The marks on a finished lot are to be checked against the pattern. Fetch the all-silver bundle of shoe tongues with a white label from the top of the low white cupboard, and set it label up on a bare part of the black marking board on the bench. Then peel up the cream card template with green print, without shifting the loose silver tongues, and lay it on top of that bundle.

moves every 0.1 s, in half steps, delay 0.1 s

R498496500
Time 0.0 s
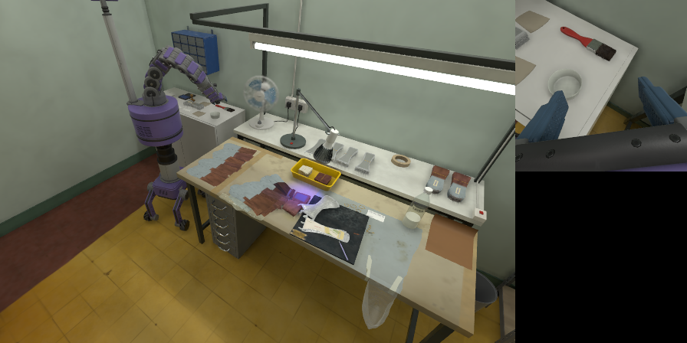C538 R427714748513562578597474504094e402628665

R496496500 B499503497
B498510489
B496519479
B495530468
B493539458
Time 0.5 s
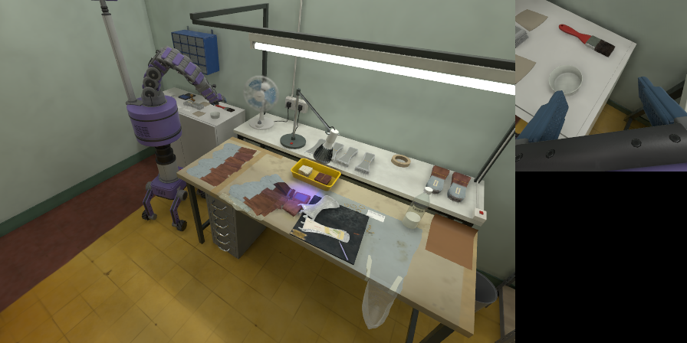C538 R425714743516562577597475500094e397628662

B492547449
B491554441
R498498498 B490559435
B490563429
B490566426
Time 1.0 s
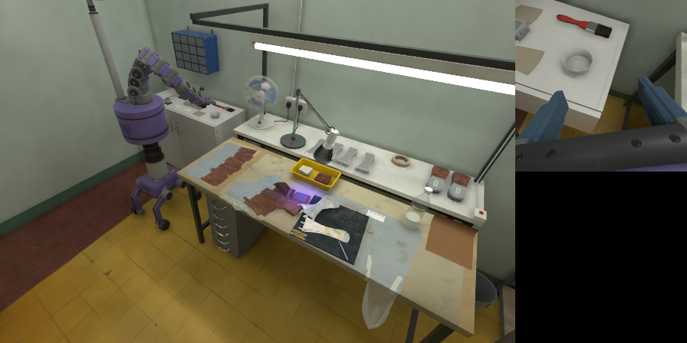C538 R406714725532562572595475480094e364628651

B490568425
B490568425
B490567426
B490564429
B490560434
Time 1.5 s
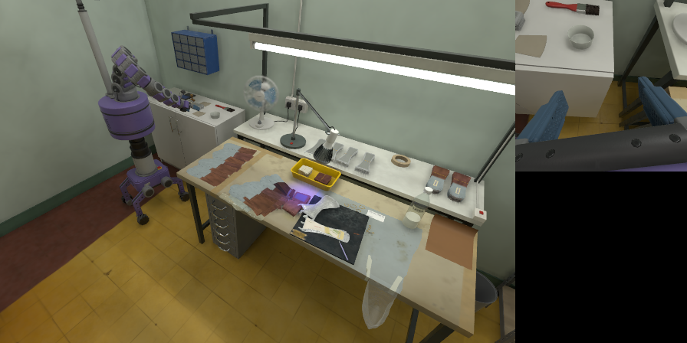C538 R378714706551562560585474454094e319628647

B491554441
B492547448
B493539457
B495530467
B496520477
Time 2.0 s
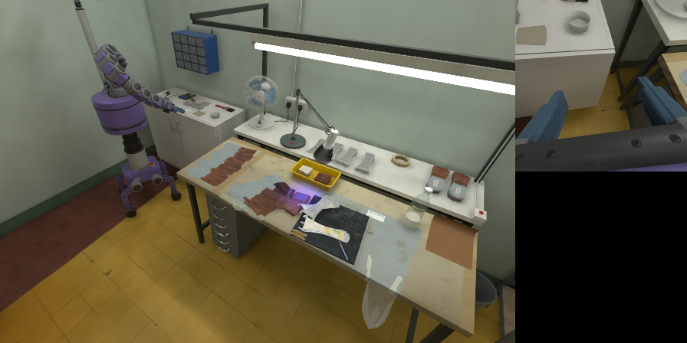C538 R355714698562562549575474438094e284628652

B498510488
hold
hold
hold
hold
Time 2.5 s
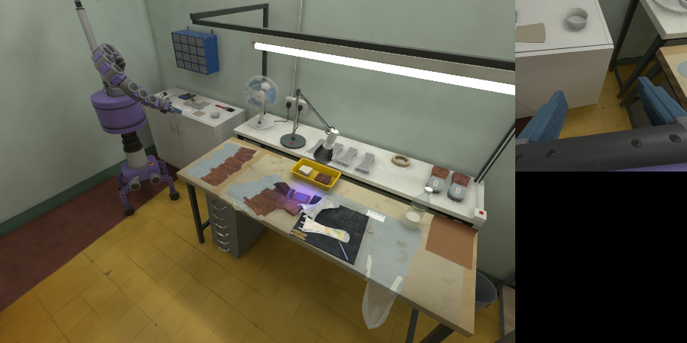C538 R352714696563562547573475436094e278628653

hold
R504498518500504506500
R511498537500508511500
R521500558499512518500
R528500571499516524500
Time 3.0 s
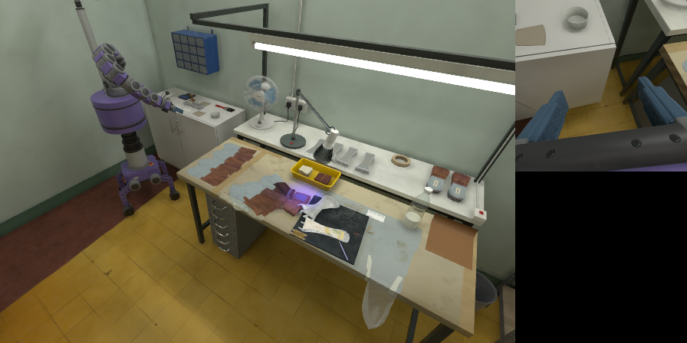C538 R354714701561565545571479433094e280628656

R532502583497520528500
R531502591497524528500
R527504595497528525500
R523504596497530523500e556500588
R517504599496530518500
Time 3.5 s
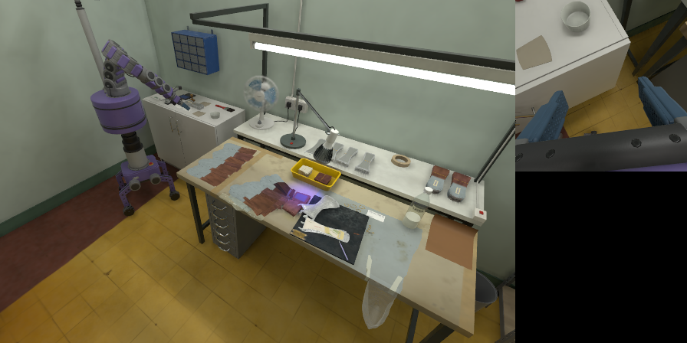C538 R363716724551580532560494420094e297622676

R514504602494532517500
R507506600494534514500
R504508600493536510500
R501510600494536506500e562476641
R496510600494536503500
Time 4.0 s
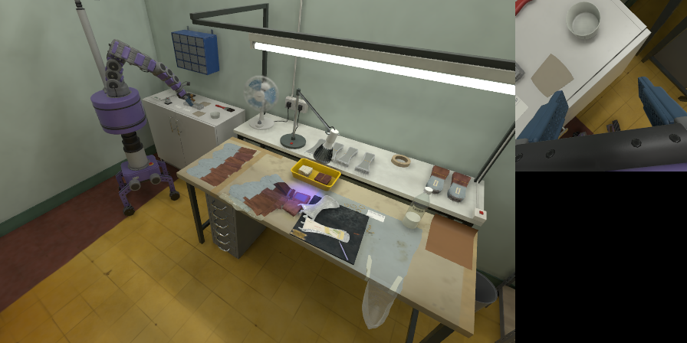C538 R366718751546588514534497406094e310624702

R491510602494534500500e541482657
R484510600496534499500e534476673
R483514599496534496500
R480516596497534494500
R474516590497534494500
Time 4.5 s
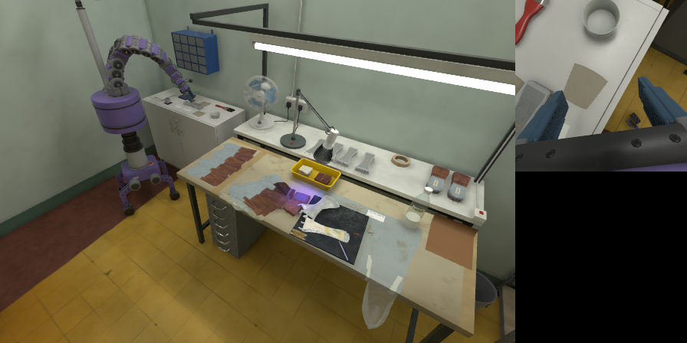C538 R364722777548587495503493400094e319620743

R472518593497532492500
R472520593497532489500
R469522593499532487500e464506688
R465526589499532487500e452512687
R463532596499534487500
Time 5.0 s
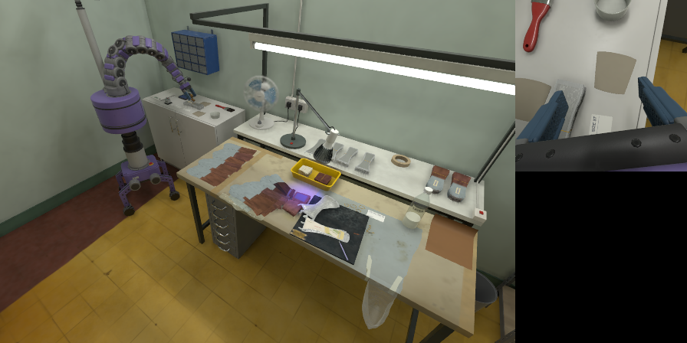C538 R358727801552583479474492404094e313626779

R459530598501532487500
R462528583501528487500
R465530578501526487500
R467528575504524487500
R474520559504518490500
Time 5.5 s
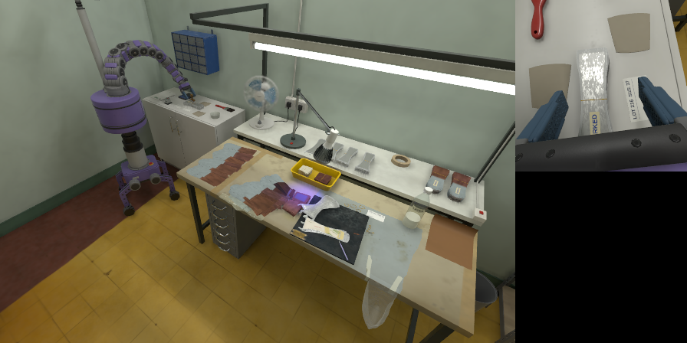C538 R348737826552578465448496415094e293638819

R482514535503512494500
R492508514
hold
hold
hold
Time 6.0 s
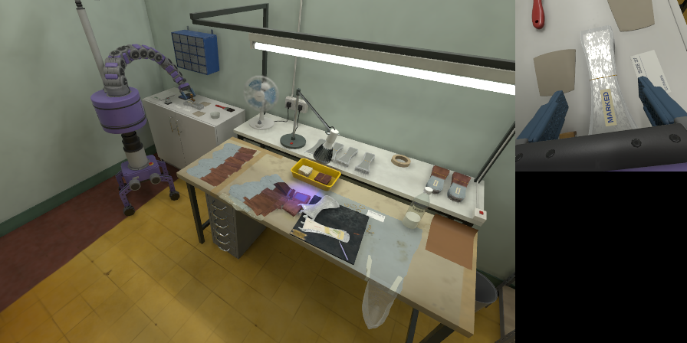C538 R345741833552577462441499419094e285645830

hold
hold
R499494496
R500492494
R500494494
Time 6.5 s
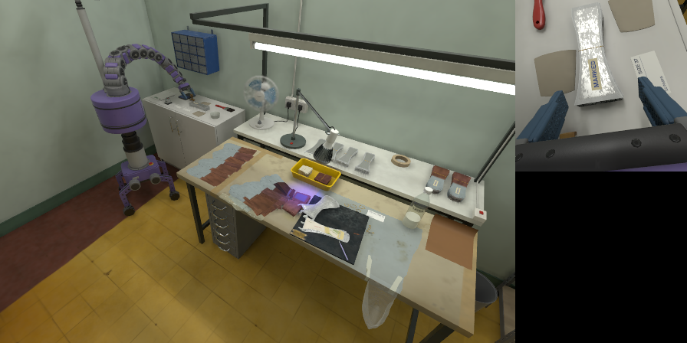C538 R345740833552577462442499419094e285645830

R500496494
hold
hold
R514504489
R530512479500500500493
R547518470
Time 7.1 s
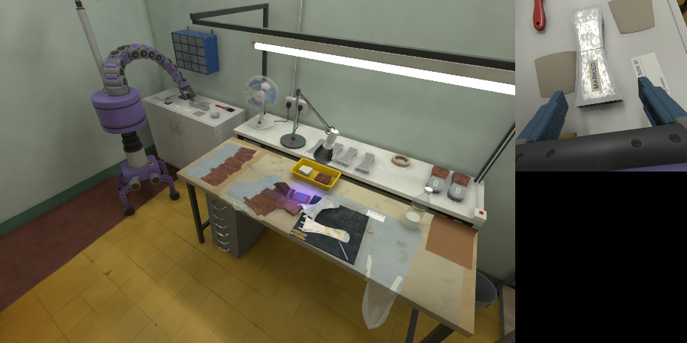C538 R346740832552577462442499419094e286645830

R557520466501498499491
R558522465
R555524465501498499495
R548526469
R541528473501498499494
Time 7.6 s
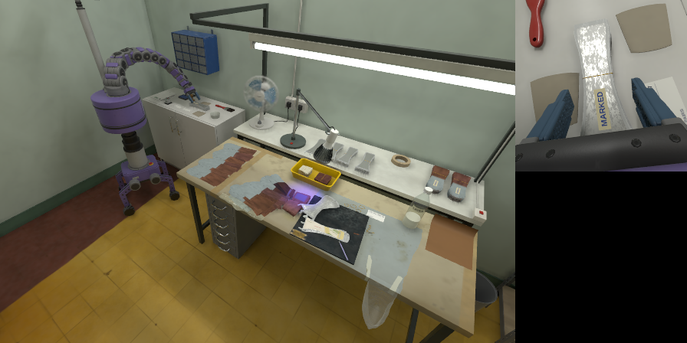C538 R360747824552577462442500419077e295652826

R533524479
R524522484501498499493
R516520490
R506516494
R500508497500500500500
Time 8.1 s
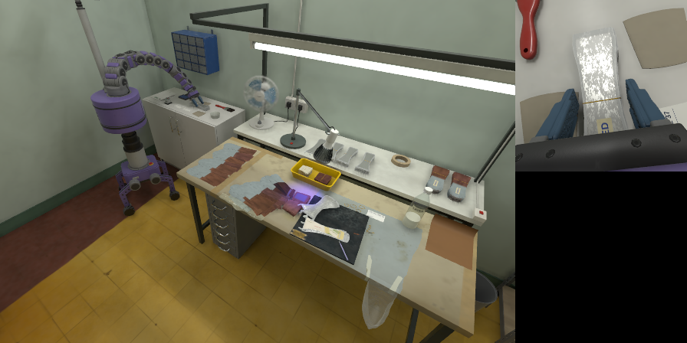C538 R368754820553576463443500418064e300660824

hold
hold
R499496499500500500460
R499496499500500500460
R500496497500500500460
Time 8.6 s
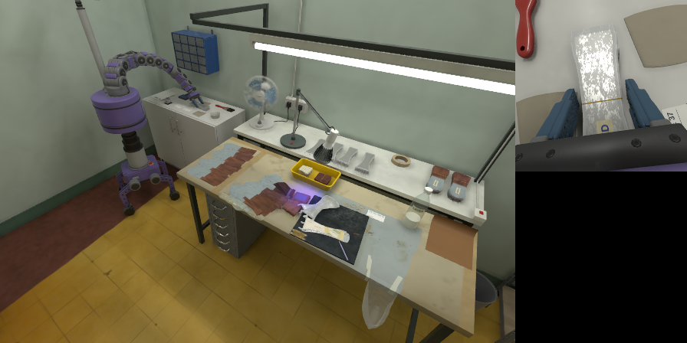C538 R368756820553576463443500418059e301662824

R500498497501500499460
R500498497501500499490
R500498497500500500490
R500498497500500500490
R500498497500500500490
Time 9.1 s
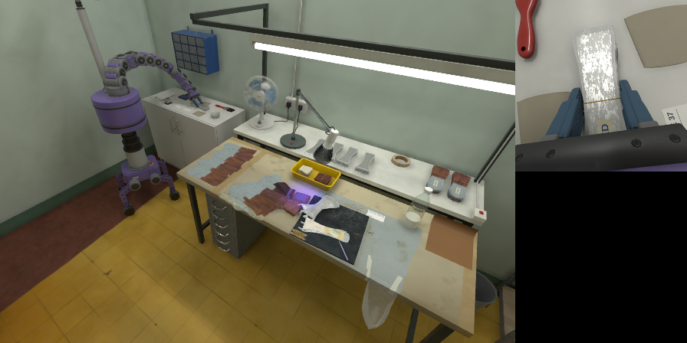C538 R368756820553576463443500418048e301662824

hold
hold
hold
R499482496500500500490
R496460493
R494432492
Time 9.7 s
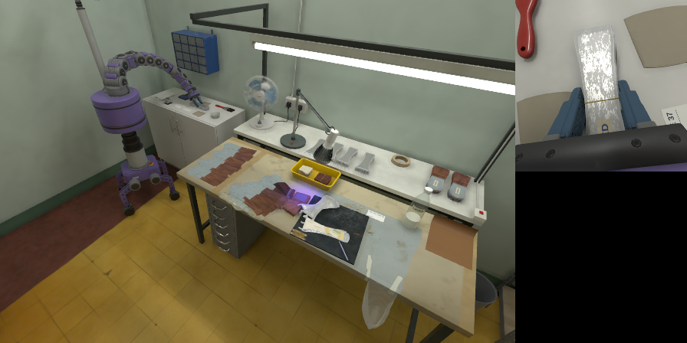C538 R368755820553576463443500418045e301661824

R492414489
R490406476
R484408462501500501500
R482430448500496503500
R477454441500492503500e528442418
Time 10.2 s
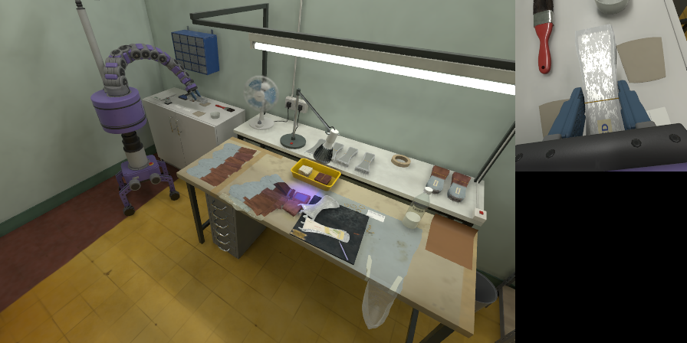C538 R366734815553577464444501417044e300640814

R477466438500490503500e544448414
R479470431500492503500e544450408
R479476428500492503500e540462418
R482484442500492503500
R487488459e518478465
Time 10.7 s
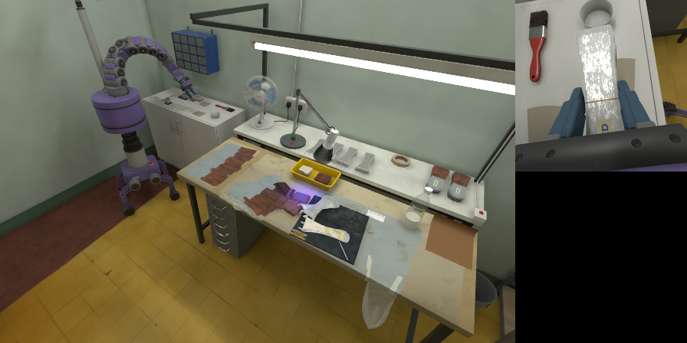C538 R360725800556577469451501413044e309627789

R494492477e510486490
R497496494500500503500e504498501
hold
R497498497
hold
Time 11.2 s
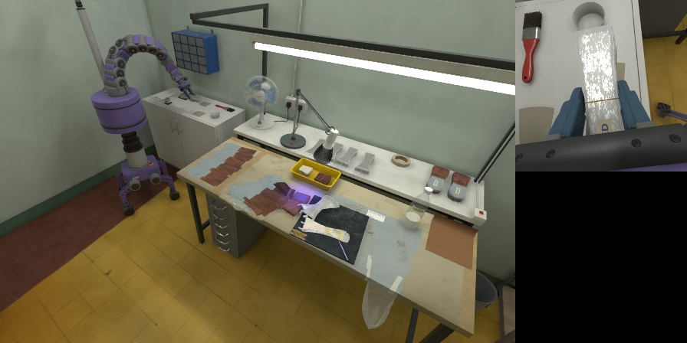C538 R359724794555578470453500412044e311624784

hold
hold
R499498496
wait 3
E494497
E475489
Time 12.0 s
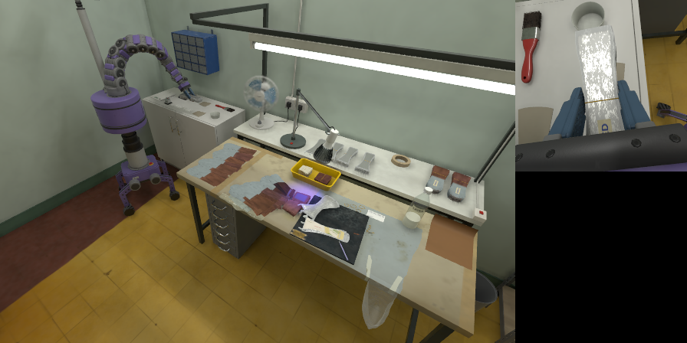C538 R359724794555578470453500412044e311624784

E446477
E413464
E384451
E361441
E347435
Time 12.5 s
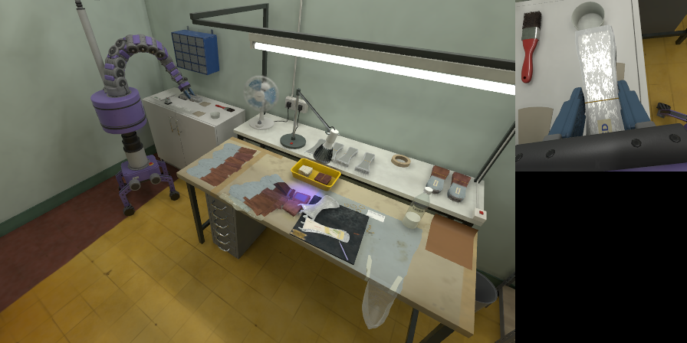C538 R359724794555578470453500412044e311624784

E341433
E346435
E361442
E385451
E415464
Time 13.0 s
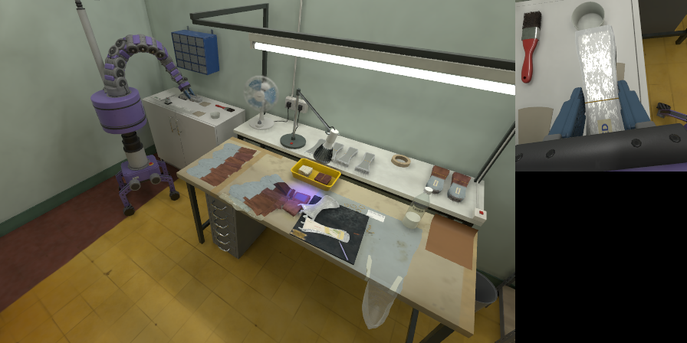C538 R359724794555578470453500412044e311624784

E450479
hold
hold
hold
hold
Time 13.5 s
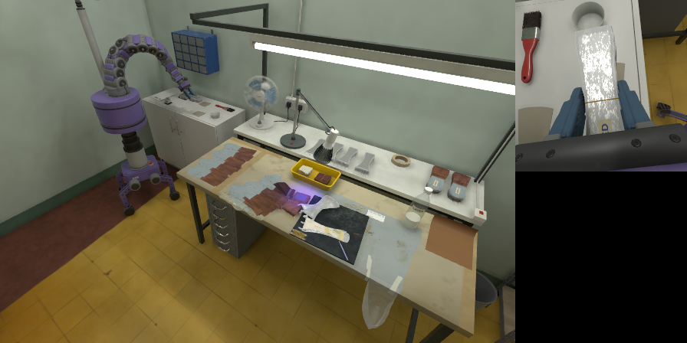C538 R359724794555578470453500412044e311624784

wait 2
B500499500
B500497499
B499492498
B499487497
R500496493 B499481496
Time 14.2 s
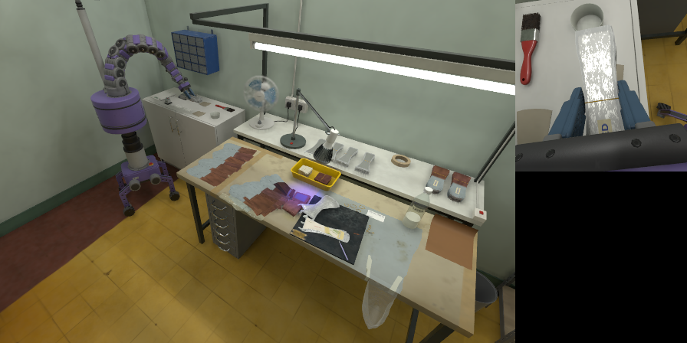C538 R359724792555578470453500412044e312624782

B498476494
B497471493
B497466492
B497461491
B496456489
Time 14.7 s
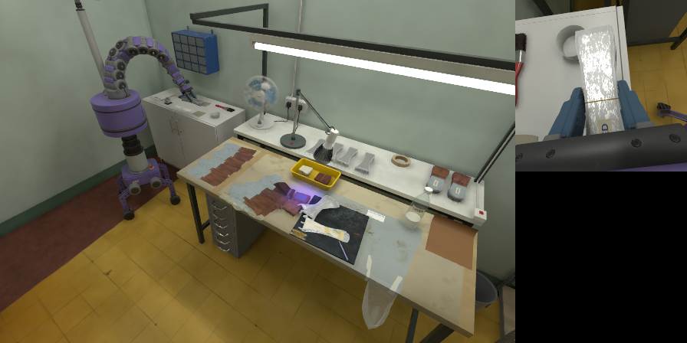C538 R367724775554578469450500413044e319624767

B495452488
B495449488
B495445487
B495441486
B494437485
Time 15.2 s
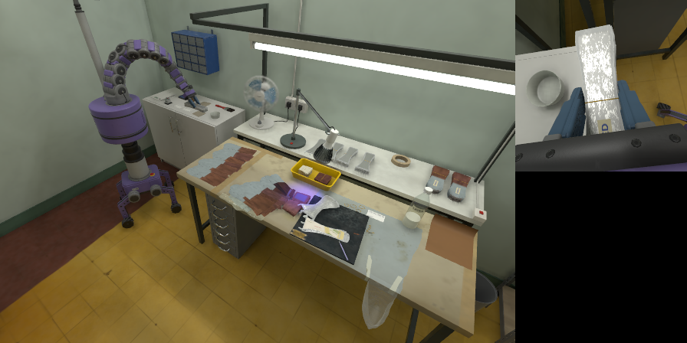C538 R380724743553578466446500416044e331624739

B494434484
B493431483
B493430483
B493428483
B493427482
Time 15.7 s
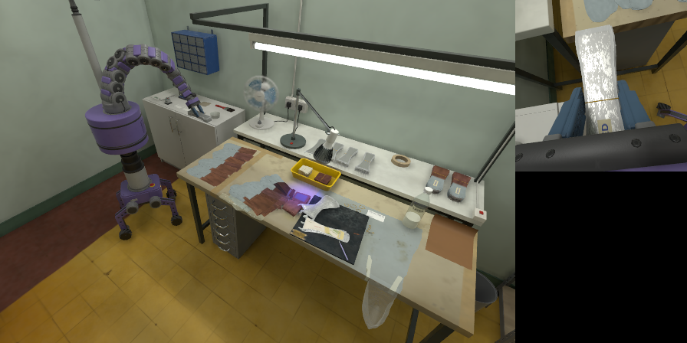C538 R395724700551578463441500419044e345624699

B493426482
B493425482
B493425482
B493424482
B493425482
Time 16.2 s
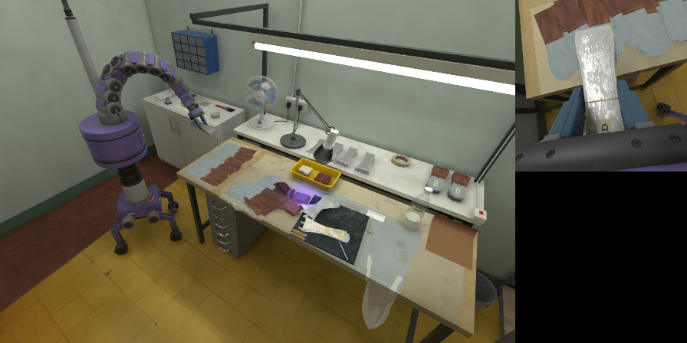C538 R408724652548578460436500423044e359624655

B492426482
B493428482
B493430483
B493432484
B494434484
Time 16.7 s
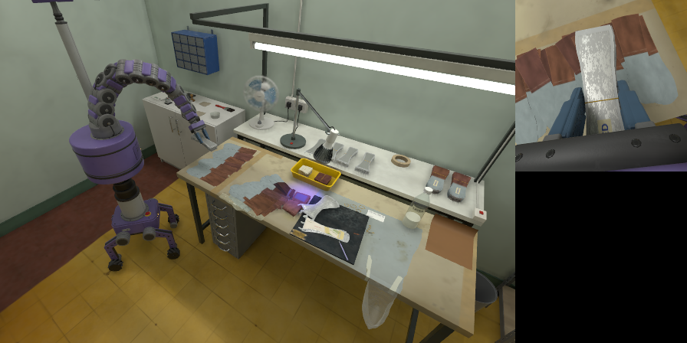C538 R418724604545578457431500427044e369624610

B494437484
B494440485
B495443487
B496447488
B496452488
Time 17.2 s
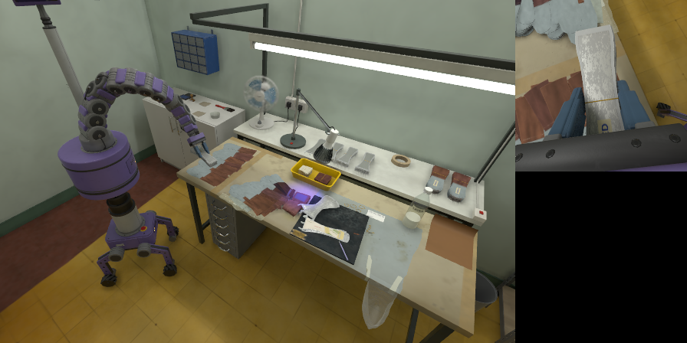C538 R424724564543578455427500431044e375624572

B496457489
B496461490
B497465492
B497470493
B498476494
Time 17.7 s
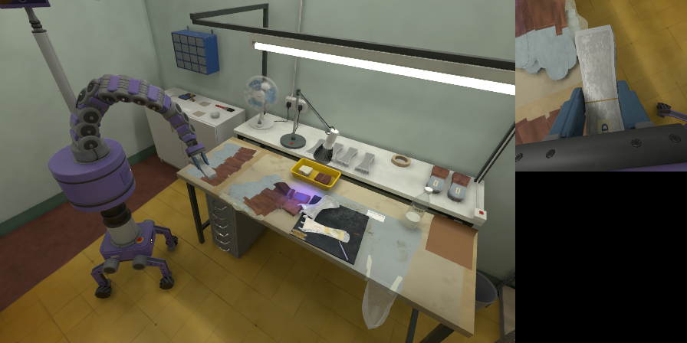C538 R426724536541578453425500434044e378624546

B498481495
B499486497
B499491498
hold
B502499499
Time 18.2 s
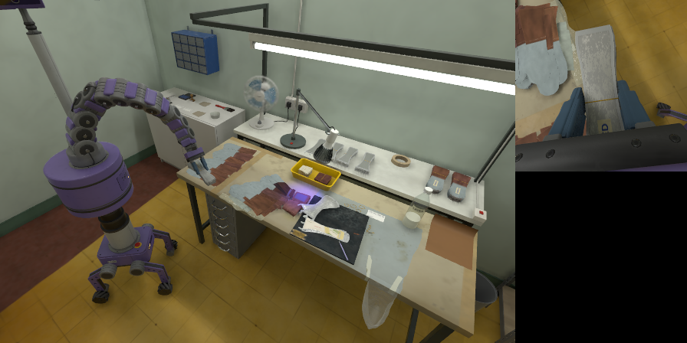C538 R427724526541578453424500435044e379624535

B507497498
B512493497
B516490496
B519487495
B524485494
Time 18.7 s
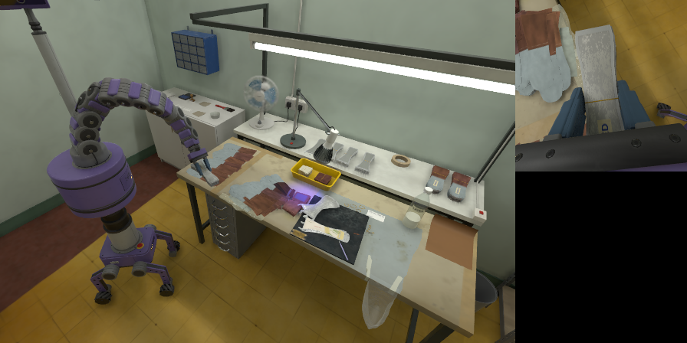C538 R433724523540578452423500436044e384624532

B528483493
B532481491
B536478490
B540476489
B543474488
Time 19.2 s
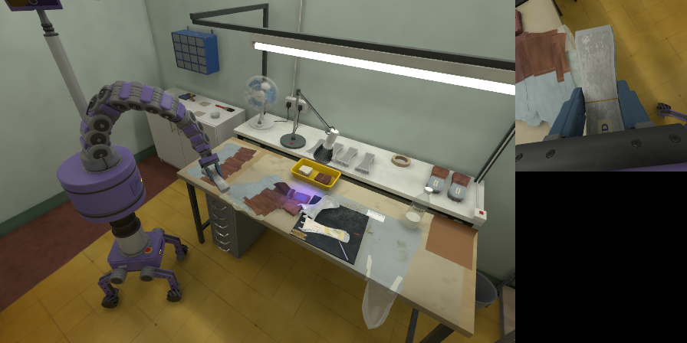C538 R451724510539578451421500438044e401624520

B546472487
B549470487
B552467486
B555466485
B557465484
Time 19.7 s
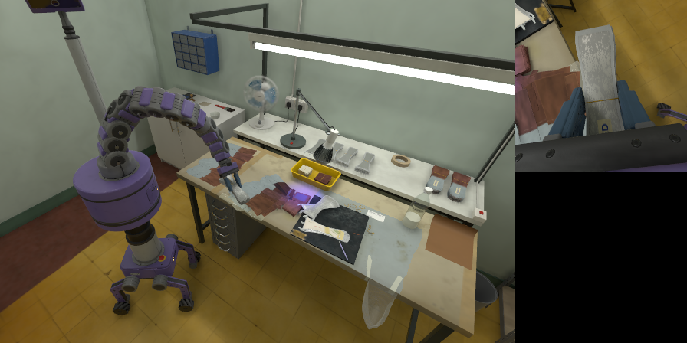C538 R478724489536578449418500442044e428624502

B559463484
B560462484
B562462483
B563461482
B563460483
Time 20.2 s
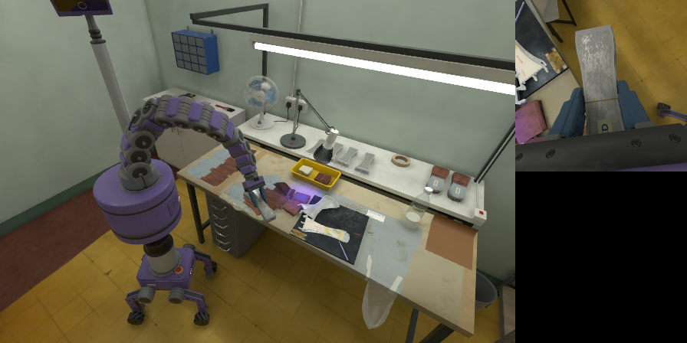C538 R511724461533578447415500447044e461624478

B564459483
B565460482
B565460482
B564460482
B563460483
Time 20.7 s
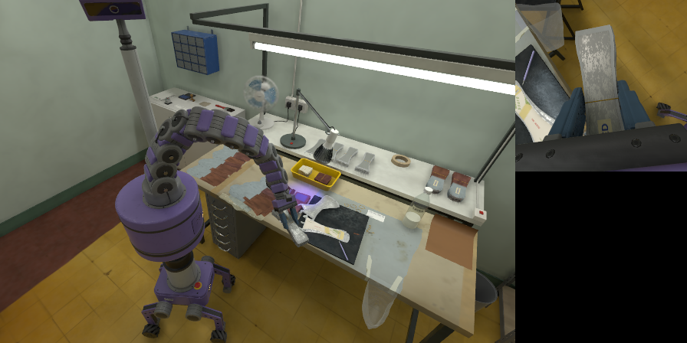C538 R544724428529578445412500453044e495624449

B562461483
B561462483
B560463483
B558464484
B556465485
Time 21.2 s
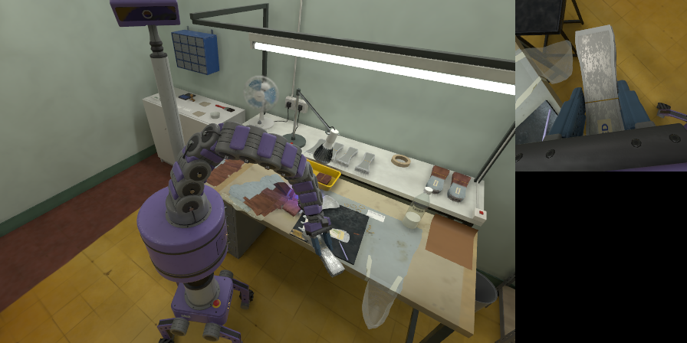C538 R573724395526578443409500459044e526624419

B553467486
B550469486
B548470487
B544472488
B541475489
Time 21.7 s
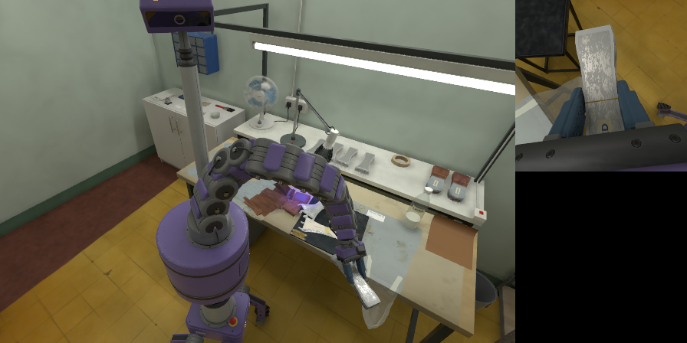C538 R596724367523578442407500464044e551624392

B538477489
B534479490
B530481492
B526484493
B522487494
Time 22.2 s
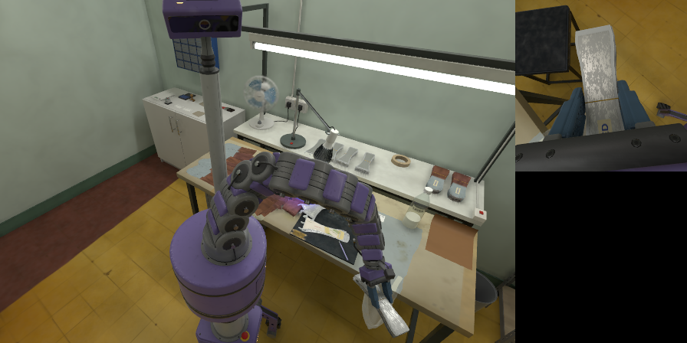C538 R610724346521578441406500467044e567624372

B518489495
B514492496
B509494498
B505497499
hold
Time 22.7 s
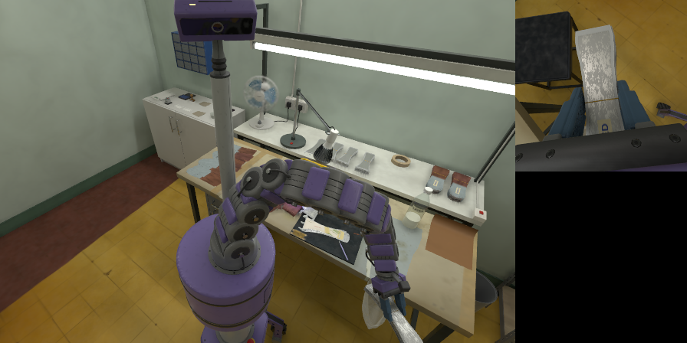C538 R616724338520578441405500468044e574624363

hold
hold
hold
hold
hold
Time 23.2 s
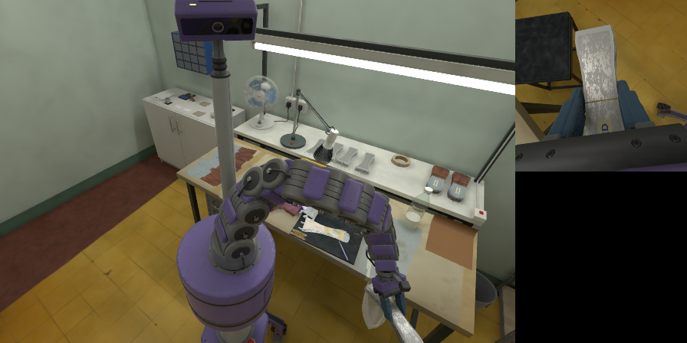C538 R616724338520578441405500468044e575624363

E507502
E526507
E553515
E585523
E614532
E637538
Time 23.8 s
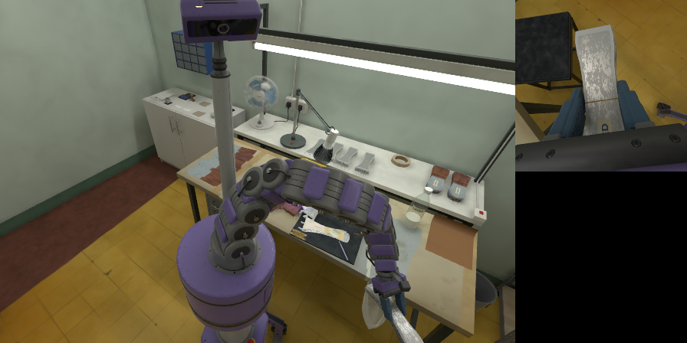C538 R616724338520578441405500468044e575624363

E653543
E663545
E664546
E657544
E641539
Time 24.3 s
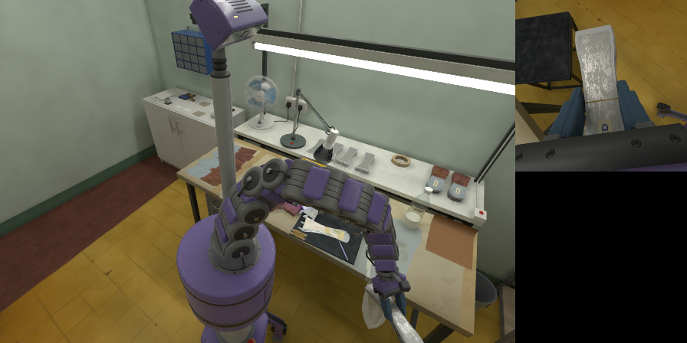C538 R616724338520578441405500468044e575624363

E618533
E590525
E557516
hold
hold
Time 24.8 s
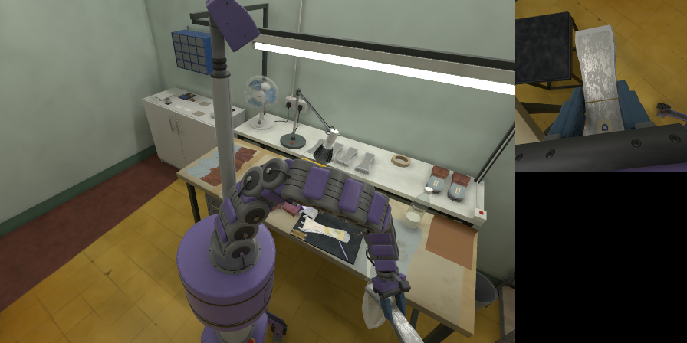C538 R616724338520578441405500468044e575624363

hold
hold
hold
hold
R499498514500496500500
R500500535500490500500
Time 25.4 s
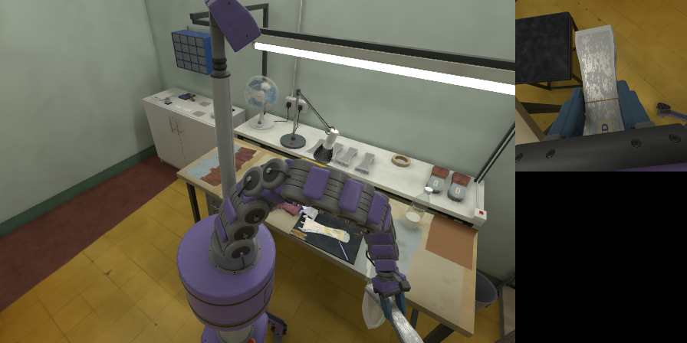C538 R616724338520578441405500468044e575624363

R501502564500484500500
R502504585500478498500
R505506598500474498500
R504508606500474500500
R503508610500472500500
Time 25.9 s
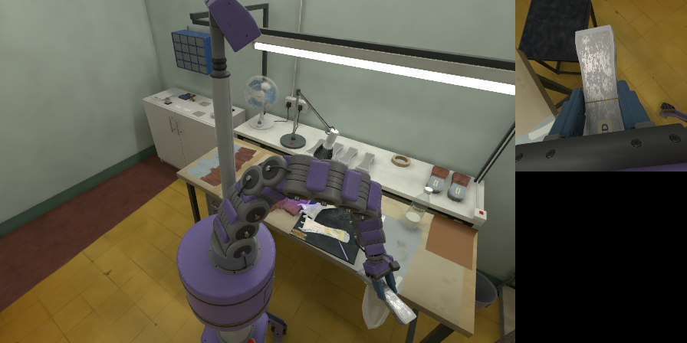C538 R618726359531578445413500451044e575624374

R502508612500472500500e506500586
R503508610500472500500
R505508610500472498500
R505506608502472499500
R503504608502470499500
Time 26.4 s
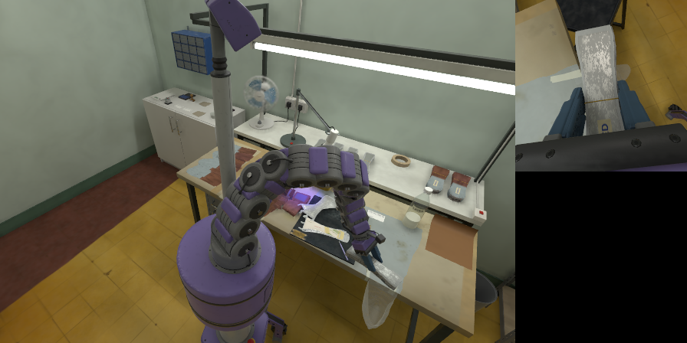C538 R619730389544577454428500431044e576626397

R503504608500470498500
R503506610500472500500
R502508612500472500500
R503506610500470498500
R503504610500470498500
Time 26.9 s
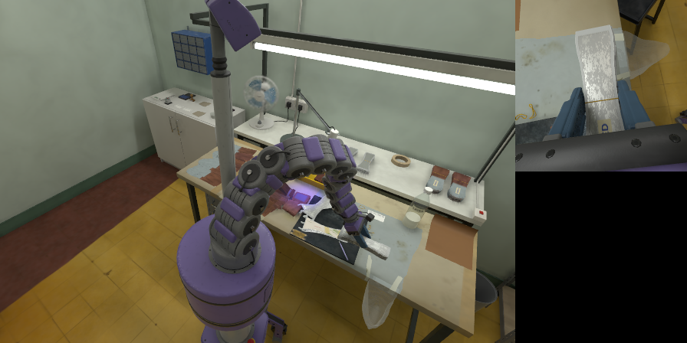C538 R621733419554577467449499414044e572628419

R503504610502472499500
R503504610502470499500
R501506607500468498500e479514579
R502508601500466498500
R502508595500464498500
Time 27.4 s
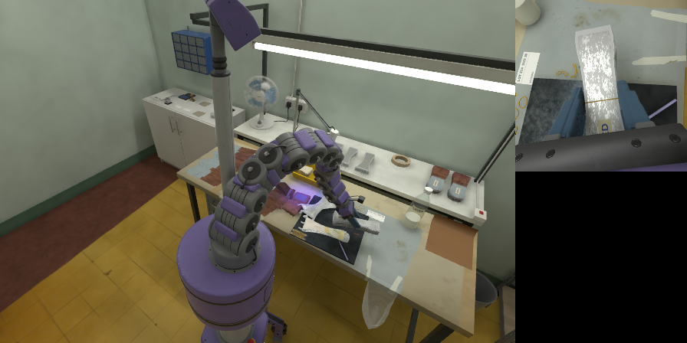C538 R622736448562577483474499403044e566631440

R502514593502474499500
R501526591502488500500
R501540582500496498500
R501546572
R501542549
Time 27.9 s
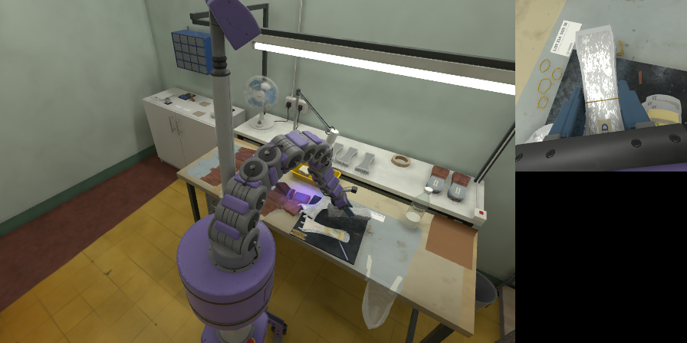C538 R623745473563577492489499401044e561641457

R499528531
R500512510
R498500500
hold
hold
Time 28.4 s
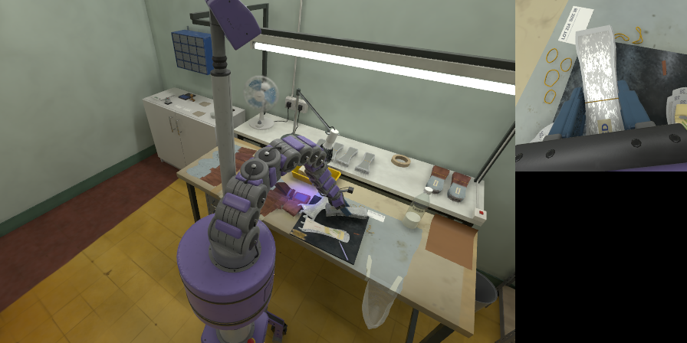C538 R623751479564577493489500401044e558650464

hold
hold
R499494496
R501492496
hold
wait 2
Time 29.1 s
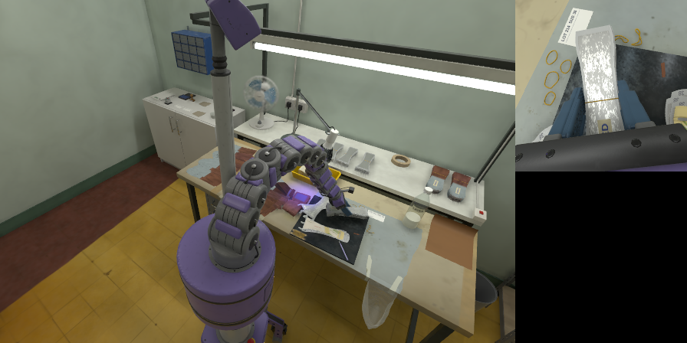C538 R623751479564577493489500401044e559650464

R495498497
R493502494
R494504492
R494504492
R494504492
R494504492
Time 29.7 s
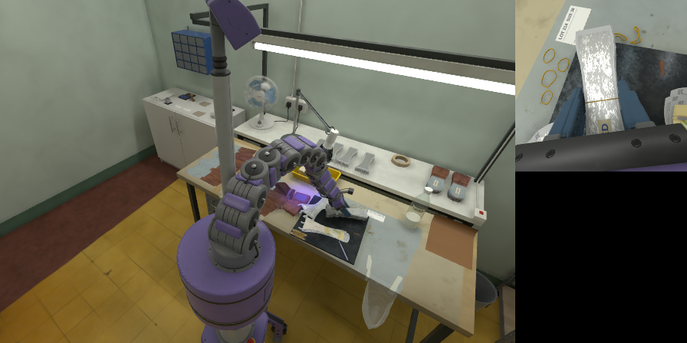C538 R623752478564577493489500401044e558651464

R496502493
R496502493
R496504493
R495504495
R495504495
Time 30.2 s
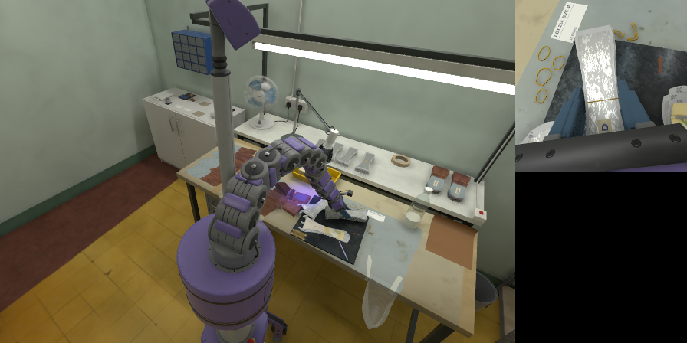C538 R622754477564577493489500401044e559652463

R495504495
R495504495
R497504497
R497504497
R497504495
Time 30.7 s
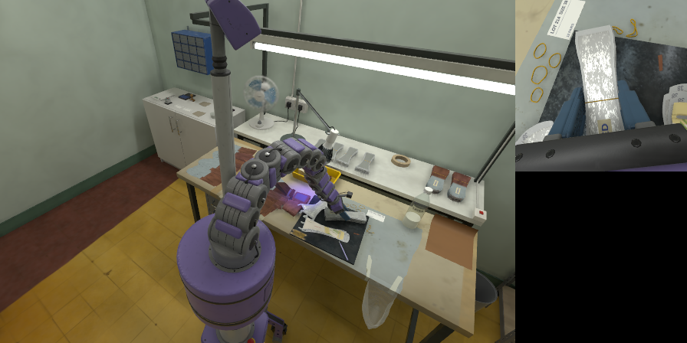C538 R622756476564577493489500401044e558654463

R497504495
R497502497
R496502499
R497500497
R497502497
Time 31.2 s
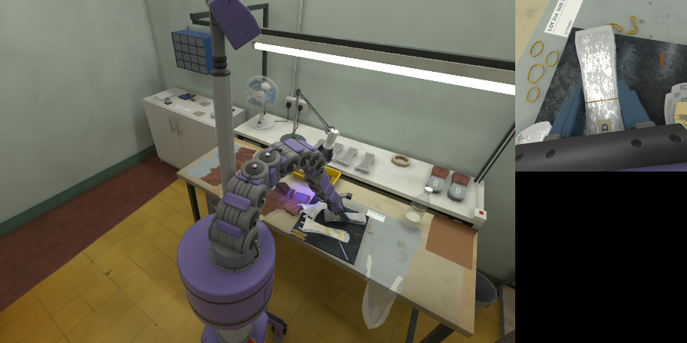C538 R622758476564577493489500401044e558656464

R499502498
R497496497
hold
hold
R499496498
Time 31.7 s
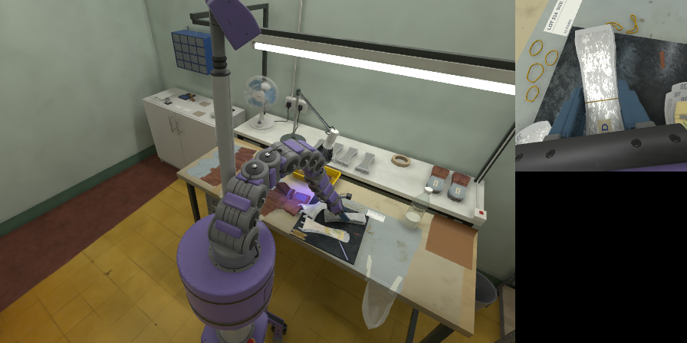C538 R622759476564577493489500401044e558656464

hold
hold
R497496497
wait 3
R497496497500500500522
hold
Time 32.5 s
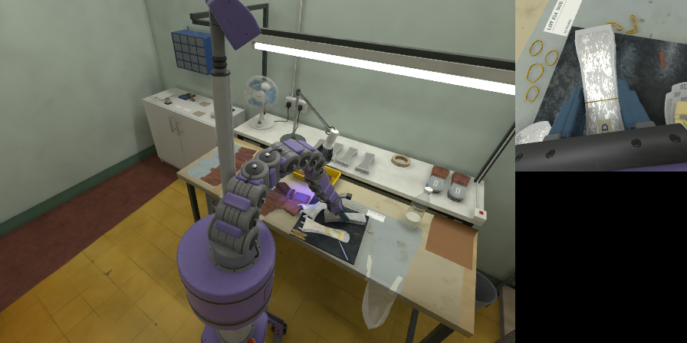C538 R622759476564577493489500401044e558656464

hold
hold
hold
hold
R499492498
R499474498
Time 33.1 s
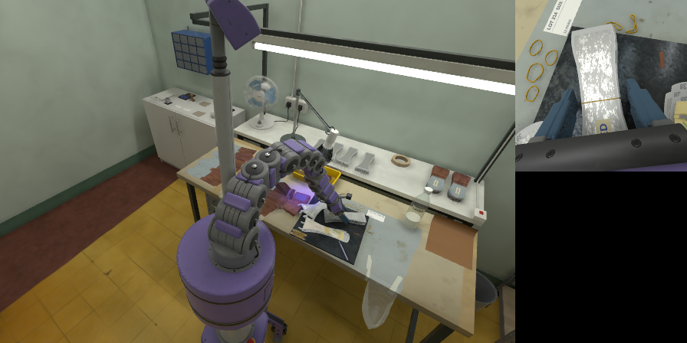C538 R621759476564577493489500401066e558656464

R493456494500502500497
R476446482500506500500
R456446467500514500495
R434464449500522500500
R415490434500528502494
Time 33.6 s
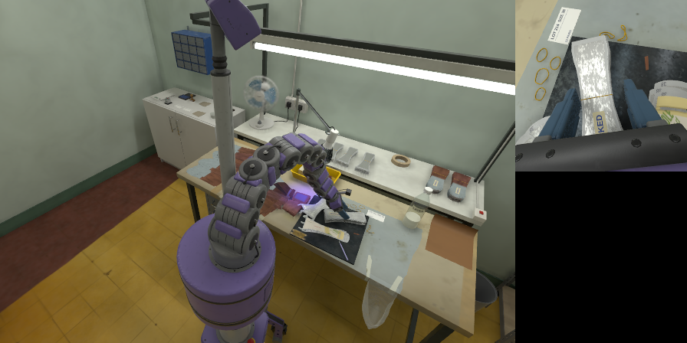C538 R617748473564576491485501401058e557645461

R407500433500532502500
R499496498500500500500
R535496527
R521498513
hold
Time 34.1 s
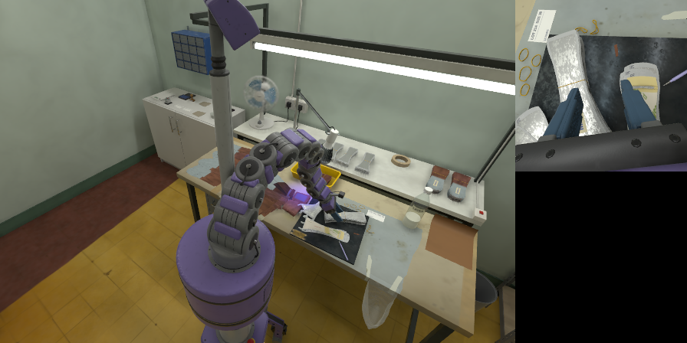C538 R609747466562577485475501403052e554642460

hold
hold
R499496496
R502496492 B500500502
R505498487500502500500 B499501504
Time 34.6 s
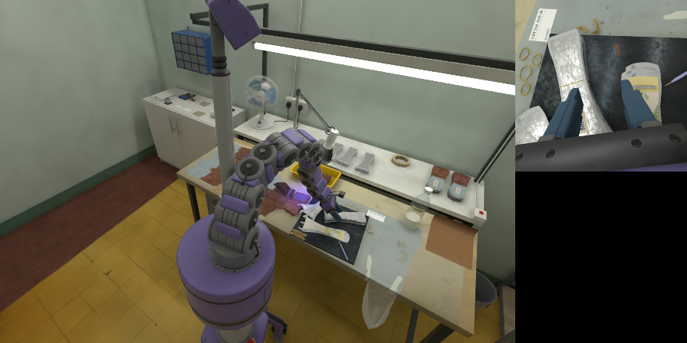C538 R609747466562577485476501403052e554642460

R508498483 B498501506
R511496482500504498500 B498501508
R514496477 B497502510
R516496471500504500500 B497502511
R519496466500506500500 B496503513
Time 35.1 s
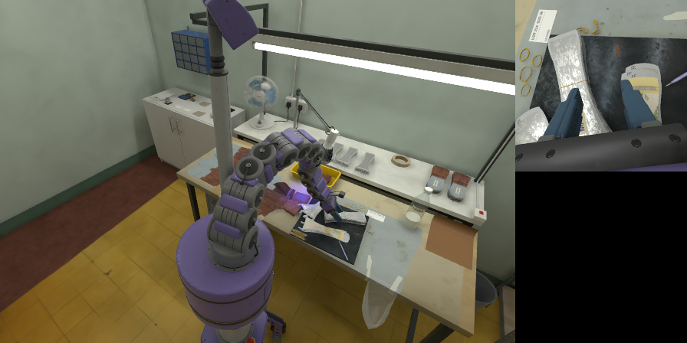C538 R609747466563576485476501403052e554642460

R523498463500508500500 B496503514
R524498459500508500500 B495503516
R526496455500506500500 B495503518
R528494450500506500500 B495503519
R531496449500508500500 B495504520
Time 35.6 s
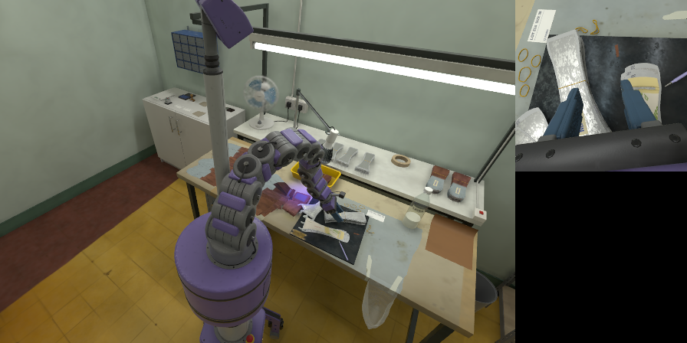C538 R609747466562577485475501403052e554642459

R533498446500510500500 B494504521
R532496448501510498500 B494504522
R534496444501510498500 B493504523
R536496441500510500500 B493505523
R536496439500510500500 B493505524
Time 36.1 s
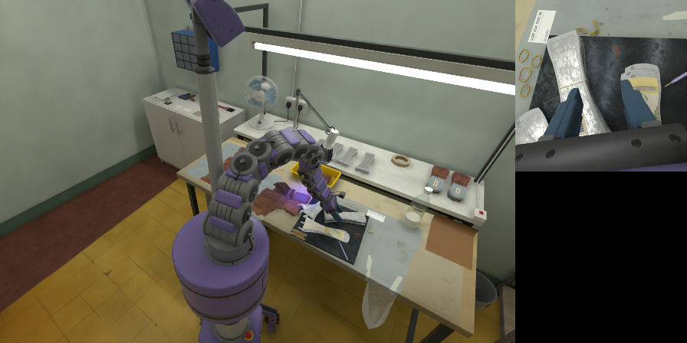C538 R609747466562577485475501403052e554642459

R538496438500508500500 B493505525
R537496438500510500500 B493504525
R537496438500510500500 B493504524
R536498438501510498500 B493504524
R536496440499510497500 B493505524
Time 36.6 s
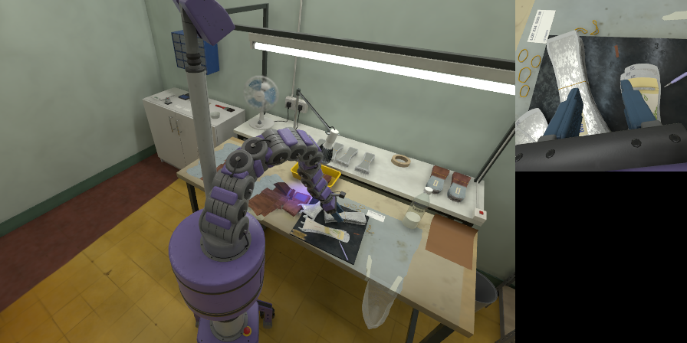C538 R609747466562577485475501403052e553643458

R535496441498510499500 B493505524
R534498441500510500500 B494504523
R534498443500508500500 B494504523
R532496445500508500500 B494504522
R529496447500508500500 B494504521
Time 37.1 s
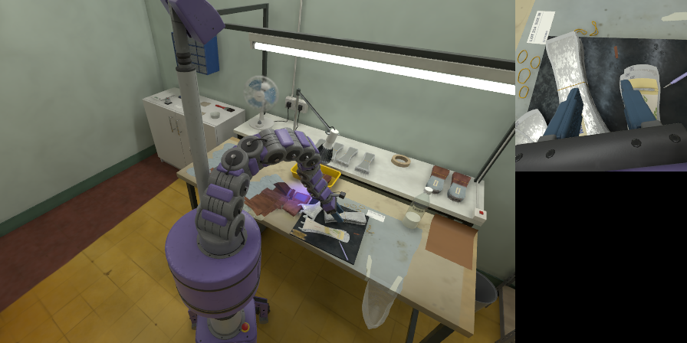C538 R609747466563577485475501403052e551644457

R528498451500508500500 B494504520
R529498454500508500500 B495503518
R527496458501506498500 B495503517
R525496459501506498500 B495503516
R521494463500506500500 B496503514
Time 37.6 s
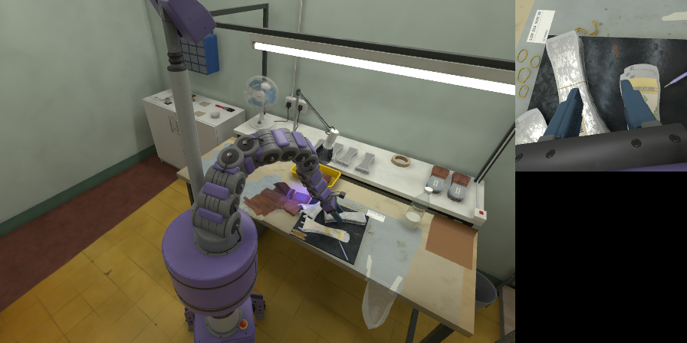C538 R609747466562577485475501403052e549645457

R517496468500506500500 B497502512
R517498472 B497502511
R512496476500504500500 B497502509
R508496481 B498501507
R506498487 B499501505
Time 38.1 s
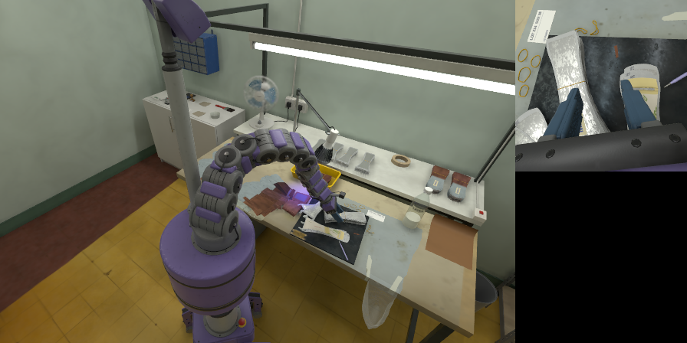C538 R609747466562577485475501403052e548645457

R505498488 B499501504
hold
hold
hold
R483498489500506500500
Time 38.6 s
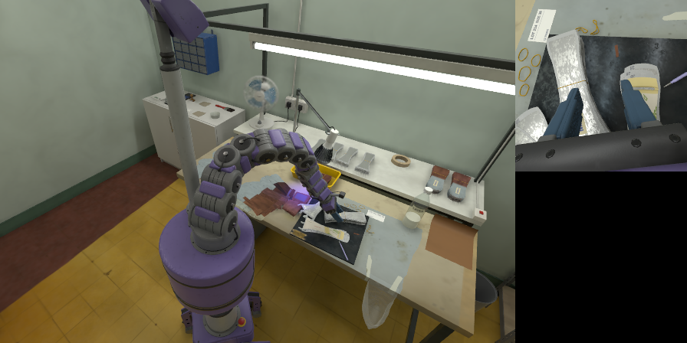C538 R609747466562577485476501403052e548645457

R465500476500512500500
R446502462500518500500
R438506453497524500500
R446518459497520500500
R461530469499514502500
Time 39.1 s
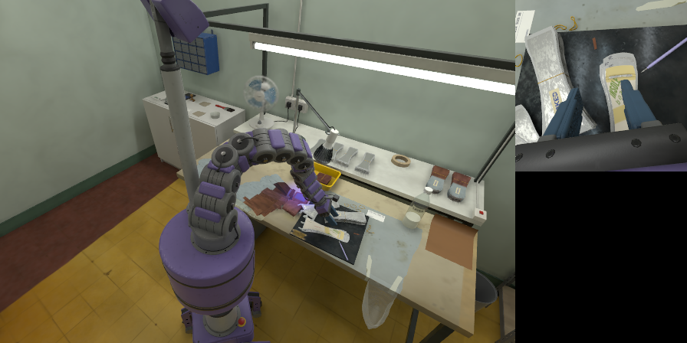C538 R599748459560576477464501407052e545645454

R481534482500508500500e498528521
R492530494
R497518497
hold
hold
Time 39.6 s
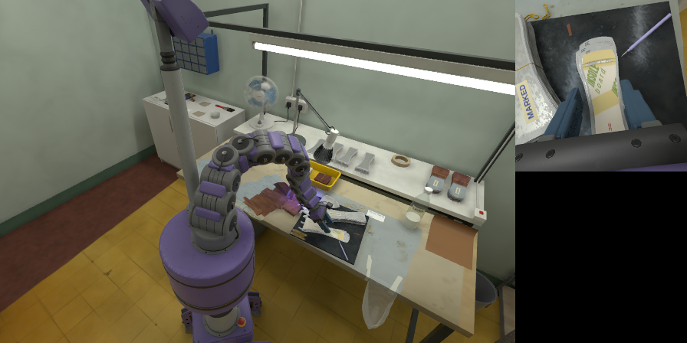C538 R594756456559576473458500409052e543651458

hold
hold
hold
R497498497
R496498499
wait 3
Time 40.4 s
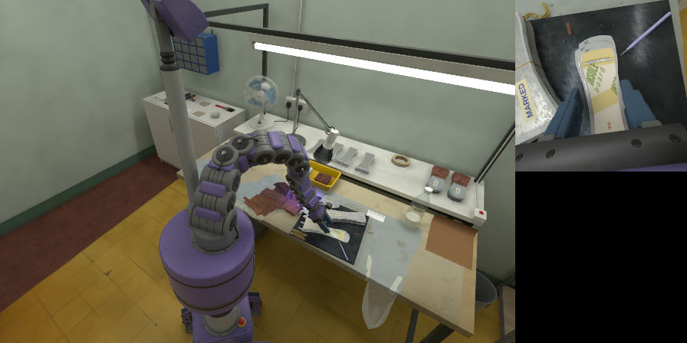C538 R594756456559576473458500409052e543651458

R498498496500500500491
R498502496500498500500
R498504496
R498504496500498500500
R497504497
R497506497500498500500
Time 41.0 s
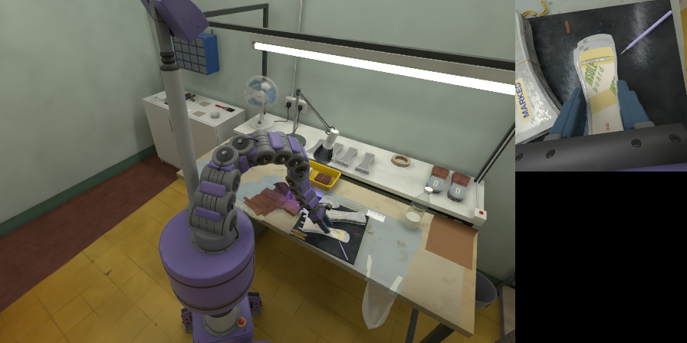C538 R594758455559577474459500409043e543652457

R498504499
R498502499
R498502499
hold
R497500497
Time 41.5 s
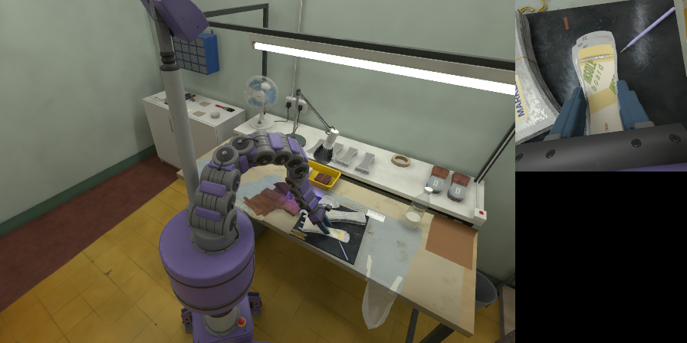C538 R593759455559576474460500408043e543654458

R497502497
R498502499
R498502499
R498502496
R498496499
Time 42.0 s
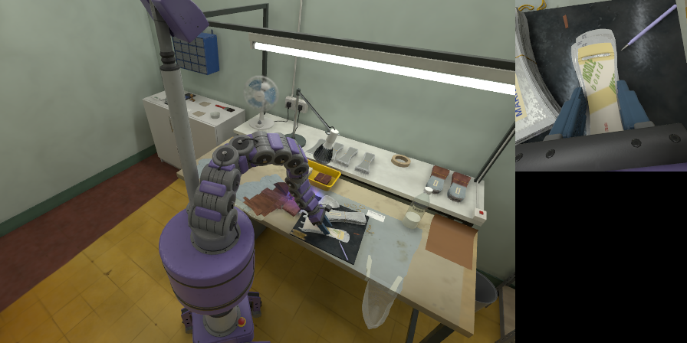C538 R593760455559576474460500408043e543655459

R498496499
hold
R498498496
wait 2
R498498496500500500492
hold
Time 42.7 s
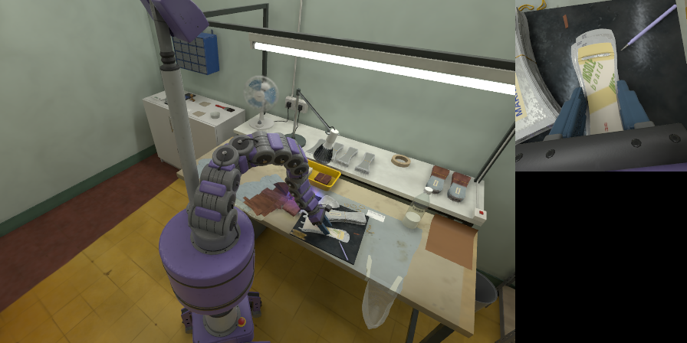C538 R593760455559577474460500408043e543655459

hold
hold
R498498499
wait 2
R498496496
R501492490498500496500
R503486484496500492500
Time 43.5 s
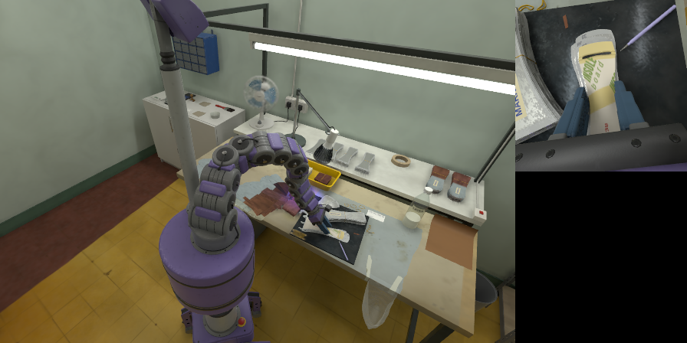C538 R593760455559576474460500408036e543655458

R506478481496500489500
R510472479496500489500
R511466481e514480483
R510462485500500500500
R509462489502500504500
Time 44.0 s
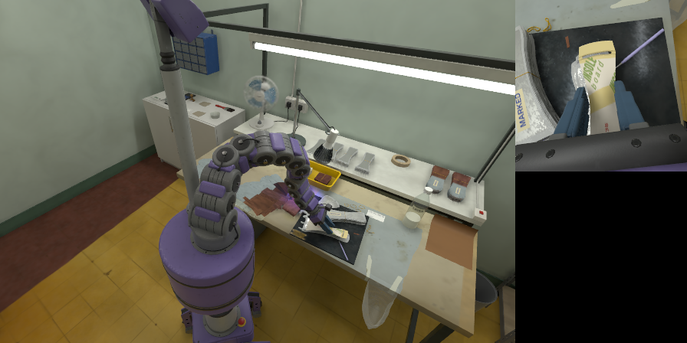C538 R596754451565571472460500408036e544652454

R507464495504500508500
R504476498
hold
R498498496
hold
R501496498
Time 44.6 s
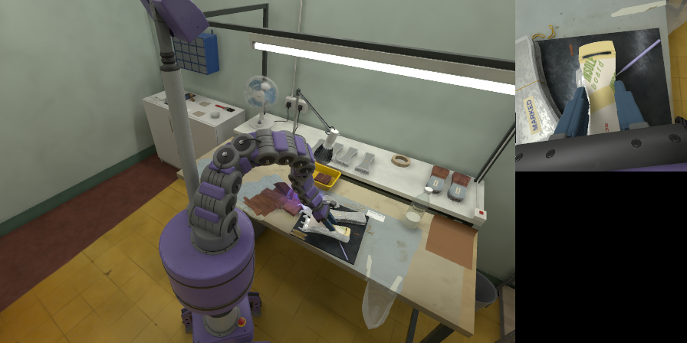C538 R597748451562574474461500408036e547645449

R511490509
R526484522
R546480539
R558478555500498500500
R565478566502486501500
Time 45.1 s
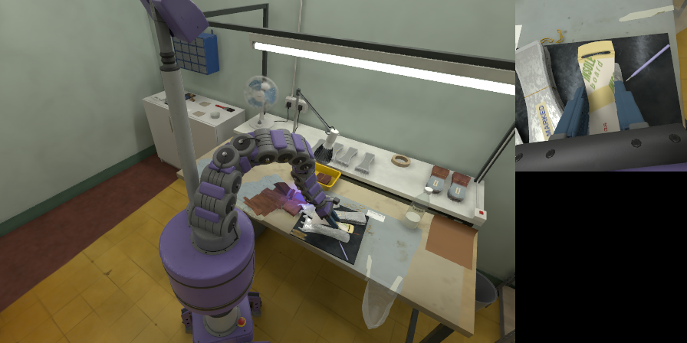C538 R603746455561574473460500408036e547644454

R564486567503470503500
R562494560502464501500
R562498557502466501500
R545506543502474501500
R526514528503482500500
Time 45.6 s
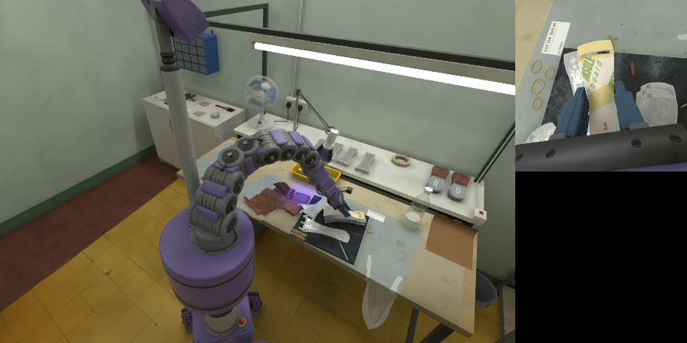C538 R620744472564576486481499402036e551646463

R512520513
R503524505
R500522500
R497516497
hold
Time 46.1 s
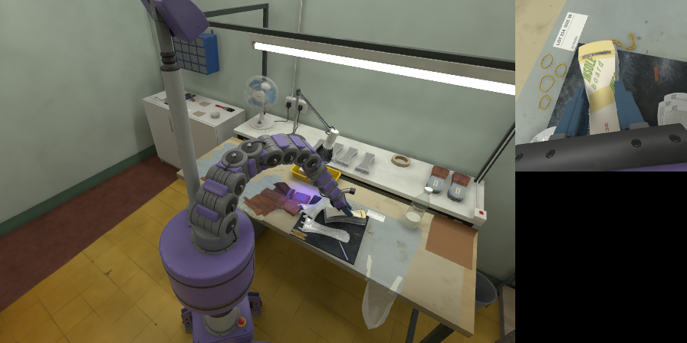C538 R624751476564576492488500401036e553652465

hold
hold
R498498496
hold
R498498496
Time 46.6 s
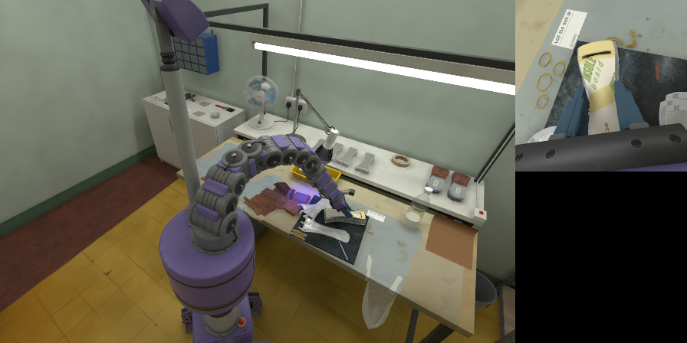C538 R624752476564576492489500401036e553654465

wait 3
R498498496
R498500496
R498502496
R498502499
R498502499
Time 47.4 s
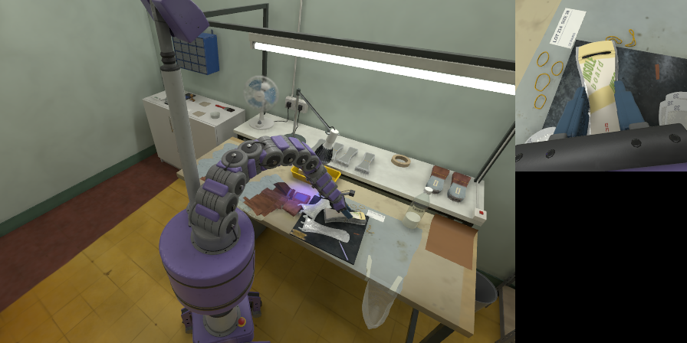C538 R624753476564576492488500401036e553655465

R497500497
R497500497
R498496499
R500496497
hold
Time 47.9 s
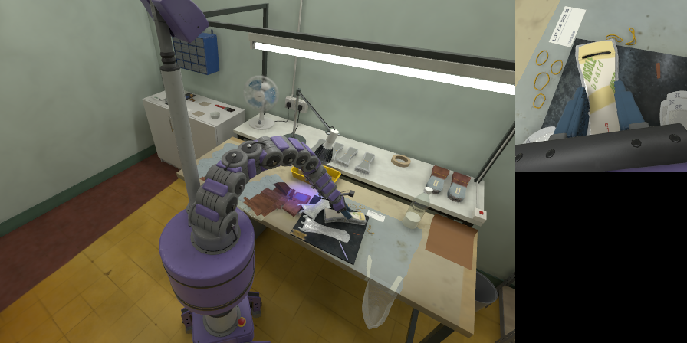C538 R624754476564576492489500401036e552655466

hold
hold
hold
R498496499500500500514
hold
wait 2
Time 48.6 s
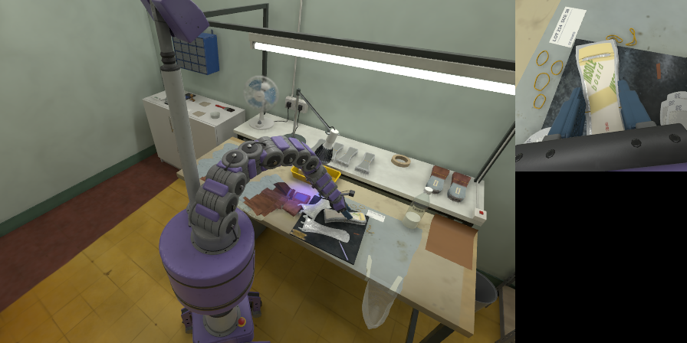C538 R624754476564576492489499401049e553655466

R497490497
R497476497
R494462495500500500503
R488454492
R475448489500500500512
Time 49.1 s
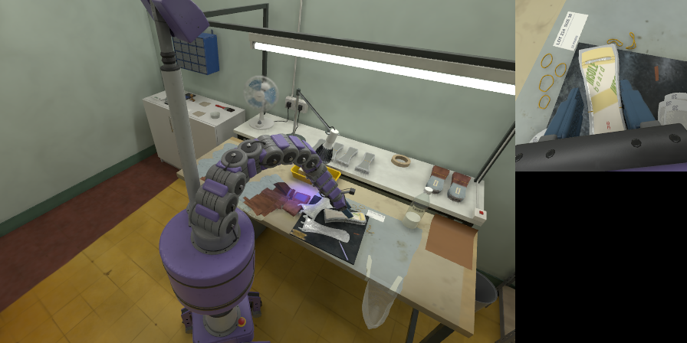C538 R624749476564576492489500401053e553651465

R459440489
R446440486500500503514
R442440485
R449444486499500502506
R461460488
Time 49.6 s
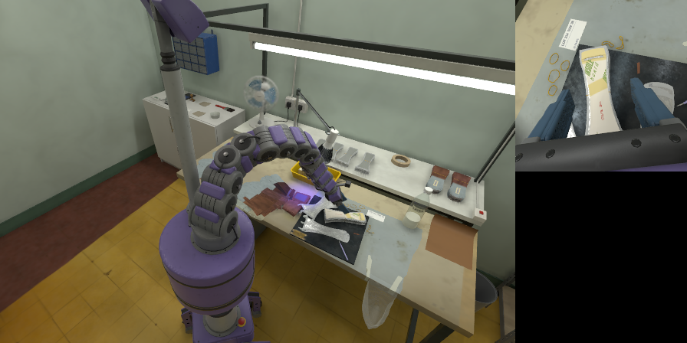C538 R613734474564576493489500401076e549635455

R477474491
R488490492
hold
R500496497
hold
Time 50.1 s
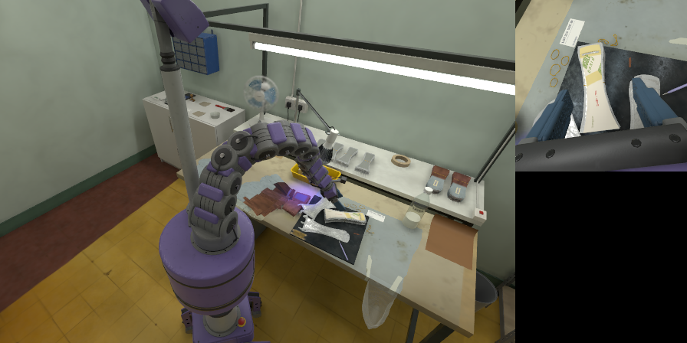C538 R608729472564576493489500401080e547629451

hold
hold
hold
hold
hold
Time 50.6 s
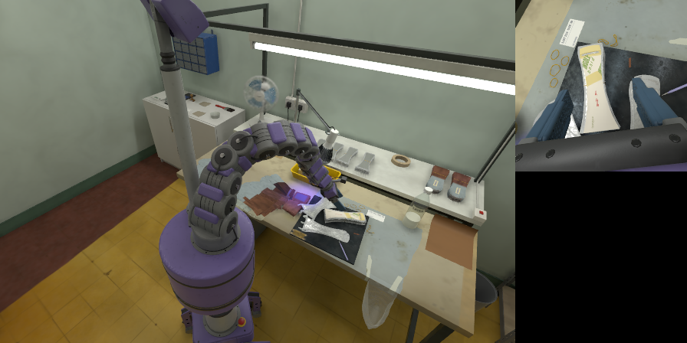C538 R608729472564577492489499401080e547629452

hold
hold
hold
hold
hold
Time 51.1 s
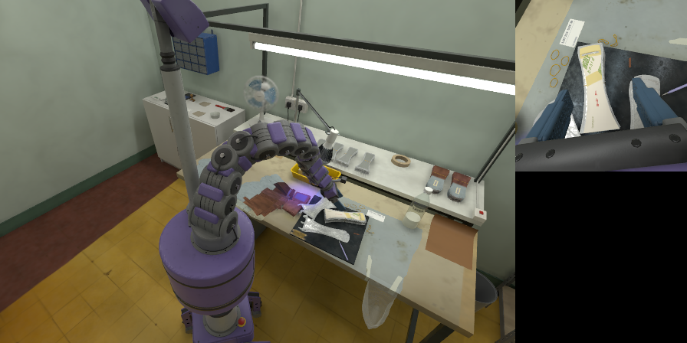C538 R608729472564577492489499401080e547629452

done
